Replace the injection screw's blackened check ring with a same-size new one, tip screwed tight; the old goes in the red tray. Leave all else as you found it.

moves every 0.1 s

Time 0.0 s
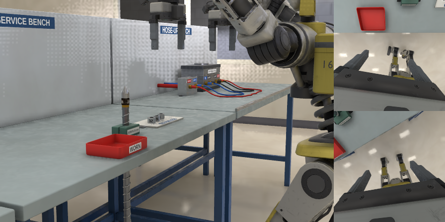C508 R548504636500600500564500577110e601462684 L501503584500600500564500577110e518450514

hold
B504500501
B513500503
B526500507
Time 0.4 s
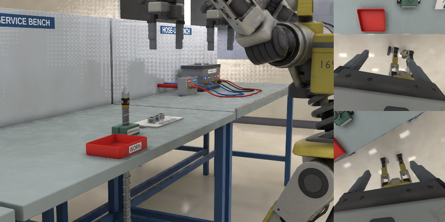C508 R545504638500600500563500577110e598462685 L499502586500600500563500577110e517450515

B539500510
B549501512
B556501514
B560501515
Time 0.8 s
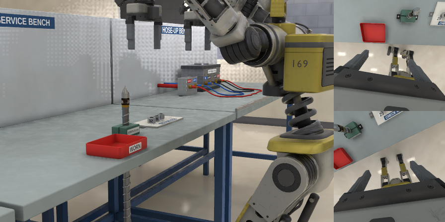C508 R524504649500600500560500580110e579462697 L480503595500600500560500580110e503450525

B562501515
B560501515
B555500514
B547500512
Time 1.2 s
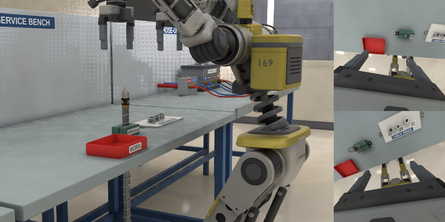C508 R501505662500600500557500582110e552462712 L459503606500600500557500582110e485450536

B537500509
B525501506
B513500503
hold
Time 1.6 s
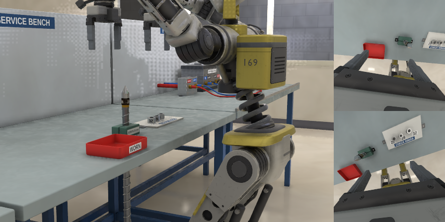C508 R492505666500600500555500583110e540463719 L451503610500600500555500583110e476450542

hold
hold
hold
hold
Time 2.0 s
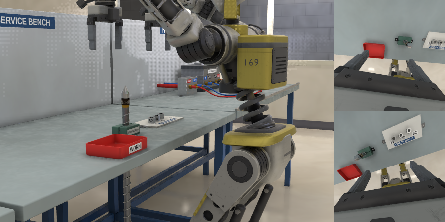C508 R493504666500600500555500583110e540462719 L452503609500600500555500583110e477450542

hold
R500501501500500500460 L500500500500502500460
R501509504500500500460 L501503502500512500460
R503519507500500500460 L503506505500524500460
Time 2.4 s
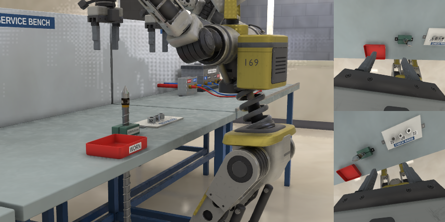C508 R493507667500600500555500583061e541463720 L452503610500600500566500575059e476450542

R505530512500500500479 L504510509500537500480
R506539516 L505512511500547500500
R507543518 L505513512500552500500
R507542517e510519516 L505513512500553500500
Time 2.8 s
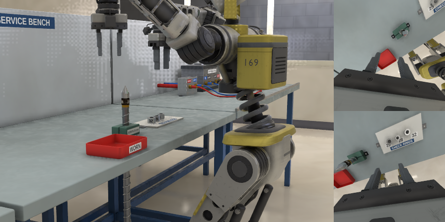C508 R496524674500600500555500583050e544472727 L454509615500600500599500513050e471454544

R506535514 L506513511500553500500
R505527511 L506513511500553500500
R503518507 L506513511500553500500
R501510504 L506513511500553500500
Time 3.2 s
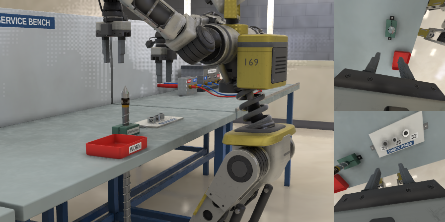C508 R497535678500600500555500583050e547478731 L457514619500600500584500445050e466457548

R500504502 L506513511500553500500e488511509
R500502501 L505513512500553500500e488512510
L505513512500553500500
L506513511500553500500
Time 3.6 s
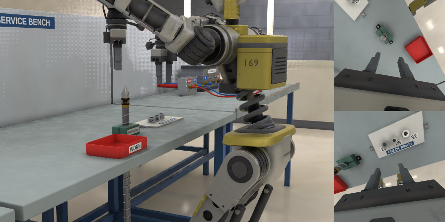C508 R497536679500600500555500583050e547479732 L460520625500600499508500400050e461461553

L506513511500553500500
L506513511500553499500
L506513512500554499500e490510511
L505513511501553500500e490512511
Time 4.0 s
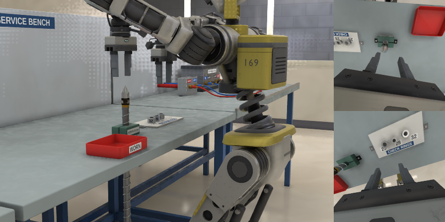C508 R497536679500600500555500583050e547479732 L462525629500600499440500420050e457465558

L505512510501547500500e492510510
L504510509500540500500e494508510
L503507506500528500500
L501504503500516500500
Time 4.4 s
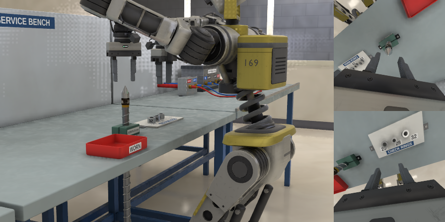C508 R497536679500600500555500583050e547479732 L464530633500600500405500470050e454469562

L501501501500508500500
L501501501500503500500
L500501500500501500500
L500500500
hold
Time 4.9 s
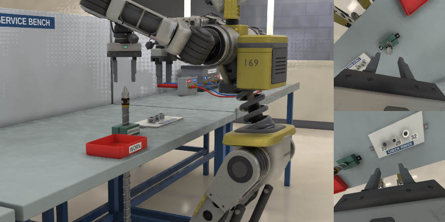C508 R497536679500600500555500583050e547479732 L464530634500600500403500476050e454469563

hold
hold
L500508500500501500500
L500516499500502500500e499501501
L500521499500503500500e500499502
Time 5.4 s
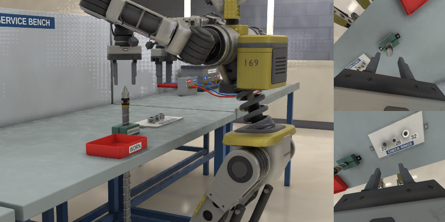C508 R497536679500600500555500583050e547479732 L464534634500600500403500477050e453469563

L500522500500503500500e499500504
L501520500500502500500e497505503
L500516500501502500500
L500510499
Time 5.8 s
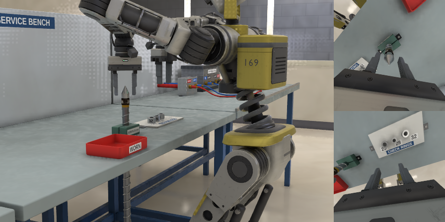C508 R497536679500600500555500583050e547479732 L464543634500600500402500481050e452471564

L500503499500500500500
L500500500
L500499501500500500460
L500500500500500500460
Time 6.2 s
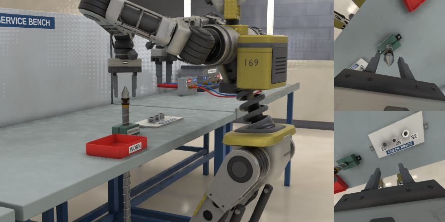C508 R497536679500600500555500583050e547479732 L464543633500600500402500481042e452471564

L500500500500500500460
hold
L499500499500496500500
L499500499500478500500
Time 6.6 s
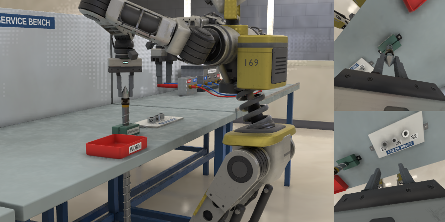C508 R498536679500600500555500583050e547479732 L464543634500600500402500479026e452471564

L499500499500458500500
L499500500500449500500
L499500499500447500500e503493502
L499500499500447500500
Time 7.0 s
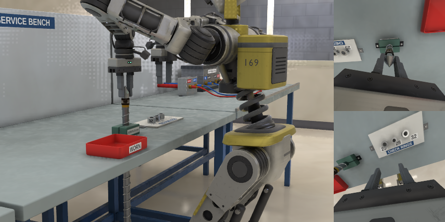C508 R498536679500600500555500583050e547479732 L464543634500600500438500421026e454468565

L499500499500447500500
L499500499500447500500
L499500499500448500500e504493502
L499500499500448500500
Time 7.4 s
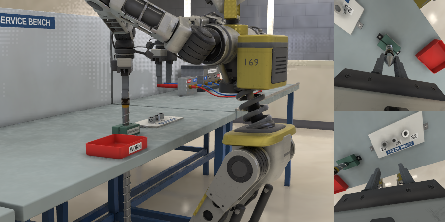C508 R498536679500600500555500583050e547479732 L465543634500600500512500401026e456464566

L499500499500447500500
L499500499500447500500
L499500499500447500500e501499500
L499500498500448500500
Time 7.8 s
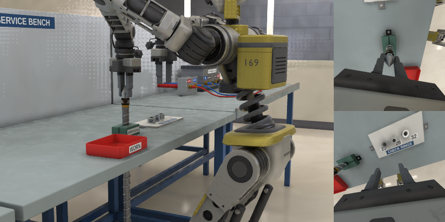C508 R498536679500600500555500583050e547479732 L464543634500600500573500432026e457461567

L499500498500448500500e499501499
L499500498499448500500e498502499
L499500498499447500500e500499500
L499500498499447500500e500501500
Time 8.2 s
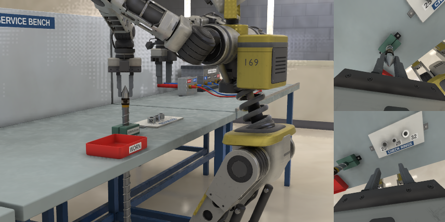C508 R497536679500600500555500583050e547479732 L464543634500600500599500514026e457461567

L499500498500448499500
L499500498500448499500e500501500
L499500498499448500500e499501500
L500500498500448500500e499502499
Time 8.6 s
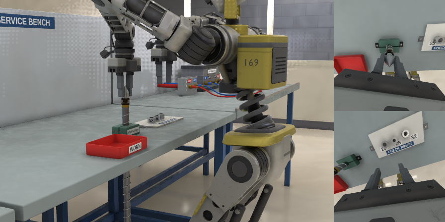C508 R497536679500600500555500583050e547479732 L464543634500600500560500580026e457461567

L500500498500448500500e500501499
L500500499500448499500e501498501
L500500499500447499500e499501499
L500500499500447500500
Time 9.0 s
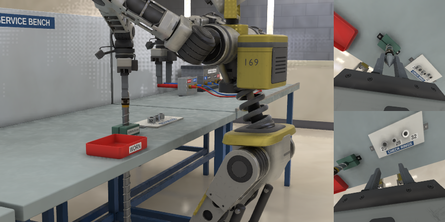C508 R497536679500600500555500583050e547479732 L464543634500600500485500599026e457461567

L500500499500448500500e499502499
L500500499500449500500
L500500499500452500500e503496501
R501500500 L500500499500470500500
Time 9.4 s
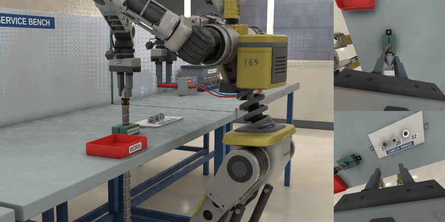C508 R498536679500600500555500583050e547479732 L464543634500600500420500561026e458460567

L499500499500489500500
hold
hold
L499500499500501500510
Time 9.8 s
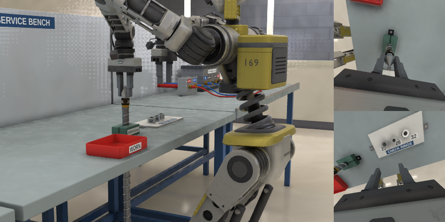C508 R498536679500600500555500583050e547479732 L464543634500600500415500552026e458460567

hold
L500500500
hold
L500500501500504500500
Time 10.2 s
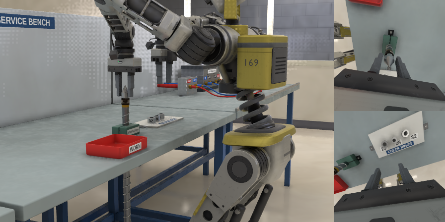C508 R498536679500600500555500583050e547479732 L464543633500600500415500553036e458460567

L500500500500523500500
L500500500500544500500
L500500500500553500500
L500500500500555500500e493513496
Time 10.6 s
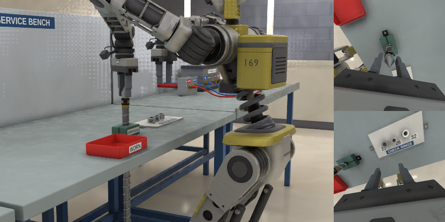C508 R498536679500600500555500583050e547479732 L464543633500600500447500585036e456462566

L500500500500555500500
L500500500500555500500
L500500500500555500500e495510498
L500500500500554500500
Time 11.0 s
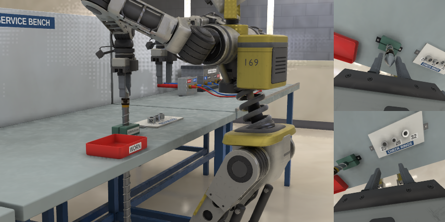C508 R498536679500600500555500583050e547479732 L464543633500600500537500593036e454467565

L500500499500554500500
L500500500500555501500
L500501500500555501500
L500500500500555500500
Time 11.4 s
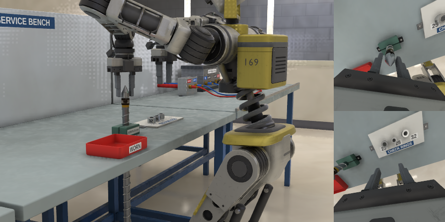C508 R498536679500600500555500583050e547479732 L464543633500600500590500544036e453470564

L500500500499555500500e500500501
L500500500500555500500e503494502
L500500500500554500500
L500500500500554500500
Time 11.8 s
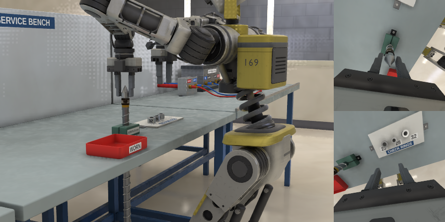C508 R498536679500600500555500583050e547479732 L464543633500600500589500454036e453469564

L500500500500555500500e500500501
L500499500500555500500
L500500500500555500500
L500500500500555500500e501499501
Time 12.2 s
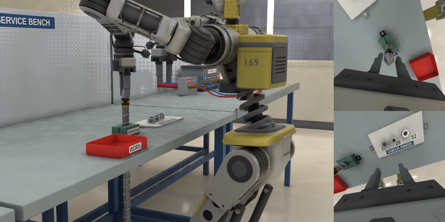C508 R498536679500600500555500583050e547479732 L464543633500600500525500403036e453470564

L500500500500555500500
L500500500500555500500
L500500500500555500500e501497502
L500500500500551500500
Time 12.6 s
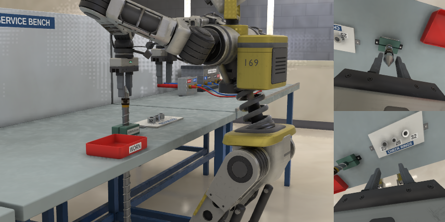C508 R498536679500600500555500583050e547479732 L464543633500600500445500417036e453469565

L500500500500531500500
L500500500500511500500
hold
L500500500500500500464
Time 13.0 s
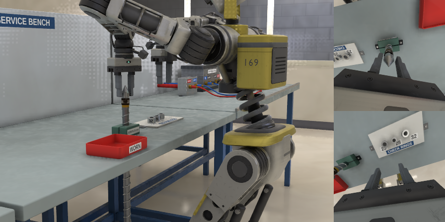C508 R498536679500600500555500583050e547479732 L464543633500600500423500436036e453469565

hold
hold
L499500499500499500500
L499500499500495500500
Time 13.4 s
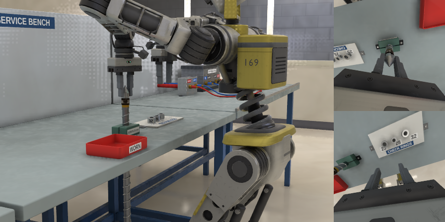C508 R498536679500600500555500583050e547479732 L464543634500600500423500436026e453469565

L499500499500476500500
L499500499500456500500
L499500499500447500500
L499500499500444500500
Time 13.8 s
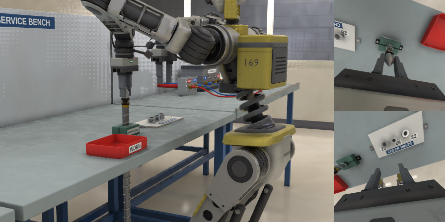C508 R498536679500600500555500583050e547479732 L464543634500600500459500409026e454466565

L499500499500444500500e504492501
L499500499500444500500
L499500499500444500500
L499500499499444500500
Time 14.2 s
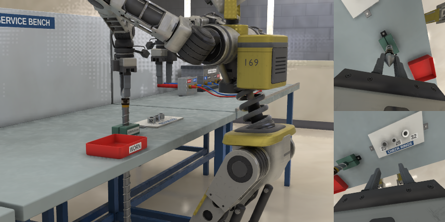C508 R498536679500600500555500583050e547479732 L464543634500600500540500408026e457462567

L499500499499444500500e501498501
L499500498500444500500
L499500498500445500500e500500499
L499500498499445500500e499501500
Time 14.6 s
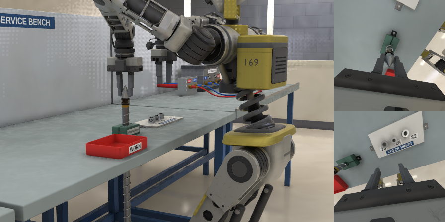C508 R498536679500600500555500583050e547479732 L464543634500600501598500478026e457461567

L499500498499444500500e501499501
L499500498499444500500e500500500
L499500498499445500500e500500500
L499500498500445500500e499502499
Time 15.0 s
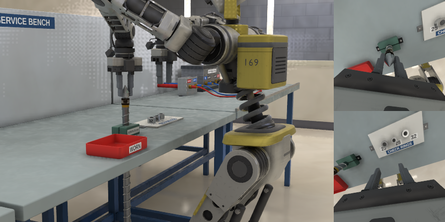C508 R498536679500600500555500583050e547479732 L464543634500600500587500550026e457461567

L499500498500444500500
L500500498500444499500e500501500
L500500499500445499500e499502499
L500500499500445499500e499501499
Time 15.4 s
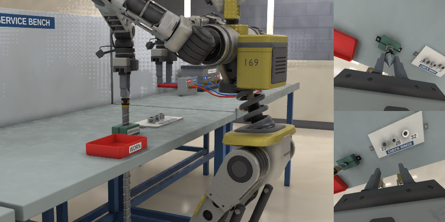C508 R498536679500600500555500583050e547479732 L464543634500600500511500599026e457461567

L500500499500445500500e500500499
L500500499500445500500e501499500
L500500499500445500500e500500499
L500500499500449500500
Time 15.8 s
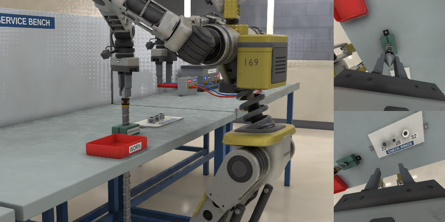C508 R498536679500600500555500583050e547479732 L464543634500600500434500575026e457460567

L499500499500468500500
hold
L499500499500498500500
hold
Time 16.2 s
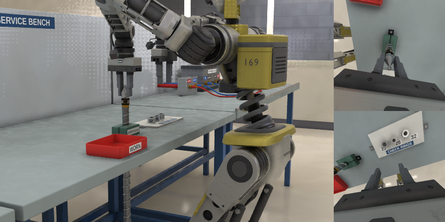C508 R498536679500600500555500583050e547479732 L464543634500600500415500553026e458459567

L499500499500500500510
hold
hold
hold
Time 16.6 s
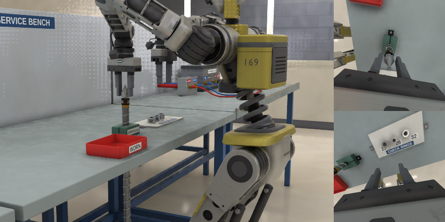C508 R498536679500600500555500583050e547479732 L464543633500600500415500552036e458459567

L501500501500504500500
L501500500500524500500e496508498
L500500500500544500500
L499500500500553500500
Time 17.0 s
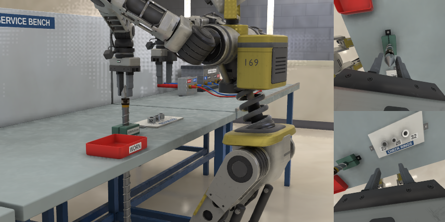C508 R498536679500600500555500583050e547479732 L464543633500600500438500579036e457462566

L500500500500555500500e494512497
L500500500500555500500
L500501500500555500500
L500500500500554500500e495510498
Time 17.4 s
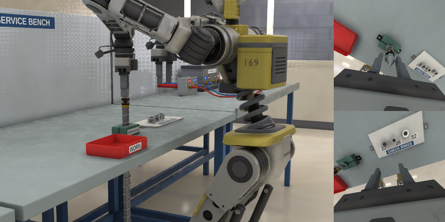C508 R498536679500600500555500583050e547479732 L464543633500600500517500599036e455466565

L500500500500554500500
L500500500500555500500
L500500500500555500500
L500500500500555500500e500500500
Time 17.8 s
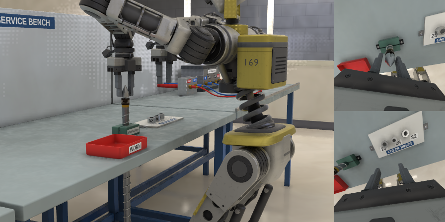C508 R498536679500600500555500583050e547479732 L464543633500600500584500554036e453469564

L500500500500555500500
L500500500500555500500e501498501
L500500500500555500500
L500500500500554500500
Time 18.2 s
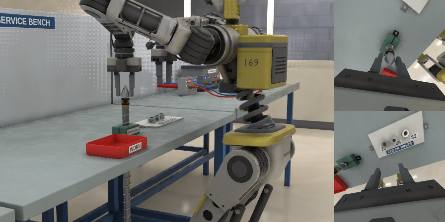C508 R498536679500600500555500583050e547479732 L464543633500600500599500483036e453469565

L500500500500554500500
L500500500500555500500e501497500
L500500500500555500500
L500500500500555500500
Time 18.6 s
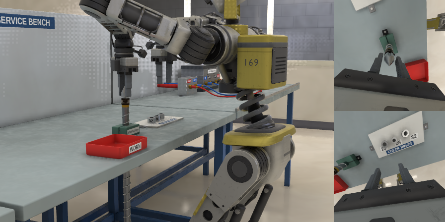C508 R498536679500600500555500583050e547479732 L464543633500600500545500410036e453469565

L500500500500555500500e501498500
L500500500500555500500
L500500500500555500500
L500500500500554500500e501497500
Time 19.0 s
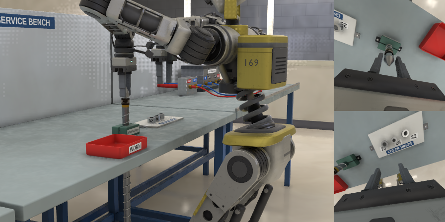C508 R498536679500600500555500583050e547479732 L464543633500600500463500407036e453470565

L500500500500551500500
L500500500500532500500
hold
hold
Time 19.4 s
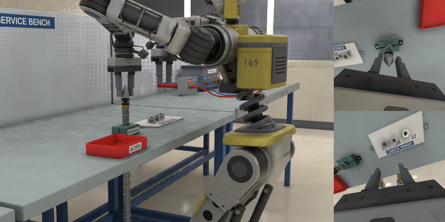C508 R498536679500600500555500583050e547479732 L464543633500600500424500435036e453469565

L500500500500500500464
hold
L499500499
hold
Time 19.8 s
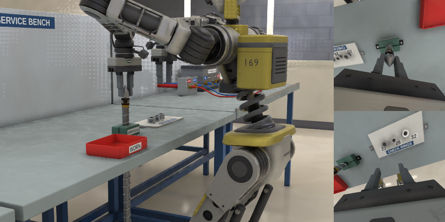C508 R498536679500600500555500583050e547479732 L464543634500600500424500436026e453469565

L499500499500496500500
L499500499500477500500
L499500499500456500500
L499500499500446500500
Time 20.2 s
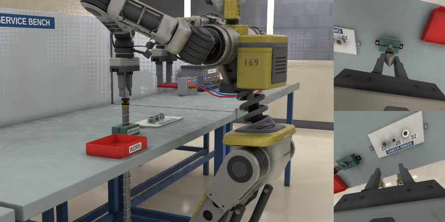C508 R498536679500600500555500583050e547479732 L464543634500600500458500409026e454467565

L499500499500444500500e504492501
L499500499500444500500
L499500499500444500500
L499500499500444500500
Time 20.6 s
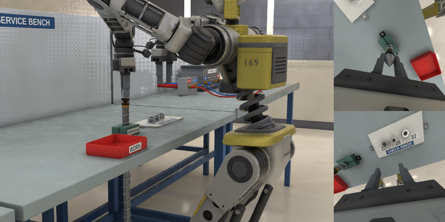C508 R498536679500600500555500583050e547479732 L464543634500600500540500408026e456463566

L499500499500444500500
L499500499500444500500e502497500
L499500499500444500500e499502499
L499500498500444500500e500500500
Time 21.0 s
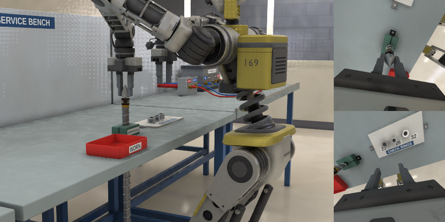C508 R498536679500600500555500583050e547479732 L464543634500600500595500469026e457461567

L499500498500445500500e500500499
L499500498499445500500
L499500498499445500500e500500500
L499500498500444500500e499502498
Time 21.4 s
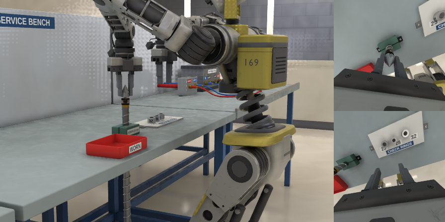C508 R498536679500600500555500583050e547479732 L464543634500600500587500549026e457460567

L499500498500444500500e498503498
L499500498499445500500e500500500
L500500499500445500500e500500500
L500500499500444500500e500500499
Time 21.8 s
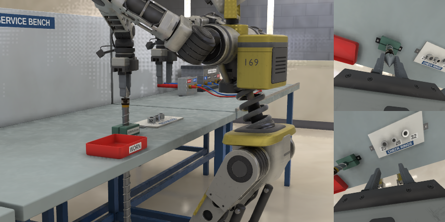C508 R498536679500600500555500583050e547479732 L464543634500600500522500598026e457461567

L500500499500444499500e501498500
L500500499500445500500e500500499
L500500499500445500500
L500500499500445500500e504495501
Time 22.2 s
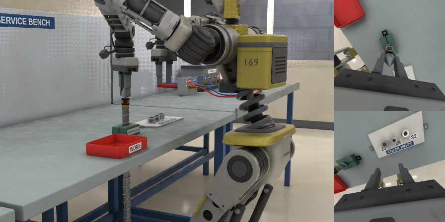C508 R498536679500600500555500583050e547479732 L464543634500600500442500581026e458460567

L499500499500449500500e500500499
L499500499500468500500
L499500499500489500500
hold
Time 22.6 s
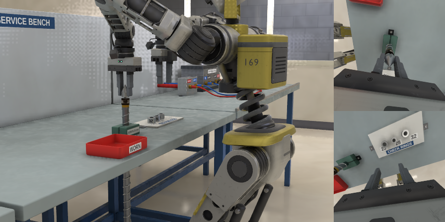C508 R498536679500600500555500583050e547479732 L464542634500600500415500553026e458459567

L499500499500500500500
L499500499500500500510
hold
hold
hold
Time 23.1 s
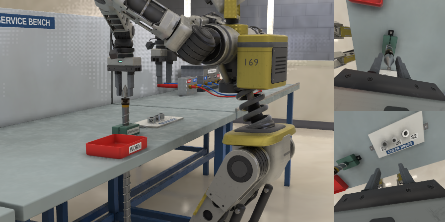C508 R498536679500600500555500583050e547479732 L464543633500600500415500553036e458459567

L501500501500504500500
L501500500500524500500
L500500500500544500500e494512496
L499500500500553500500
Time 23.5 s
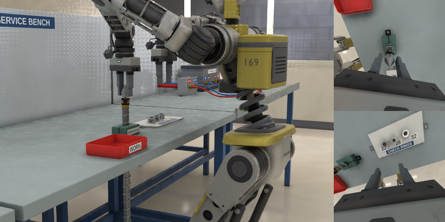C508 R498536679500600500555500583050e547479732 L464542633500600500431500572036e457462566

L500500500500555500500
L500500500500555500500e494511497
L500500500500555500500
L500500500500554500500
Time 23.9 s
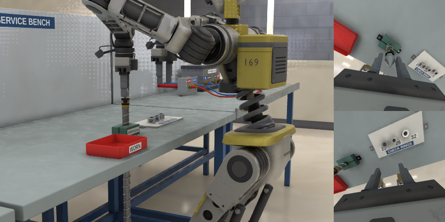C508 R498536679500600500555500583050e547479732 L464542633500600500517500599036e454466565

L500500500500554500500e496510498
L500500500500555500500
L500500500500555500500
L500500500500555500500e501498502
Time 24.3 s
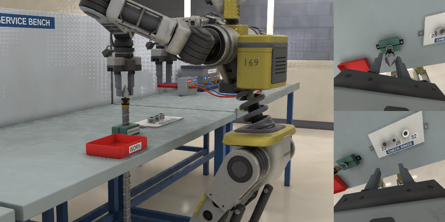C508 R498536679500600500555500583050e547479732 L464542633500600500584500554036e453470564

L500500500500555500500
L500500500500555500500
L500500500500555500500e500499501
L500500500500554500500
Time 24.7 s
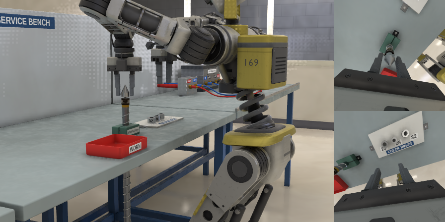C508 R498536679500600500555500583050e547479732 L464542633500600500596500473036e453469564

L500500500500554500500e500500500
L500500500500555500500e501498500
L500500500500555500500
L500500500500555500500e500499500
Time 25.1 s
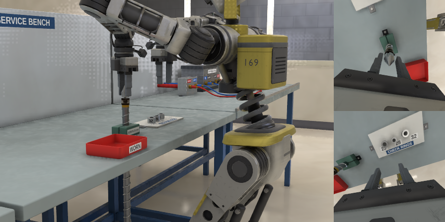C508 R498536679500600500555500583050e547479732 L464542633500600500554500416036e453469565

L500500500500555500500
L500500500501555500500
L500500500500555500500
L500500500500554500500e502496501
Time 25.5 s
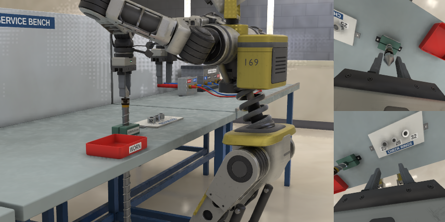C508 R498536679500600500555500583050e547479732 L464542633500600500463500407036e453470564

L500500500500551500500
L500500500500532500500
hold
hold
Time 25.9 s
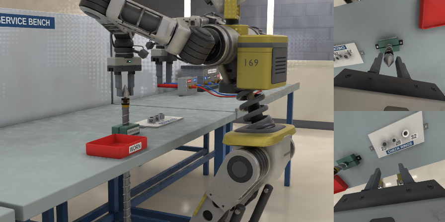C508 R498536679500600500555500583050e547479732 L464543633500600500424500435036e453470564

L500500500500500500464
hold
hold
hold
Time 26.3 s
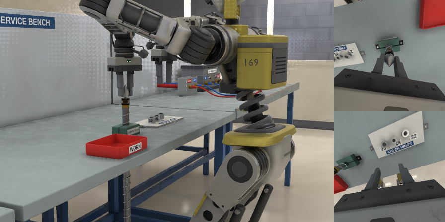C508 R498536679500600500555500583050e547479732 L464543634500600500424500436026e453470564

L499500499500496501500
L499500499500476501500
L499500499500456500500
L499500499500447500500
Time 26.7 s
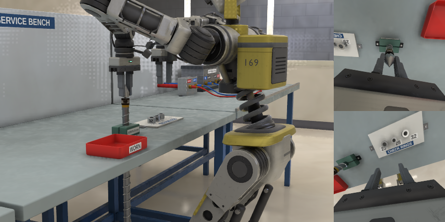C508 R498536679500600500555500583050e547479732 L464543634500600500441500419026e454468565

L499500499500444500500
L499500499500444500500e504492502
L499500499500444500500
L499500499500444500500
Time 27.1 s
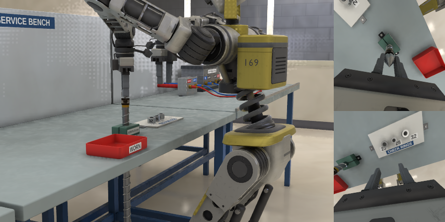C508 R498536679500600500555500583050e547479732 L464542634500600500520500402026e456463566

L499500499500444500500
L499500499500444500500e504493502
L499500499500445500500e500500499
L499500498500445500500
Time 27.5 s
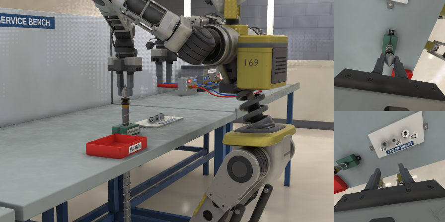C508 R498536679500600500555500583050e547479732 L464542634500600500591500458026e457461567

L499500498500444500500e500500499
L499500498499444500500e499501499
L499500498499444500500e498503499
L499500498500444500500
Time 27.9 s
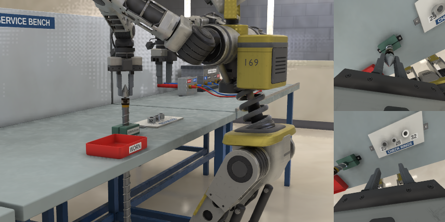C508 R498536679500600500555500583050e547479732 L464542634500600500592500540026e457461567

L499500498500444500500e500500499
L499500498500444499500e499502499
L500500499500444499500e499502499
L500500499500444500500e500501499
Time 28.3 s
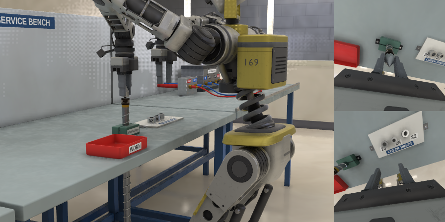C508 R498536679500600500555500583050e547479732 L464542634500600500541500591026e457460567

L500500499500445500500e501499500
L500500499500445500500e500500500
L500500499500445500500
L500500499500445500500e505492502
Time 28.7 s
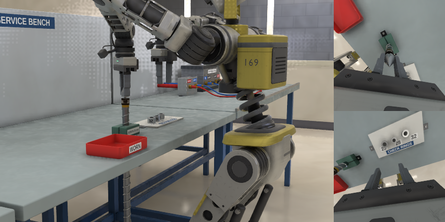C508 R498536679500600500555500583050e547479732 L464542634500600500450500587026e458460567

L500500499500449500500e503495501
L499500499500468500500
L499500499500489500500
hold
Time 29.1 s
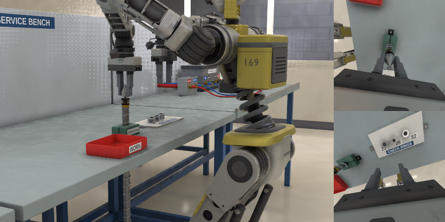C508 R498536679500600500555500583050e547479732 L464542634500600500415500553026e459458568

hold
L499500499500500500510
hold
hold
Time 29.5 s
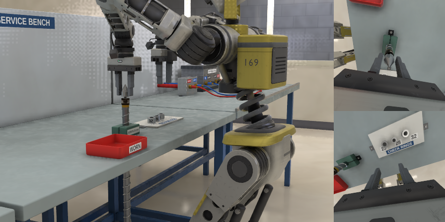C508 R498536679500600500555500583050e547479732 L464542633500600500415500552036e459458567

hold
L501499501500513500500
L501500500500535500500
L500500500500550500500e492514495
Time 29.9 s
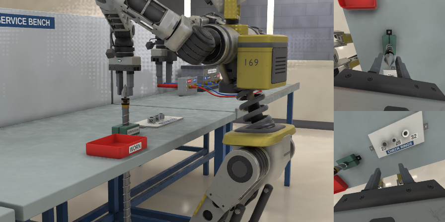C508 R498536679500600500555500583050e547479732 L464542633500600500424500565036e458459567

L500500500500554500500
L499500500500555500500
L500500500500555500500
L500500500500555500500e495511499
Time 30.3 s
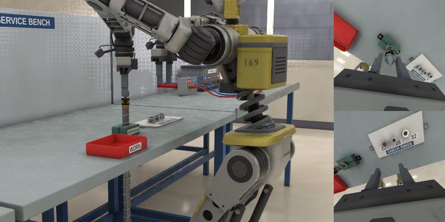C508 R498536679500600500555500583050e547479732 L464542633500600500506500600036e455464565

L500500500500555500500
L500501500500555500500
L500500500500555500500e496510500
L500500500500554500500
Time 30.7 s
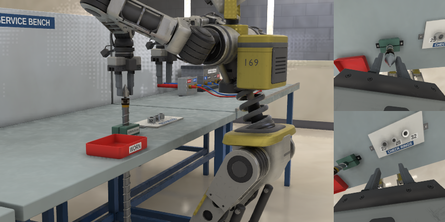C508 R498536679500600500555500583050e547479732 L464542633500600500579500562036e453469564

L500500500500554500500e500500500
L500500500500555500500
R500500500 L500500500500555500500
L500500500500555500500e501498501
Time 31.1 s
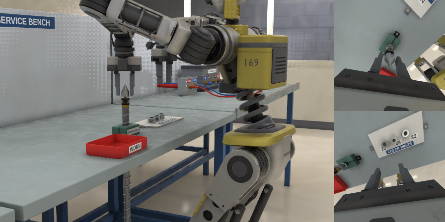C508 R498536679500600500555500583050e547479732 L464542633500600500600500494036e453470564

L500500500500555500500
L500500500500555500500
L500500500500554500500e500498500
L500500500500554501500
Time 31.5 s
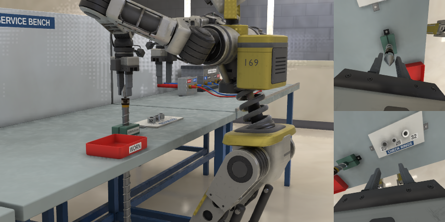C508 R497536679500600500555500583050e547479732 L464542633500600500554500416036e453469564

L500500500500555500500
L500500500500555500500e501499500
L500500500500555500500
L500500500500555500500
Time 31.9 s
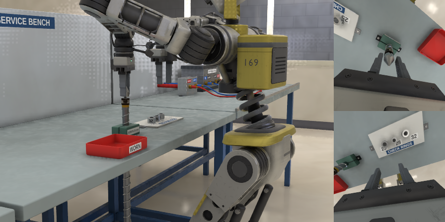C508 R498536679500600500555500583050e547479732 L464542633500600500473500404036e453469565

L500500500500555500500e501498500
L500500500500542500500
L500500500500520500500
hold
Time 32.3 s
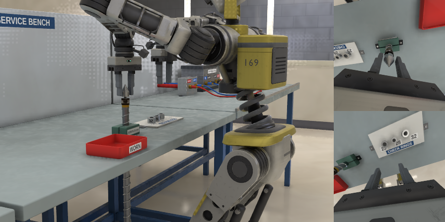C508 R498536679500600500555500583050e547479732 L464542633500600500425500434036e453469565

hold
L500500500500500500464
hold
hold
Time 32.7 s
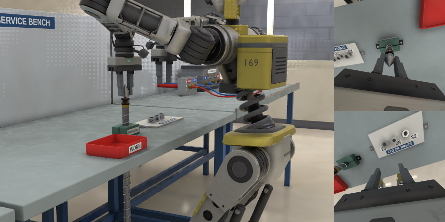C508 R498536679500600500555500583050e547479732 L464542634500600500423500436026e453469565

hold
L499500499500487500500
L499500499500465500500
L499500499500450500500
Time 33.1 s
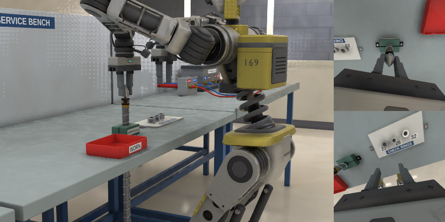C508 R498536679500600500555500583050e547479732 L464542634500600500441500419026e454468565

L499500499500445500500
L499500499500444500500
L499500499500444500500
L499500499500444500500e505490503
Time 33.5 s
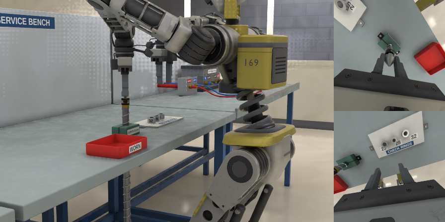C508 R498536679500600500555500583050e547479732 L464542634500600500520500402026e456463566

L499500499500444500500
L499500499500444500500e502497501
L499500499500444500500e500500499
L499500499500445500500e501499500
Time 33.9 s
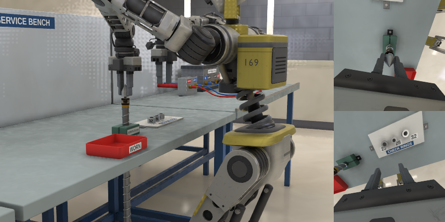C508 R498536679500600500555500583050e547479732 L464542634500600500586500450026e457461567

L499500499499445500500e500500500
L499500499499444500500e499501499
L499500499500444500500e499501499
L499500499500445500500
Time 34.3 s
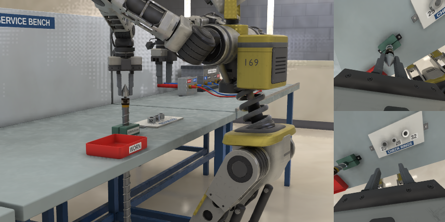C508 R498536679500600500555500583050e547479732 L464542634500600500595500531026e457461567

L499500499500445500500e500500499
L499500499500445500500
L499500499500445500500e500501499
L499500499500445500500e499502498
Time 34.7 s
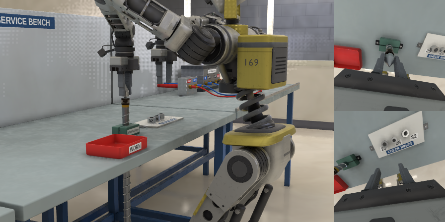C508 R498536679500600500555500583050e547479732 L464542634500600500541500591026e458460567

L499500499500445500500e498503498
L499500499500445500500e500500499
L499500499500445500500e501498500
L499500499500445500500e500500499
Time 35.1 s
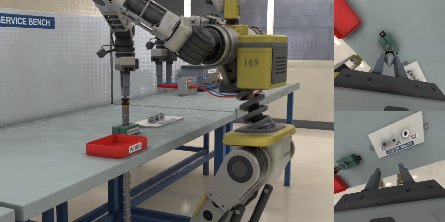C508 R498536679500600500555500583050e547479732 L464542634500600500460500592026e457460567

L499500499500445500500
L500499499500457500500
L500497499500480500500
L499496499500495500500
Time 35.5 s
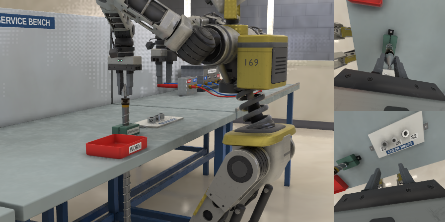C508 R498536679500600500555500583050e547479732 L464542634500600500416500554026e459458567

hold
hold
hold
L499489499
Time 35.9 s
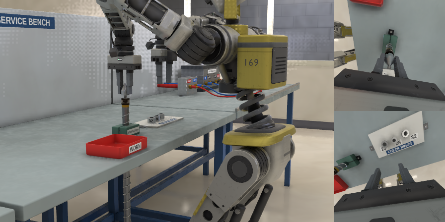C508 R498536679500600500555500583050e547479732 L464541633500600500415500552026e459458567

R499500498 L496479498e504497492
R493500490 L484480494e502502487
R484500479 L469487489e499507483
R475501467 L457494484e497511482
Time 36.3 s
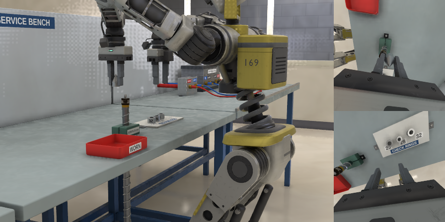C508 R493536672500600500555500583050e542478728 L454533630500600500415500553026e460459561

R470501459 L451499482e496513484
R468500456 L449501481e496513488
R468500456 L448500481e496511492
R468501456 L448500481e495511495
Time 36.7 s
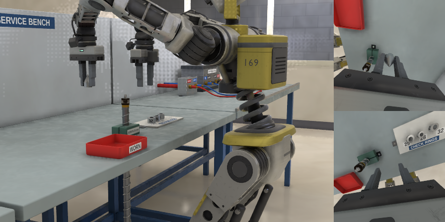C508 R480536655500600500555500583050e525478712 L435533622501600500415501553026e458464556

R468501457 L449500480
R470500460 L449500481
R474500465 L451500482
R481501476 L460500486
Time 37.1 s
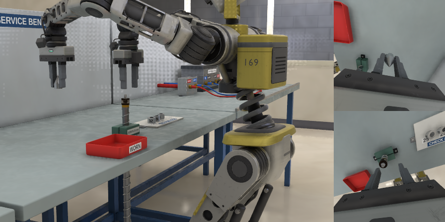C508 R467537636500600500555500583050e514479693 L410533613501600500415501553026e455469557

R489500487 L472500491
R495499494 L486500496
R498500497 L496499499
R499500499
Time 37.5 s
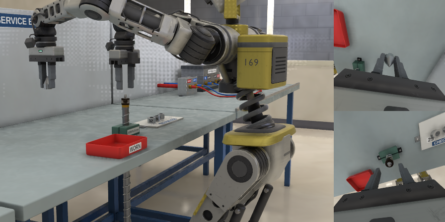C508 R464537633500600500555500583050e512480688 L404533611500600500415500553026e454470559

hold
hold
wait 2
R500507501
R500515501
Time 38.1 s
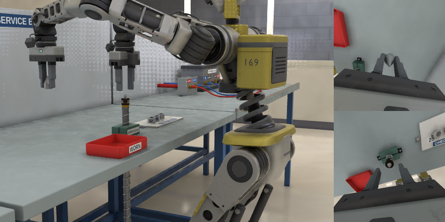C508 R464538633500600500555500583050e512481688 L404533611500600500415500553026e454470559

R500520500
R500522500 L500500500
R500520500
R500516500
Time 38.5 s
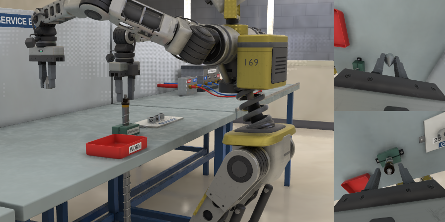C508 R464548634500600500555500583050e511485688 L404533611500600500415500553026e454470559

R500509500
hold
hold
R500500500500500500460
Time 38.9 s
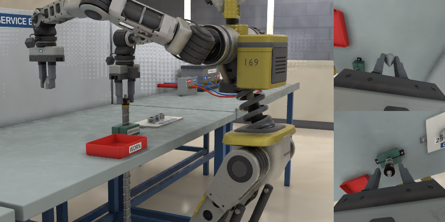C508 R464549634500600500555500583045e511486688 L404533611500600500415500553026e454470559

R500500500500500500460
R500500500500500500470
hold
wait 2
R500492500
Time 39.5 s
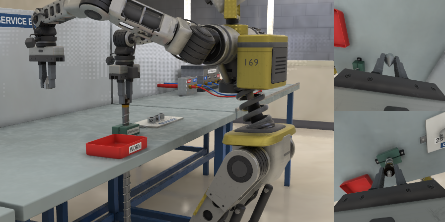C508 R464549634500600500555500583027e511486688 L404533611500600500415500553026e454470559

R500484500
R500477500
R500474500
R500477500
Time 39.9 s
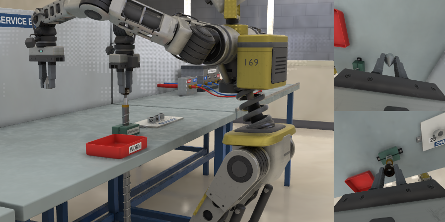C508 R464539633500600500555500583027e512482688 L404533611500600500415500553026e454470559

R500483500
R500491500
hold
hold
hold
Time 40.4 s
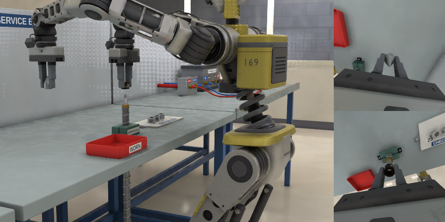C508 R464535634500600500555500583027e512480688 L404533611500600500415500553026e454470559

B499500503
B499500512
B500500525
L500500499 B501500537
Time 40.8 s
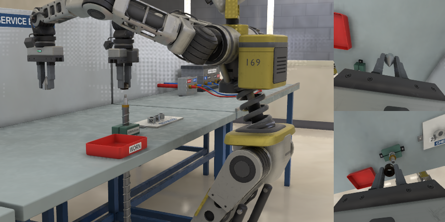C508 R464535630500600500552500585027e510480686 L405533605500600500413500549026e456470555

L500500498 B500500548
B500500558
B500500565
R500500499 L500500499 B500500570
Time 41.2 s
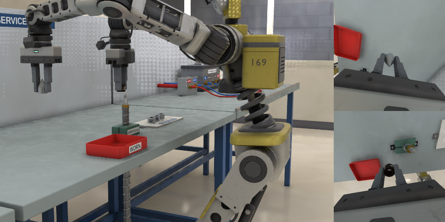C508 R463535613500600500537500593027e498480676 L409533578500600500406500534026e468470537

B500500573
B500500574
B500500572
B500500567
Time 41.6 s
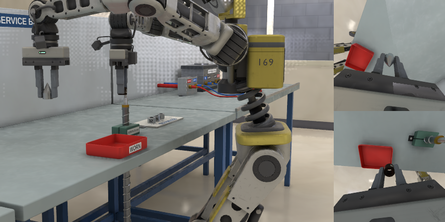C508 R467536588500600500512500599027e487480660 L423533541500600500400500509026e488470518

B500500561
B500500552
L500500501 B500500542
L499500501499500500500 B500500531
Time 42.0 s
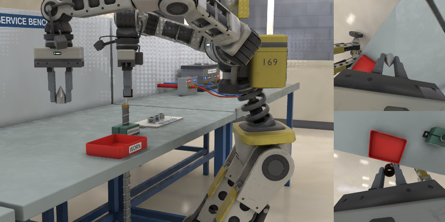C508 R472536574500600500497500600027e480480647 L436533521500600500400500494026e505470508

B500500518
R500499501 L499499501
L499499502
R499500501
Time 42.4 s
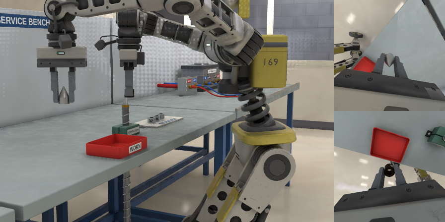C508 R473535572500600500495500600027e479480644 L438533519500600500400500492026e508470506

hold
R500500500
hold
hold
R497508500
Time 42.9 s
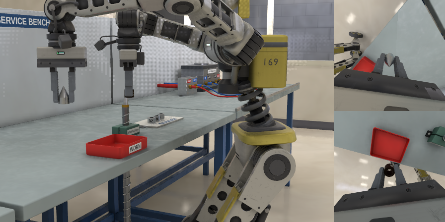C508 R473536572500600500495500600027e479480645 L438533519500600500400500492026e508470507

R493518499
R489529499
R486536498
R485539498
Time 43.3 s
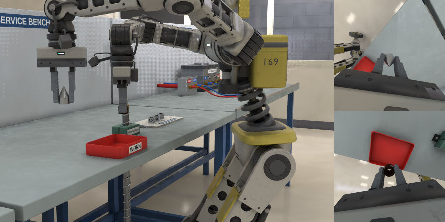C508 R468547572500600500495500600027e478487643 L438533519500600500400500492026e508470506

R485538498
R489530499
R493520499
R496509500
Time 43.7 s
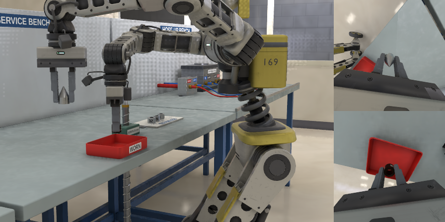C508 R463561571500600500495500600027e478495641 L438533519500600500400500492026e508470506

hold
R500500500
hold
R500501500
R500509500
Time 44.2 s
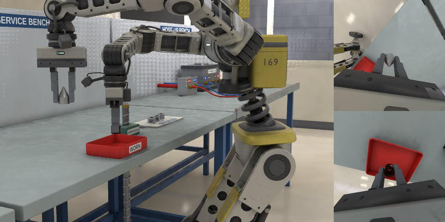C508 R463562571500600500495500600027e478495641 L438533519500600500400500492026e508470506

R500518500
R501524500
R500525500
R500519500
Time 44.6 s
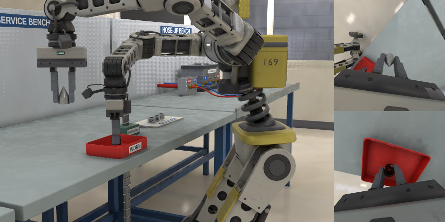C508 R463571571500600500495500600027e478501640 L438533519500600500400500492026e508470506

R500512500
R500506500
R500503500500500500523
hold
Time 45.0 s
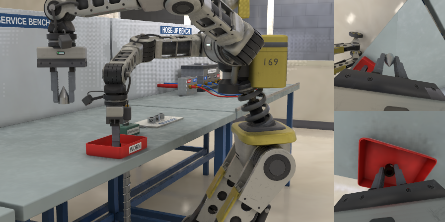C508 R463575571500600500495500600027e479503640 L438533519500600500400500492026e508470506

hold
hold
hold
hold
R500491500
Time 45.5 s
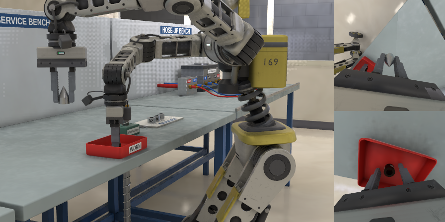C508 R463575571500600500495500600050e479503640 L438533519500600500400500492026e508470506

R500480500
R500467500
R500459500
R500455500
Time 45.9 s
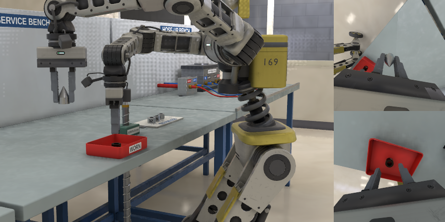C508 R463559571500600500495500600050e478495641 L438533519500600500400500492026e508470506

R501454500
R500454500
R500457500
R500466500
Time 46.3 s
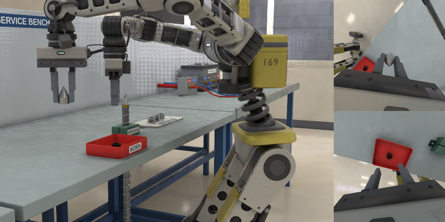C508 R463542571500600500495500600050e479485642 L438533519500600500400500492026e508470506

R500477500
R500489500
hold
hold
B500500499
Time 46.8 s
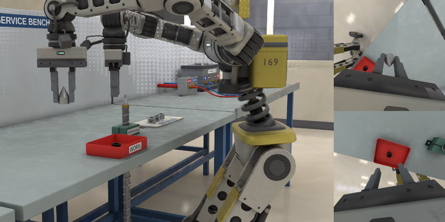C508 R463535571500600500495500600050e480482642 L438533519500600500400500492026e508470506

B500500493
B500500482
B500500469
R500500501 L499500502 B500500457
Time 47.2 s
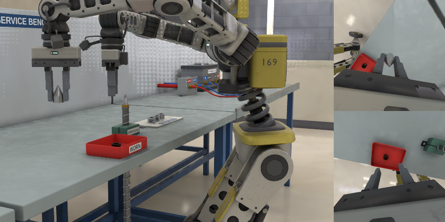C508 R460535578500600500502500600050e481482646 L431533528500600500400500499026e503470509

B500500446
R500500501 B500500438
L500499501 B500500432
R500500501 B500500428
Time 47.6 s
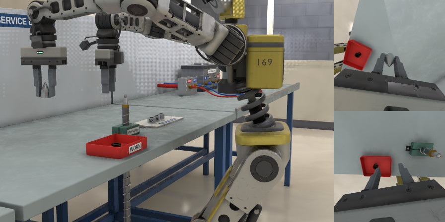C508 R455536599500600500522500598050e488482661 L416533555500600500402500519026e484470523

B500500426
B500500426
L500500500 B500500429
B500500435
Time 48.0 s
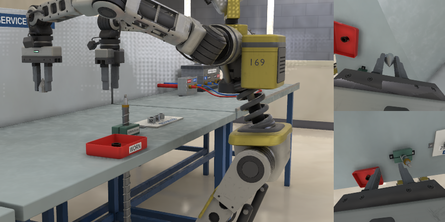C508 R454536624500600500543500590050e500482676 L407533590500600499408500540026e465470543

B500500443
B500500453
R500500499 L500499499 B500500464
B500500475
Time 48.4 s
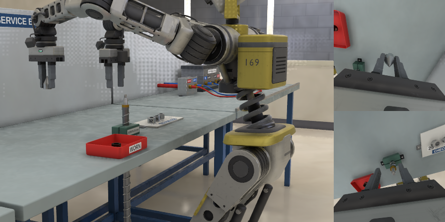C508 R456536638500600500555500584050e510482685 L404533611500600499415500552026e455470558

L500500498 B500500488
R500500499 L500500498
hold
hold
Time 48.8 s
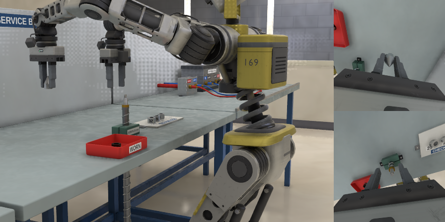C508 R456536639500600500556500583050e511482685 L404533612500600500415500553026e454470560

hold
R505503509500501500500
R511507519500502500500
R517512531500503500500
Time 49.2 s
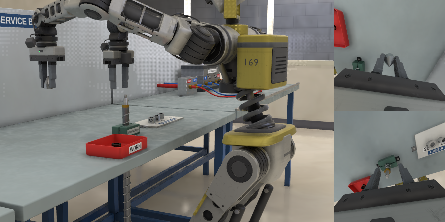C508 R459538645500600500557500582050e513483691 L404533612500600500415500553026e454470560

R521514538500504500500
R523515541500505500500
R523516542500505499500
R523516542500505499500
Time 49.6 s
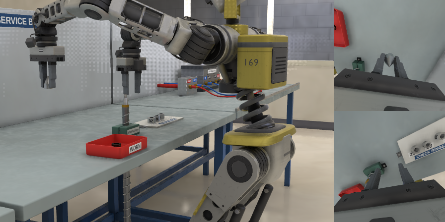C508 R469545663500600500563500578050e521485709 L404533612500600500415500553026e454470560

R523516542500504500500
R523516541500504500500
R523516541500505499500
R523515542500505499500e531503527
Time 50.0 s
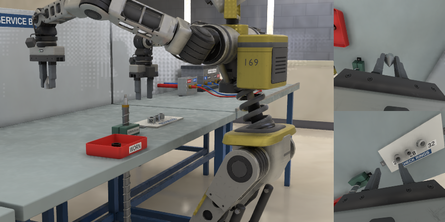C508 R479552681500600500568500573050e534488725 L404533612500600500415500553026e454470560

R523515542500505500500
R523515542500504500500
R523516540500504500500
R520514535501504500500
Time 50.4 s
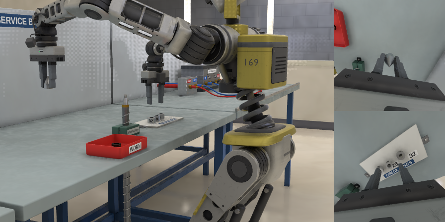C508 R490559700499600499573501568050e549491735 L404533612500600500415500553026e454470560

R516511529501503499500
R510507520500502499500
R506504511
R503502505500501500500
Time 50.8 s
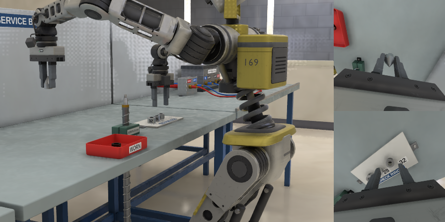C508 R494561707500600500575500566050e557493739 L404533612500600500415500553026e454470560

R502501502
hold
R500500501
hold
hold
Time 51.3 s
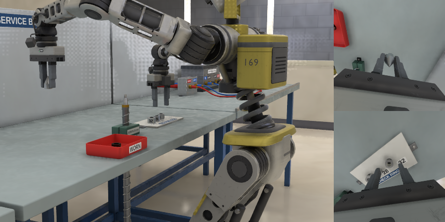C508 R494562708500600500575500566050e558493739 L404533612500600500415500553026e454470560

R500501500500504500500
R500502500500509500500
R500504499500513500500
R500507499500515500500
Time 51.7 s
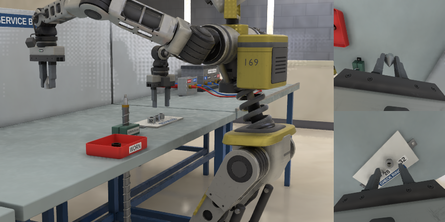C508 R494563707500600500584500554050e558493739 L404533612500600500415500553026e454470560

R500514500500513500500
R500521500500509500500
R500524499
R500521500e497505499
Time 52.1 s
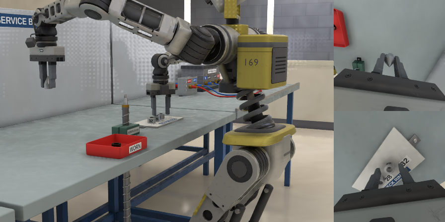C508 R494572707500600499590500544050e556497739 L404533612500600500415500553026e454470560

R500512500e497503499
R499503500e500500500
hold
R500500500500500500460
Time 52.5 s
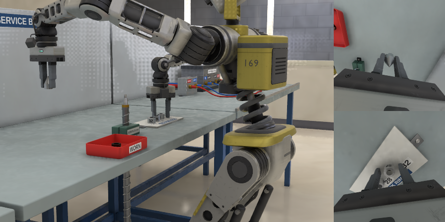C508 R494574707500600500590500544050e556498739 L404533612500600500415500553026e454470560

R500499500500500500460
R500499500500500500460
R500500500500500500490
R500500500500500500490
R500500500500500500490
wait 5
R500488500
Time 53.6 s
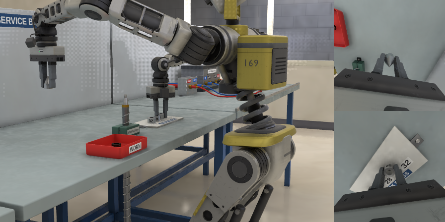C508 R494574707500600500590500544027e556498738 L404533612500600500415500553026e454470560

R500476499
R498465493500498500500
R494460484500496500500
R488467471500493500500
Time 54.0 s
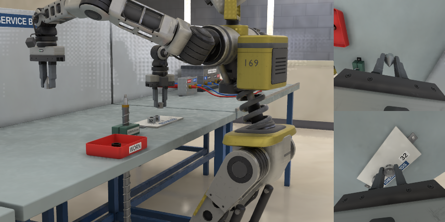C508 R493560704500600500588500547027e555492738 L404533612500600500415500553026e454470560

R484477461500491500500
R482483456500490500500
R482484455500490500500
R482484454500489500500e466489475
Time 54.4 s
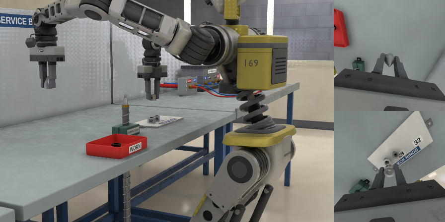C508 R485551685500600500580500559027e541488730 L404533612500600500415500553026e454470560

R482484455500489500500e468488473
R482484455500489500500
R482484455500489501500
R482485455500490501500
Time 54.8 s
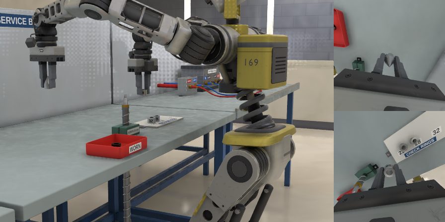C508 R477544665500600500569500572027e527483717 L404533612500600500415500553026e454470560

R481485455499490500500
R481485454499490500500
R482487455500491500500
R484493460500494500500
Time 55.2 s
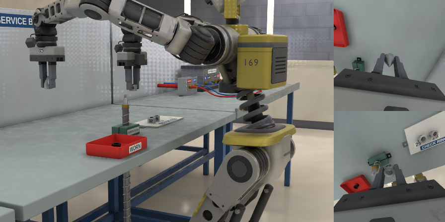C508 R469538645501600500558500582027e516482699 L404533612500600500415500553026e454470560

R487497467
R491500478500499501500
R495500487
R497500494
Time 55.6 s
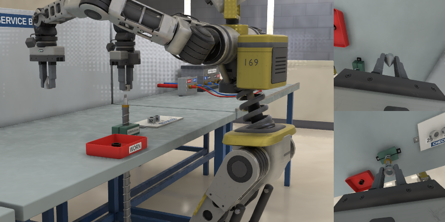C508 R465537634500600500555500583027e512482688 L404533612500600500415500553026e454470560

R498500498
R500500499
hold
hold
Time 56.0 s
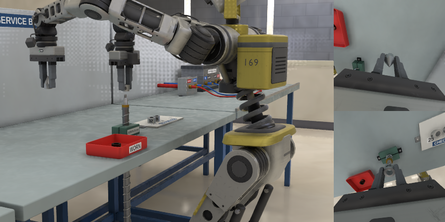C508 R464537634500600500556500583027e512482688 L404533612500600500415500553026e454470560

hold
R500505501
R500510501
R500512500
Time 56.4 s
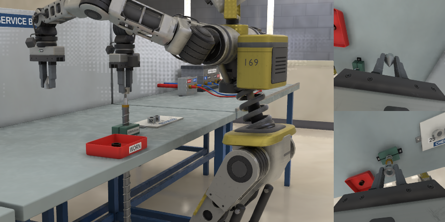C508 R464540634500600500555500583027e512483688 L404533612500600500415500553026e454470560

R500511500
R500510500
R500509500
R500505500
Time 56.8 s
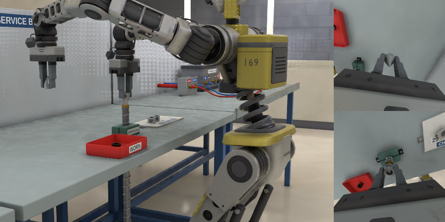C508 R464544634500600500556500583027e511486688 L404533612500600500415500553026e454470560

hold
hold
R500505500
R500510500
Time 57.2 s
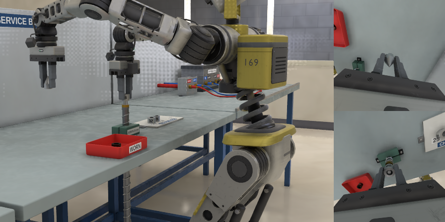C508 R464546634500600500556500583027e511486688 L404533612500600500415500553026e454470560

R500510500
R500506500
R500504500
R500503500500500500519
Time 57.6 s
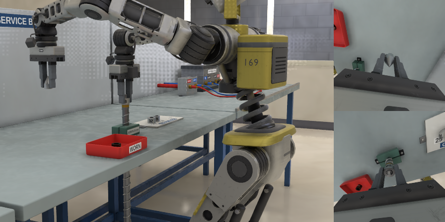C508 R464549634500600500555500583027e511488688 L404533612500600500415500553026e454470560

hold
hold
hold
R500498500 L502500500
R500488500 L511500504
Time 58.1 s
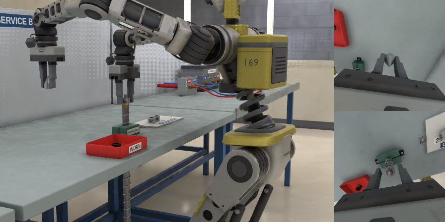C508 R464549634500600500555500583046e511488688 L405533612500600500415500553026e454470560

R501477501 L522501508
R506470508 L535502513
R513469517 L544502516
R521479529 L549502518
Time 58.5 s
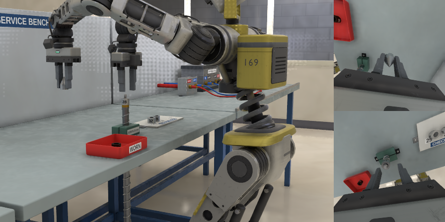C508 R466539636500600500555500583046e514482693 L416534616499600500415500553026e456467556

R528493538e521491542 L550502518
R531500541e526494545 L549503519
R531501542 L549503518
R531500542 L549502518
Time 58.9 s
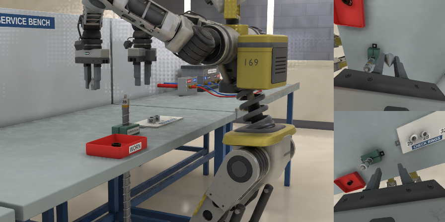C508 R480535655499600500555500583046e525479712 L441536625499600499415500553026e458462558

R531500542 L548502518e502490513
R531500542 L543502516e501492515
R529501540 L536503513
R524501532 L525502509
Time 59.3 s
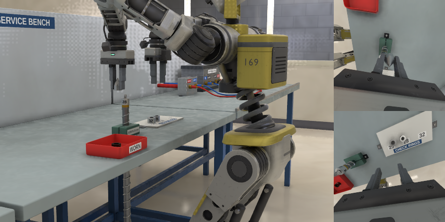C508 R492535671499600500555500583046e541480728 L458537631499600499415500553026e459458564

R517500522 L514500505
R508500510 L507500502
R502500503 L503500501
hold
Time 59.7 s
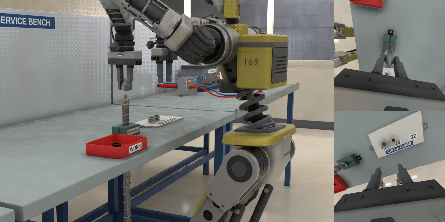C508 R498535679500600500555500583046e547481732 L464537634500600500415500553026e460456566

hold
hold
L500504500
L500509500
L500509500
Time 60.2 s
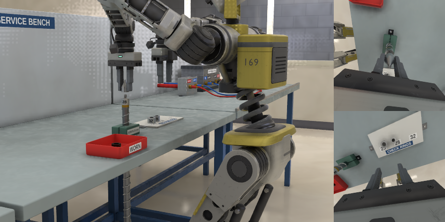C508 R498535679500600500556500583046e547481732 L464539634500600500415500553026e459457567

L500508500
L500507499
L500506500500503500500
L500503500500521500500
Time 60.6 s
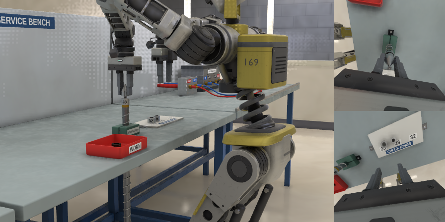C508 R498535679500600500556500583046e547481732 L464542634500600500416500555026e459458568

L500502500500541500500
L500502500500550500500e493514496
L500502500500552500500
L500502500500553500500
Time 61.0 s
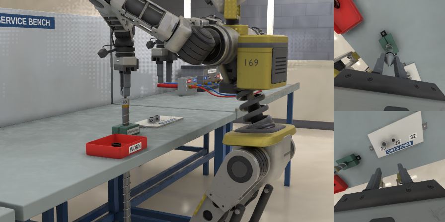C508 R498535679500600500555500583046e547481732 L464542634500600500470500595026e456462566

L500502500500552500500
L500502500500552500500e494512498
L500502500500552500500
L500502500499552500500
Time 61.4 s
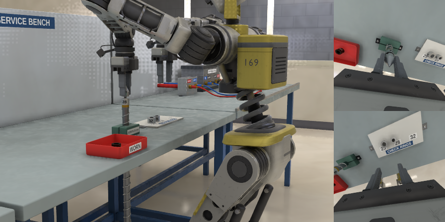C508 R498535679500600500556500583046e547481732 L464542634500600500546500589026e454466565

L500502500499553500500e495510499
L500502500500553500500
L500502500500552500500e500500500
L500502500499552500500
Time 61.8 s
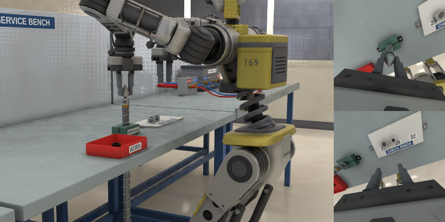C508 R498535679500600500556500583046e547481732 L464542634500600500596500530026e453469565

L500502500499552500500
L500502500500552500500e499501500
L500502500500552500500
L500502500500553500500
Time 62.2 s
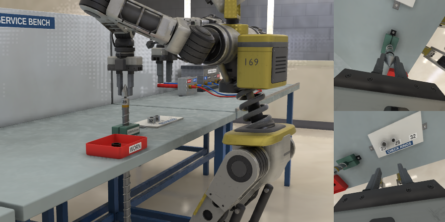C508 R498535679500600500556500583046e547481732 L464542634500600500589500454026e453469565

L499502500500552500500
L499502500500552500500e502496501
L499502500500552500500
L499502500499552500500
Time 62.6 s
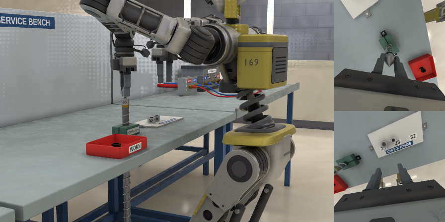C508 R498535679500600500555500583046e547481732 L464542634500600500529500404026e453469565

L499502500499552500500e500500501
L499502500500552500500
L499502500500552500500
L499502500499553500500e500498502
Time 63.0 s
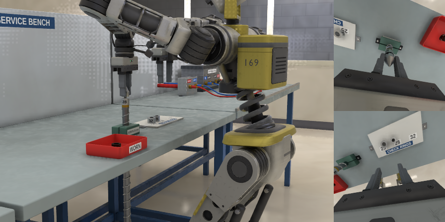C508 R498535679500600500556500583046e547481732 L464542634500600500453500412026e453470565

L499502500500553500500
L499502500500552500500
L499502500500548500500
L499502500500530500500
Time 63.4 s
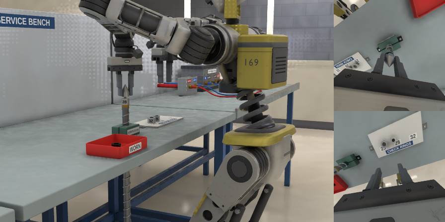C508 R498535679500600500556500583046e547481732 L464542634500600500405500469026e452470565

L499502500500511500500
hold
hold
L500502500500500500510
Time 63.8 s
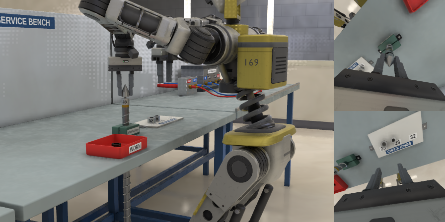C508 R498535679500600500555500583046e547481732 L464542634500600500402500478026e452471564

hold
hold
hold
L500500500500496500500
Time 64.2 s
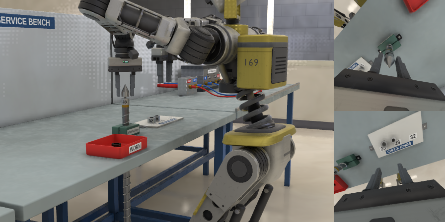C508 R498535679500600500556500583046e547481732 L464543634500600500402500478036e452471565

L499500500500477500500
L499499500500456500500
L500499500500447500500
L500500500500446501500
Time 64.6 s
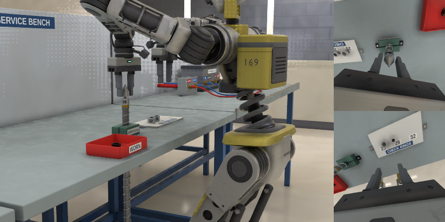C508 R498535679500600500556500583046e547481732 L464543634500600500436500423036e454468565

L500500500500445500500e504492504
L501500500500445500500
L500500500500445500500
L500500500500445500500e504492502
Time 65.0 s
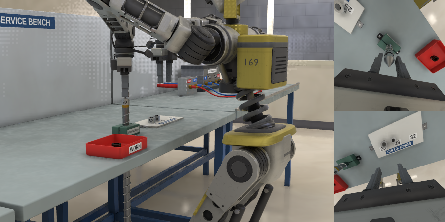C508 R498535679500600500556500583046e547481732 L464543634500600500515500401036e456463566

L500500500500445500500
L500500500500446500500
L500500500500446500500e501498501
L500500500500445500500
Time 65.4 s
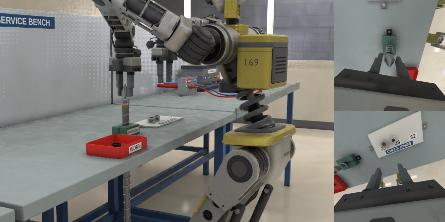C508 R498535679500600500556500583046e547481732 L464543634500600500583500444036e457460567

L500500500500445500500e499502500
L500499500500445500500e500501500
L500500500500445500500e499501500
L500500500500445500500e500500500
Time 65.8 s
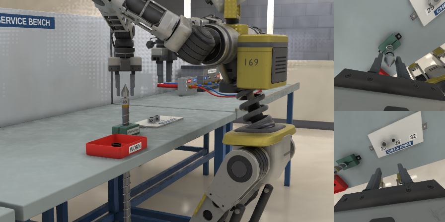C508 R498535679500600500556500583046e547481732 L464543634500600500597500525036e457460567

L500500500500445500500e501499501
L500500500500446500500e500501500
L500500500500446500500e500500500
L500500500500445500500e499502499
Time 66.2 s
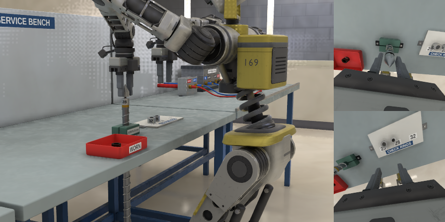C508 R498535679500600500555500583046e547481732 L464543634500600500547500588036e457460567

L500500500500445500500
L500500500500445500500e499501499
L500499500500445501500e499501500
L499500500500449500500e501499500
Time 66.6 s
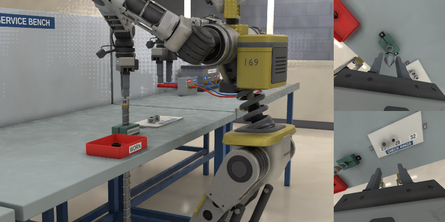C508 R498535679500600500556500583046e547481732 L464542634500600500475500597036e457460567

L500500500500469500500
L500500500500489500500
hold
L500500500500500500464
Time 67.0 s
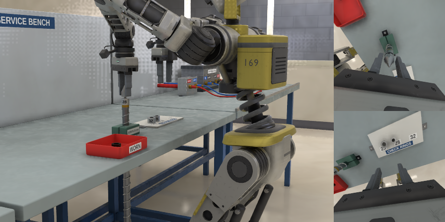C508 R498535679500600500556500583046e547481732 L464542634500600500449500586036e458460568

hold
hold
hold
L500500500500504500500
L500500500500524500500e495507497
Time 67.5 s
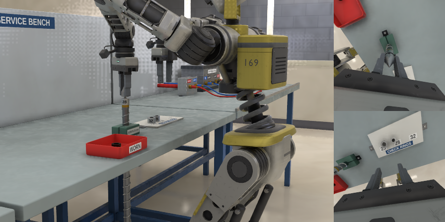C508 R498535679500600500556500583046e547481732 L464542634500600499451500587026e458460568

L500500500500544500500
L500500500500553500500
L500500500500555500500e494512496
L500500500500555500500
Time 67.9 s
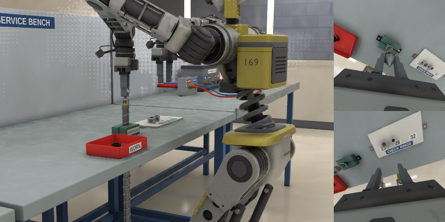C508 R498535679500600500556500583046e547481732 L464542634500600500513500599026e455465566

L500500500500554500500
L500500500500555500500e496510498
L500500500500555500500
L500500499500555500500
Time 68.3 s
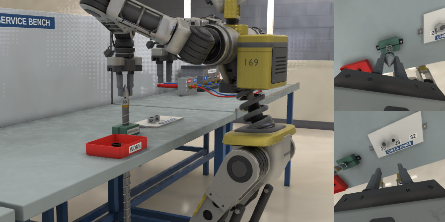C508 R498535679500600500555500583046e547481732 L464543634500600500588500548026e453469565

L500500499499555500500e499502500
L500500499499555500500
L500500499499554500500
L500500499500554500500e502496501
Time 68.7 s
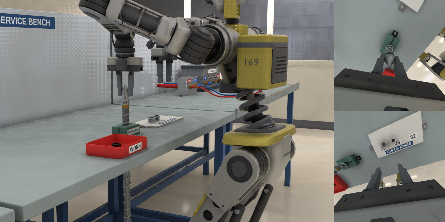C508 R498535679500600500556500583046e547481732 L464543634500600500594500467026e453470565

L499500499500555500500
L499500499499555500500
L499500499499555500500e501498501
L499500499499555500500
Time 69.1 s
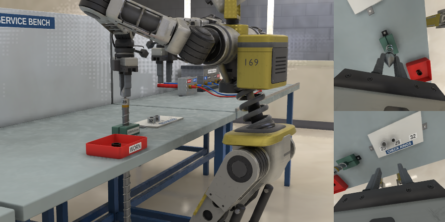C508 R498535679500600500556500583046e547481732 L464543634500600500548500412026e453469565

L499500500499555500500
L499500500499555500500e500498501
L499500500499554500500
L499500500500554500500
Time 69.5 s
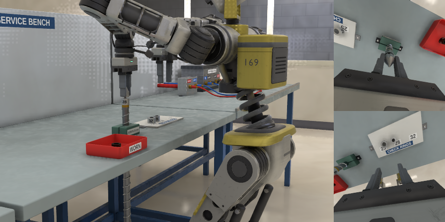C508 R498535679500600500556500583046e547481732 L465543634500600500458500409026e453469565

L499500500500555500500e500500500
L499500500500555500500e502495502
L499500500500551500500
L499500500500532500500
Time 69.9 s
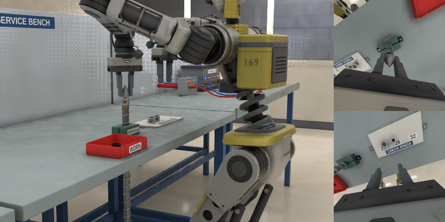C508 R498535679500600500556500583046e547481732 L464543634500600500405500469026e453469565

L499500500500511500500
hold
hold
L499500500500500500510
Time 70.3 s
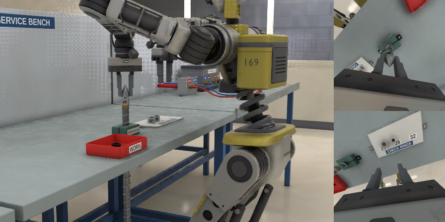C508 R498535679500600500555500583046e547481732 L464543634500600500402500478026e453470565

hold
hold
hold
L501500500500487500500
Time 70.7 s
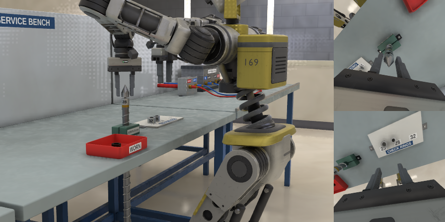C508 R498535679500600500556500583046e547481732 L464543634500600500403500476036e453470565

L501500500500465501500
L500500501500450501500e503493502
L500500500500446500500
L500500500500445500500
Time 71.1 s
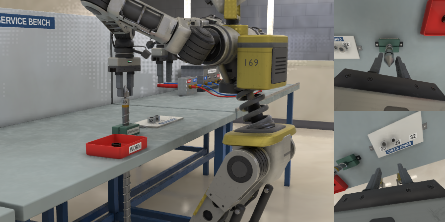C508 R498535679500600500556500583046e547481732 L464543634500600500445500417036e454467565

L500500500500445500500
L500500500500445500500
L500500500500445500500e504492503
L500500500500446500500
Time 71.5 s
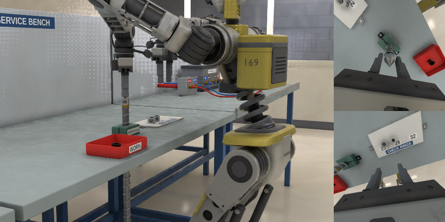C508 R498535679500600500556500583046e547481732 L464543634500600500525500403036e456462567

L500500500500446500500e503494502
L500500500500445500500e501499501
L500500500500445500500e501498501
L500500500500445501500e499501500
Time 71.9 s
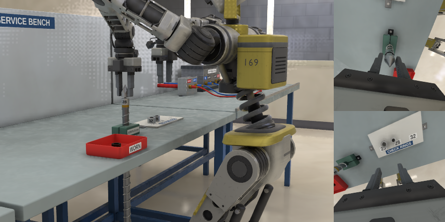C508 R498535679500600500555500583046e547481732 L464543634500600500589500454036e457460567

L500500500500445501500
L500500500500445500500e499502499
L500499500500446500500
L500500500500446500500e499502499
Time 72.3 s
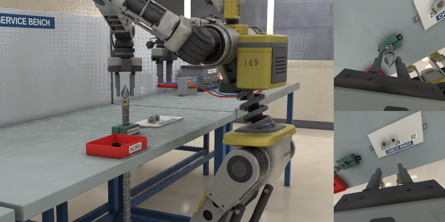C508 R498535679500600500555500583046e547481732 L464543634500600499594501534036e457460568

L500500500500445500500e499502499
L500501500501445500500e500500499
L500500500501445500500e500500500
L500500500500445500500e499501500
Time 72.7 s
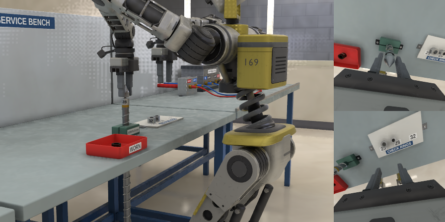C508 R498535679500600500556500583046e547481732 L464543634500600500537500593036e457460567

L500500500500445500500e499502500
L500500500500445500500e501498501
L500500500500445500500e500501500
L500500500500458500500
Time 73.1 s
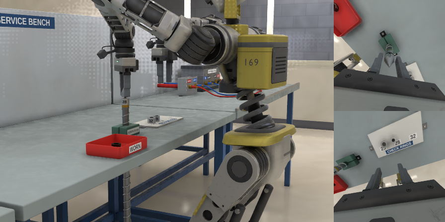C508 R498535679500600500556500583046e547481732 L464543634500600500465500594036e457461567

L500500500500480500500
hold
hold
L500500500500501500464
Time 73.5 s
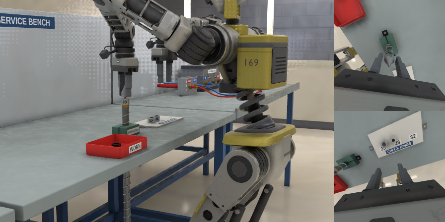C508 R498535679500600500556500583046e547481732 L464543634500600500449500586036e457460568

hold
L500500500500500500500
hold
L500500500500512500500e497505498
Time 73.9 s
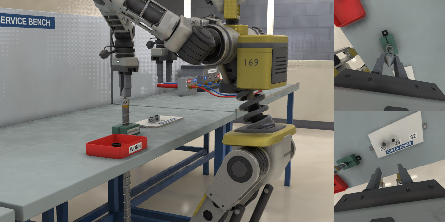C508 R498535679500600500556500583046e547481732 L464543634500600500449500586026e457460568

L500500500500535500500
L500500500500550500500
L500500500500554500500e494511496
L500500500500555500500
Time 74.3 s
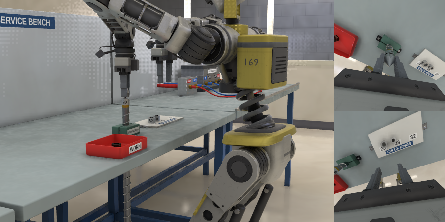C508 R498535679500600500556500583046e547481732 L464543634500600500513500599026e455464566

L500500500500555500500
L500500500500555500500e495511497
L500500500500555500500
L500500500500554500500
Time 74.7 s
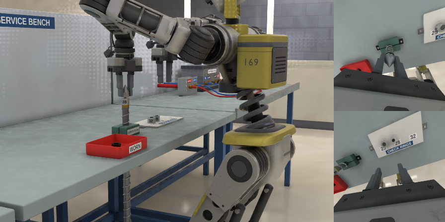C508 R498535679500600500556500583046e547481732 L464543634500600500588500548026e453469565

L500500500499554500500
L500500500499555500500e500500500
L500500500500555500500
L500500500500555500500e501497500
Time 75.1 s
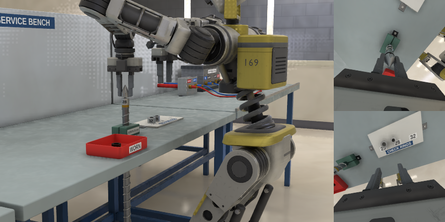C508 R498535679500600500556500583046e547481732 L464543634500600500594500467026e453470565

L500500500500555500500
L499500500499555500500
L499500500499555500500e501498501
L499500500500555500500
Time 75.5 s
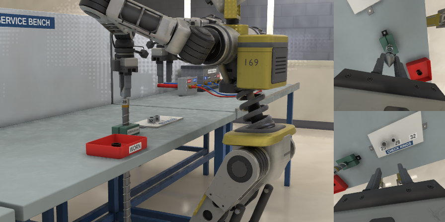C508 R498535679500600500556500583046e547481732 L464543634500600500539500408026e453469565

L499500500500555500500
L499500500499555500500e499500501
L499500500499554500500e501496501
L499500500500554500500
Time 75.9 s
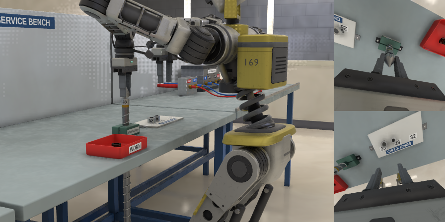C508 R498535679500600500556500583046e547481732 L464543634500600500458500409026e453469565

L499500500500555500500e500500500
L499500500499555500500e501497502
L499500500499555500500
L499500500500543500500
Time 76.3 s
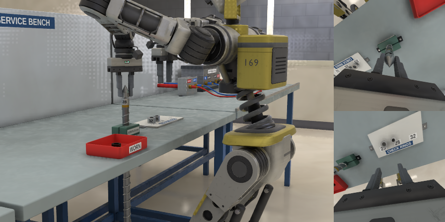C508 R498535679500600500555500583046e547481732 L464543634500600500405500469026e453470565

L499500500500520500500
hold
hold
L500500500500500500510
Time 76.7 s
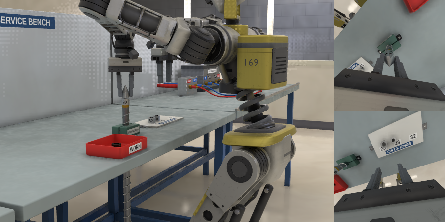C508 R498535679500600500556500583046e547481732 L464543634500600500402500478029e453470565

hold
L500500500
hold
L500500500500496500500
L500500500500477500500
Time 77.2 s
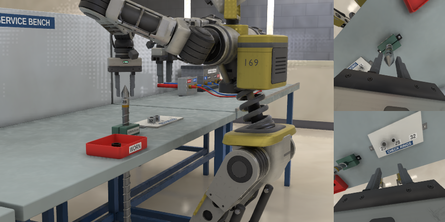C508 R498535679500600500556500583046e547481732 L464543634500600500403500476036e453470565

L500500500500456500500
L500500500500447501500
L500500500500445501500e503492502
L500500500500445500500
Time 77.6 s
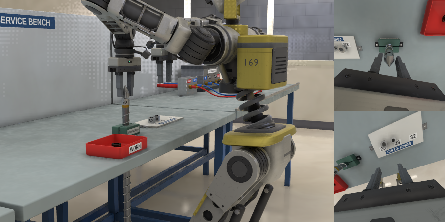C508 R498535679500600500556500583046e547481732 L464543634499600500436499423036e454466566

L500500500500445500500
L500500500500445500500
L501500500500446500500
L500500500500446500500
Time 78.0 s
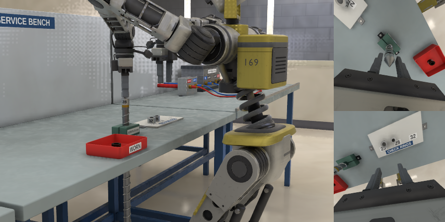C508 R498535679500600500556500583046e547481732 L464543634500600500525500403036e457461567

L500500500500445500500e502497501
L500500500500445500500e499502499
L500500500500445500500e498503499
L500500500500445501500e499501499
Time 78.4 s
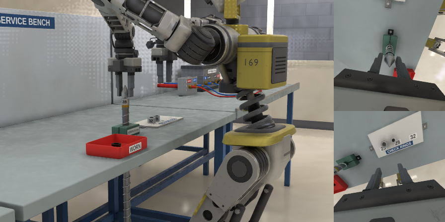C508 R498535679500600500555500583046e547481732 L464543634500600500589500454036e457461567

L500500500500445501500e501499500
L500500500500445500500e500501500
L500500500500445500500
L500500500500446500500e499500499
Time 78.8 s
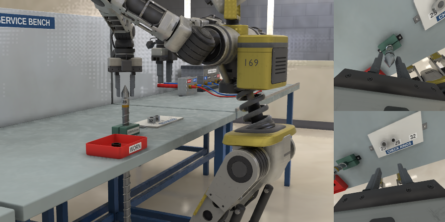C508 R498535679500600500555500583046e547481732 L464543634500600499594501535036e457460568

L500500500500446500500
L499500500501445500500e499502498
L500500500500445500500e499502498
L500500500500445500500e499502499
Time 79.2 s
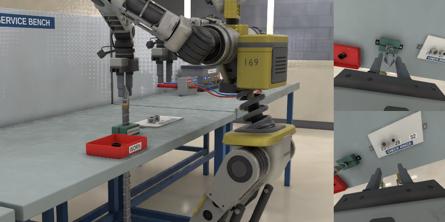C508 R498535679500600500556500583046e547481732 L464543634500600500537500593036e457461567

L500500500500445501500e500500501
L500500500500445500500e501498501
L500500500500449500500e499502499
L500500500500469500500
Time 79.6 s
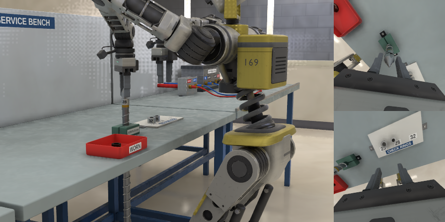C508 R498535679500600500556500583046e547481732 L464543634500600499458501591036e457461568

L500500500500489500500
hold
L500500500500500500464
hold
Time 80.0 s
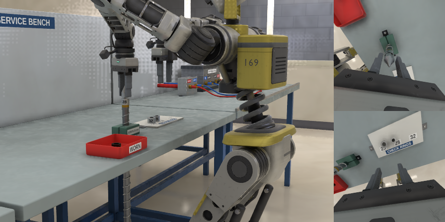C508 R498535679500600500556500583046e547481732 L464543634500600499449501586032e457461568

hold
hold
L500500500501504500500
L500500500501524500500
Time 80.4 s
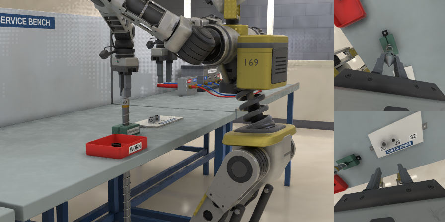C508 R498535679500600500556500583046e547481732 L464543634500600500451500587026e457461567

L500500500500545500500e494510497
L500500500500553500500
L500500500500554500500
L500500500500555500500e495511497
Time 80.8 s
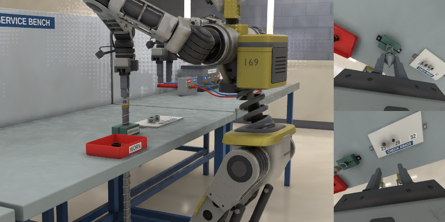C508 R498535679500600500556500583046e547481732 L464543634500600500523500597026e455465566

L500500500500555500500
L500500500500555500500
L500500500500555500500e496509498
L500500500500555500500e498505498
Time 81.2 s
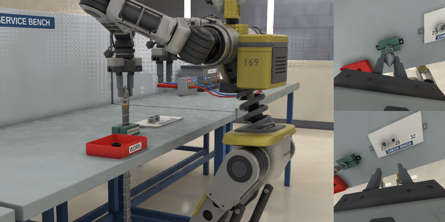C508 R498535679500600500555500583046e547481732 L464543634500600500582500557026e453469565

L500500499500554500500e501499500
L500500499500554500500
L500500499499555500500e500499501
L500500499499555500500
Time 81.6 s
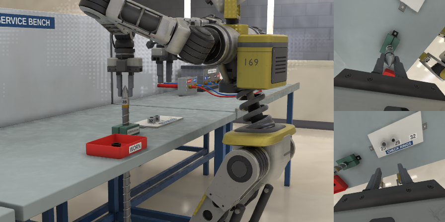C508 R498535679500600500556500583046e547481732 L464543634500600500594500467026e453469565

L499500499500555500500
L499500500500555500500e501498500
L499500500499555500500
L499500500499555500500
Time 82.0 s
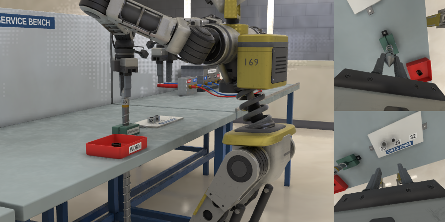C508 R498535679500600500555500583046e547481732 L464543634500600500538500408026e453469565

L499500500499555500500e500500501
L499500500499554500500e502495501
L499500500499554500500
L499500500499555500500
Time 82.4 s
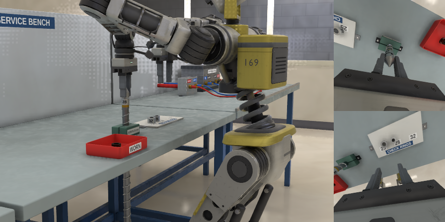C508 R498535679500600500555500583046e547481732 L464543634500600500458500409026e453470565

L499500500499555500500e501497502
L499500500500555500500
L499500500500551500500
L499500500500532501500
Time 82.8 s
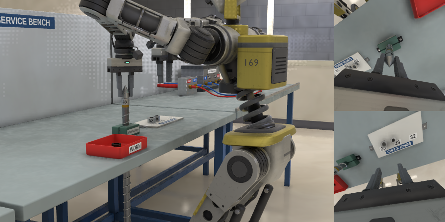C508 R498535679500600500556500583046e547481732 L464543634500600500405500469026e453470565

hold
hold
hold
L499500500500500500510
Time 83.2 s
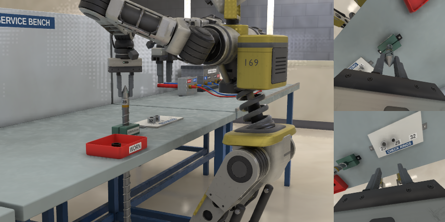C508 R498535679500600500556500583046e547481732 L464543634500600500402500478026e453470565

hold
hold
hold
L501500500500488501500
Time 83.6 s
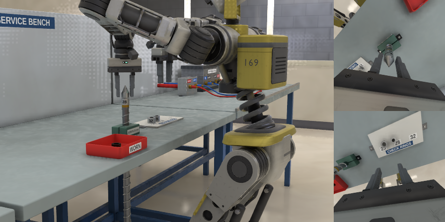C508 R498535679500600500555500583046e547481732 L464543634500600500403500476036e452470565

L501500500500465500500
L500500500500450500500
L500500500500446500500e503493503
L500500500500445500500
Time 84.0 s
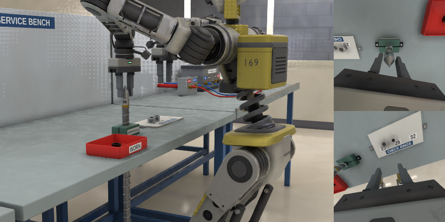C508 R498535679500600500556500583046e547481732 L464543634500600500445500417036e454467565

L500500500500445500500
L500500500500445500500
L500500500500445500500
L500500500500446500500e504492504
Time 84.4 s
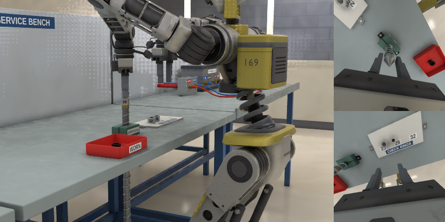C508 R498535679500600500556500583046e547481732 L464543634500600500525500403036e456462567

L500500500500446500500
L500500500500445500500e502497502
L500500500500445500500e500500501
L500500500500445500500e498504499
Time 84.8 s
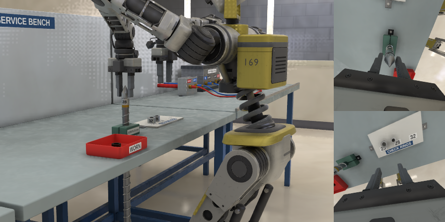C508 R498535679500600500555500583046e547481732 L464543634500600500583500445036e457461567

L500500500500445500500
L500500500500445500500e501499501
L500500500500445500500e499502500
L500500500500446500500e500499500
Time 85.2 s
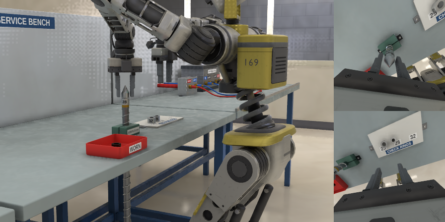C508 R498535679500600500556500583046e547481732 L464543634500600500594500535036e457461567

L500500500500446500500e499501500
L500500500500445500500
L500500500500445500500e500501500
L500500500500445500500e499502499
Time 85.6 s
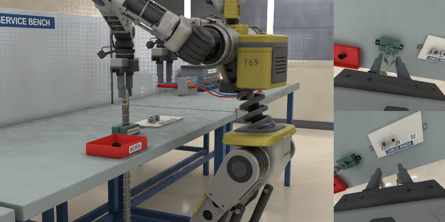C508 R498535679500600500556500583046e547481732 L464543634500600500547500588036e457460568

L500500500500445500500e498503498
L500500500500445500500e500500500
L500500500500445500500e501499500
L500500500500458501500e498503499
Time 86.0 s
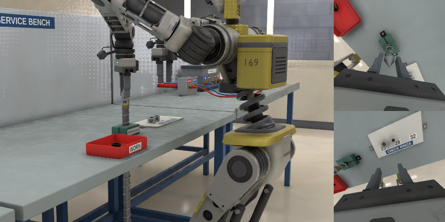C508 R498535679500600500556500583046e547481732 L464543634500600500458500591036e457461568

L500500500500480501500
hold
L500500500
L500500500500501500464
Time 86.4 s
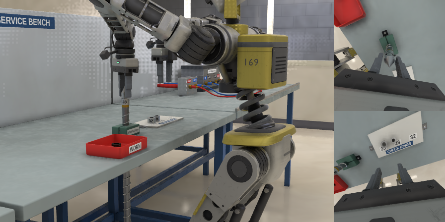C508 R498535679500600500556500583046e547481732 L464543634499600499449500586033e456462567

hold
hold
hold
L500500500500512500500
L500500500500534499500
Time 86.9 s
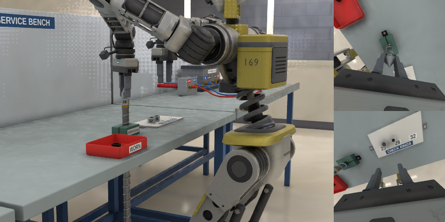C508 R498535679500600500556500583046e547481732 L464543634499600500456500590026e456462567

L500500500500550499500
L500500500500554500500e494512496
L500500500500555500500
L500500500500555500500
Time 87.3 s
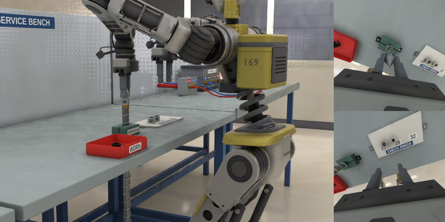C508 R498535679500600500556500583046e547481732 L464543634500600500533500594026e454466566

L500500500500555500500e496510498
L500500500499555500500
L500500500499555500500
L500500500499555500500e500499500
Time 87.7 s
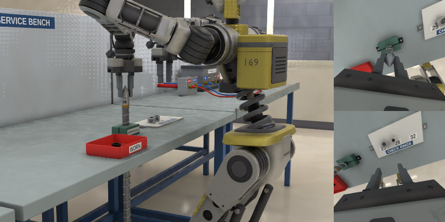C508 R498535679500600500555500583046e547481732 L464544634500600500592500538026e453470565

L500500499500555500500
L500500499500554500500
L500500499499554500500e501497502
L500500500499555500500
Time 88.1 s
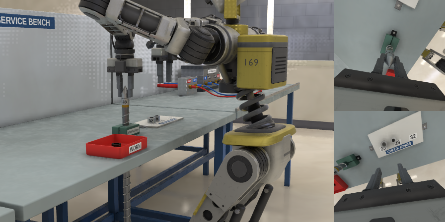C508 R498535679500600500556500583046e547481732 L464544634500600500591500458026e453469565

L499500500499555500500
L499500500500555500500e501498500
L499500500500555500500
L499500500500555500500
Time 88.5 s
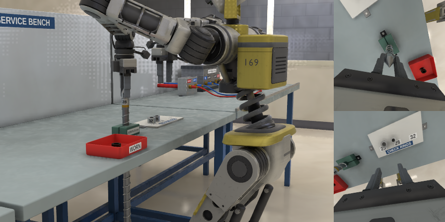C508 R498535679500600500556500583046e547481732 L464544634500600500529500404026e453469565

L499500500500555500500e501498500
L499500500500555500500
L499500500500555500500
L499500500500555500500e500499501
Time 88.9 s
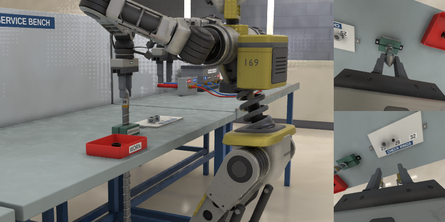C508 R498535679500600500555500583046e547481732 L464544634500600500448500415026e453470565

L499500500500555500500
L500500500500555500500
L500500499500543500500
L500500499500522500500
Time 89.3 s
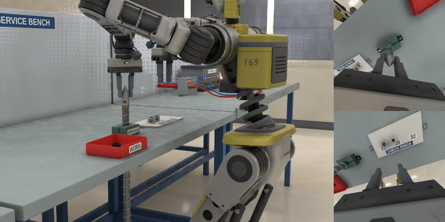C508 R498535679500600500556500583046e547481732 L464544634500600500404500473026e452471565

hold
hold
L499500500500501500524
hold
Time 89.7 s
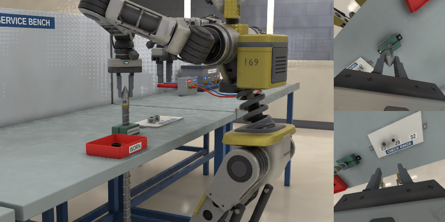C508 R498535679500600500555500583046e547481732 L464544634500600500403500477031e452471565

hold
hold
L501498500
L501488500
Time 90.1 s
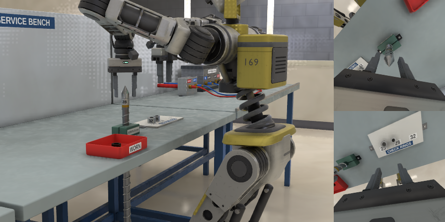C508 R498535679500600500556500583046e547481732 L464543634500600500403500478050e452471565

L499476499
L495466493500498500500
L490462484500494500500
L481473472500490500500
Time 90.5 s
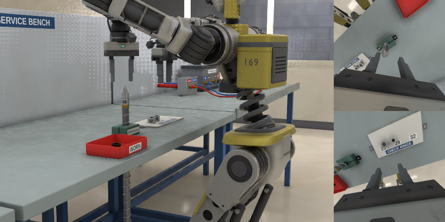C508 R498535679500600500556500583046e547481732 L461528629500600501404500472050e456466558

L474488463499487500500
L476495465499488500500
L483497475500491500500e506512477
L492499488500495500500e502509489
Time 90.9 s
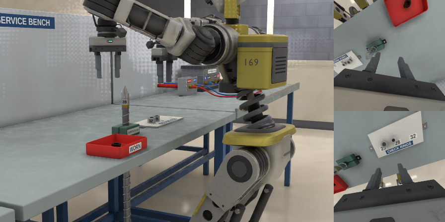C508 R498535679500600500556500583046e547481732 L452526615500600500410500457050e459471544

hold
L500500500
L500500500
hold
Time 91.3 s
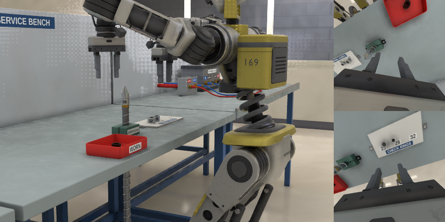C508 R498535679500600500556500583046e547481732 L452526615500600500410500456050e459472543

hold
hold
hold
hold
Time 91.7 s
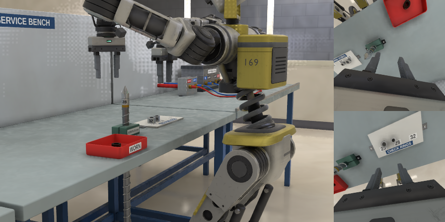C508 R498535679500600500556500583046e547481732 L452526615500600500410500456050e459472543

done
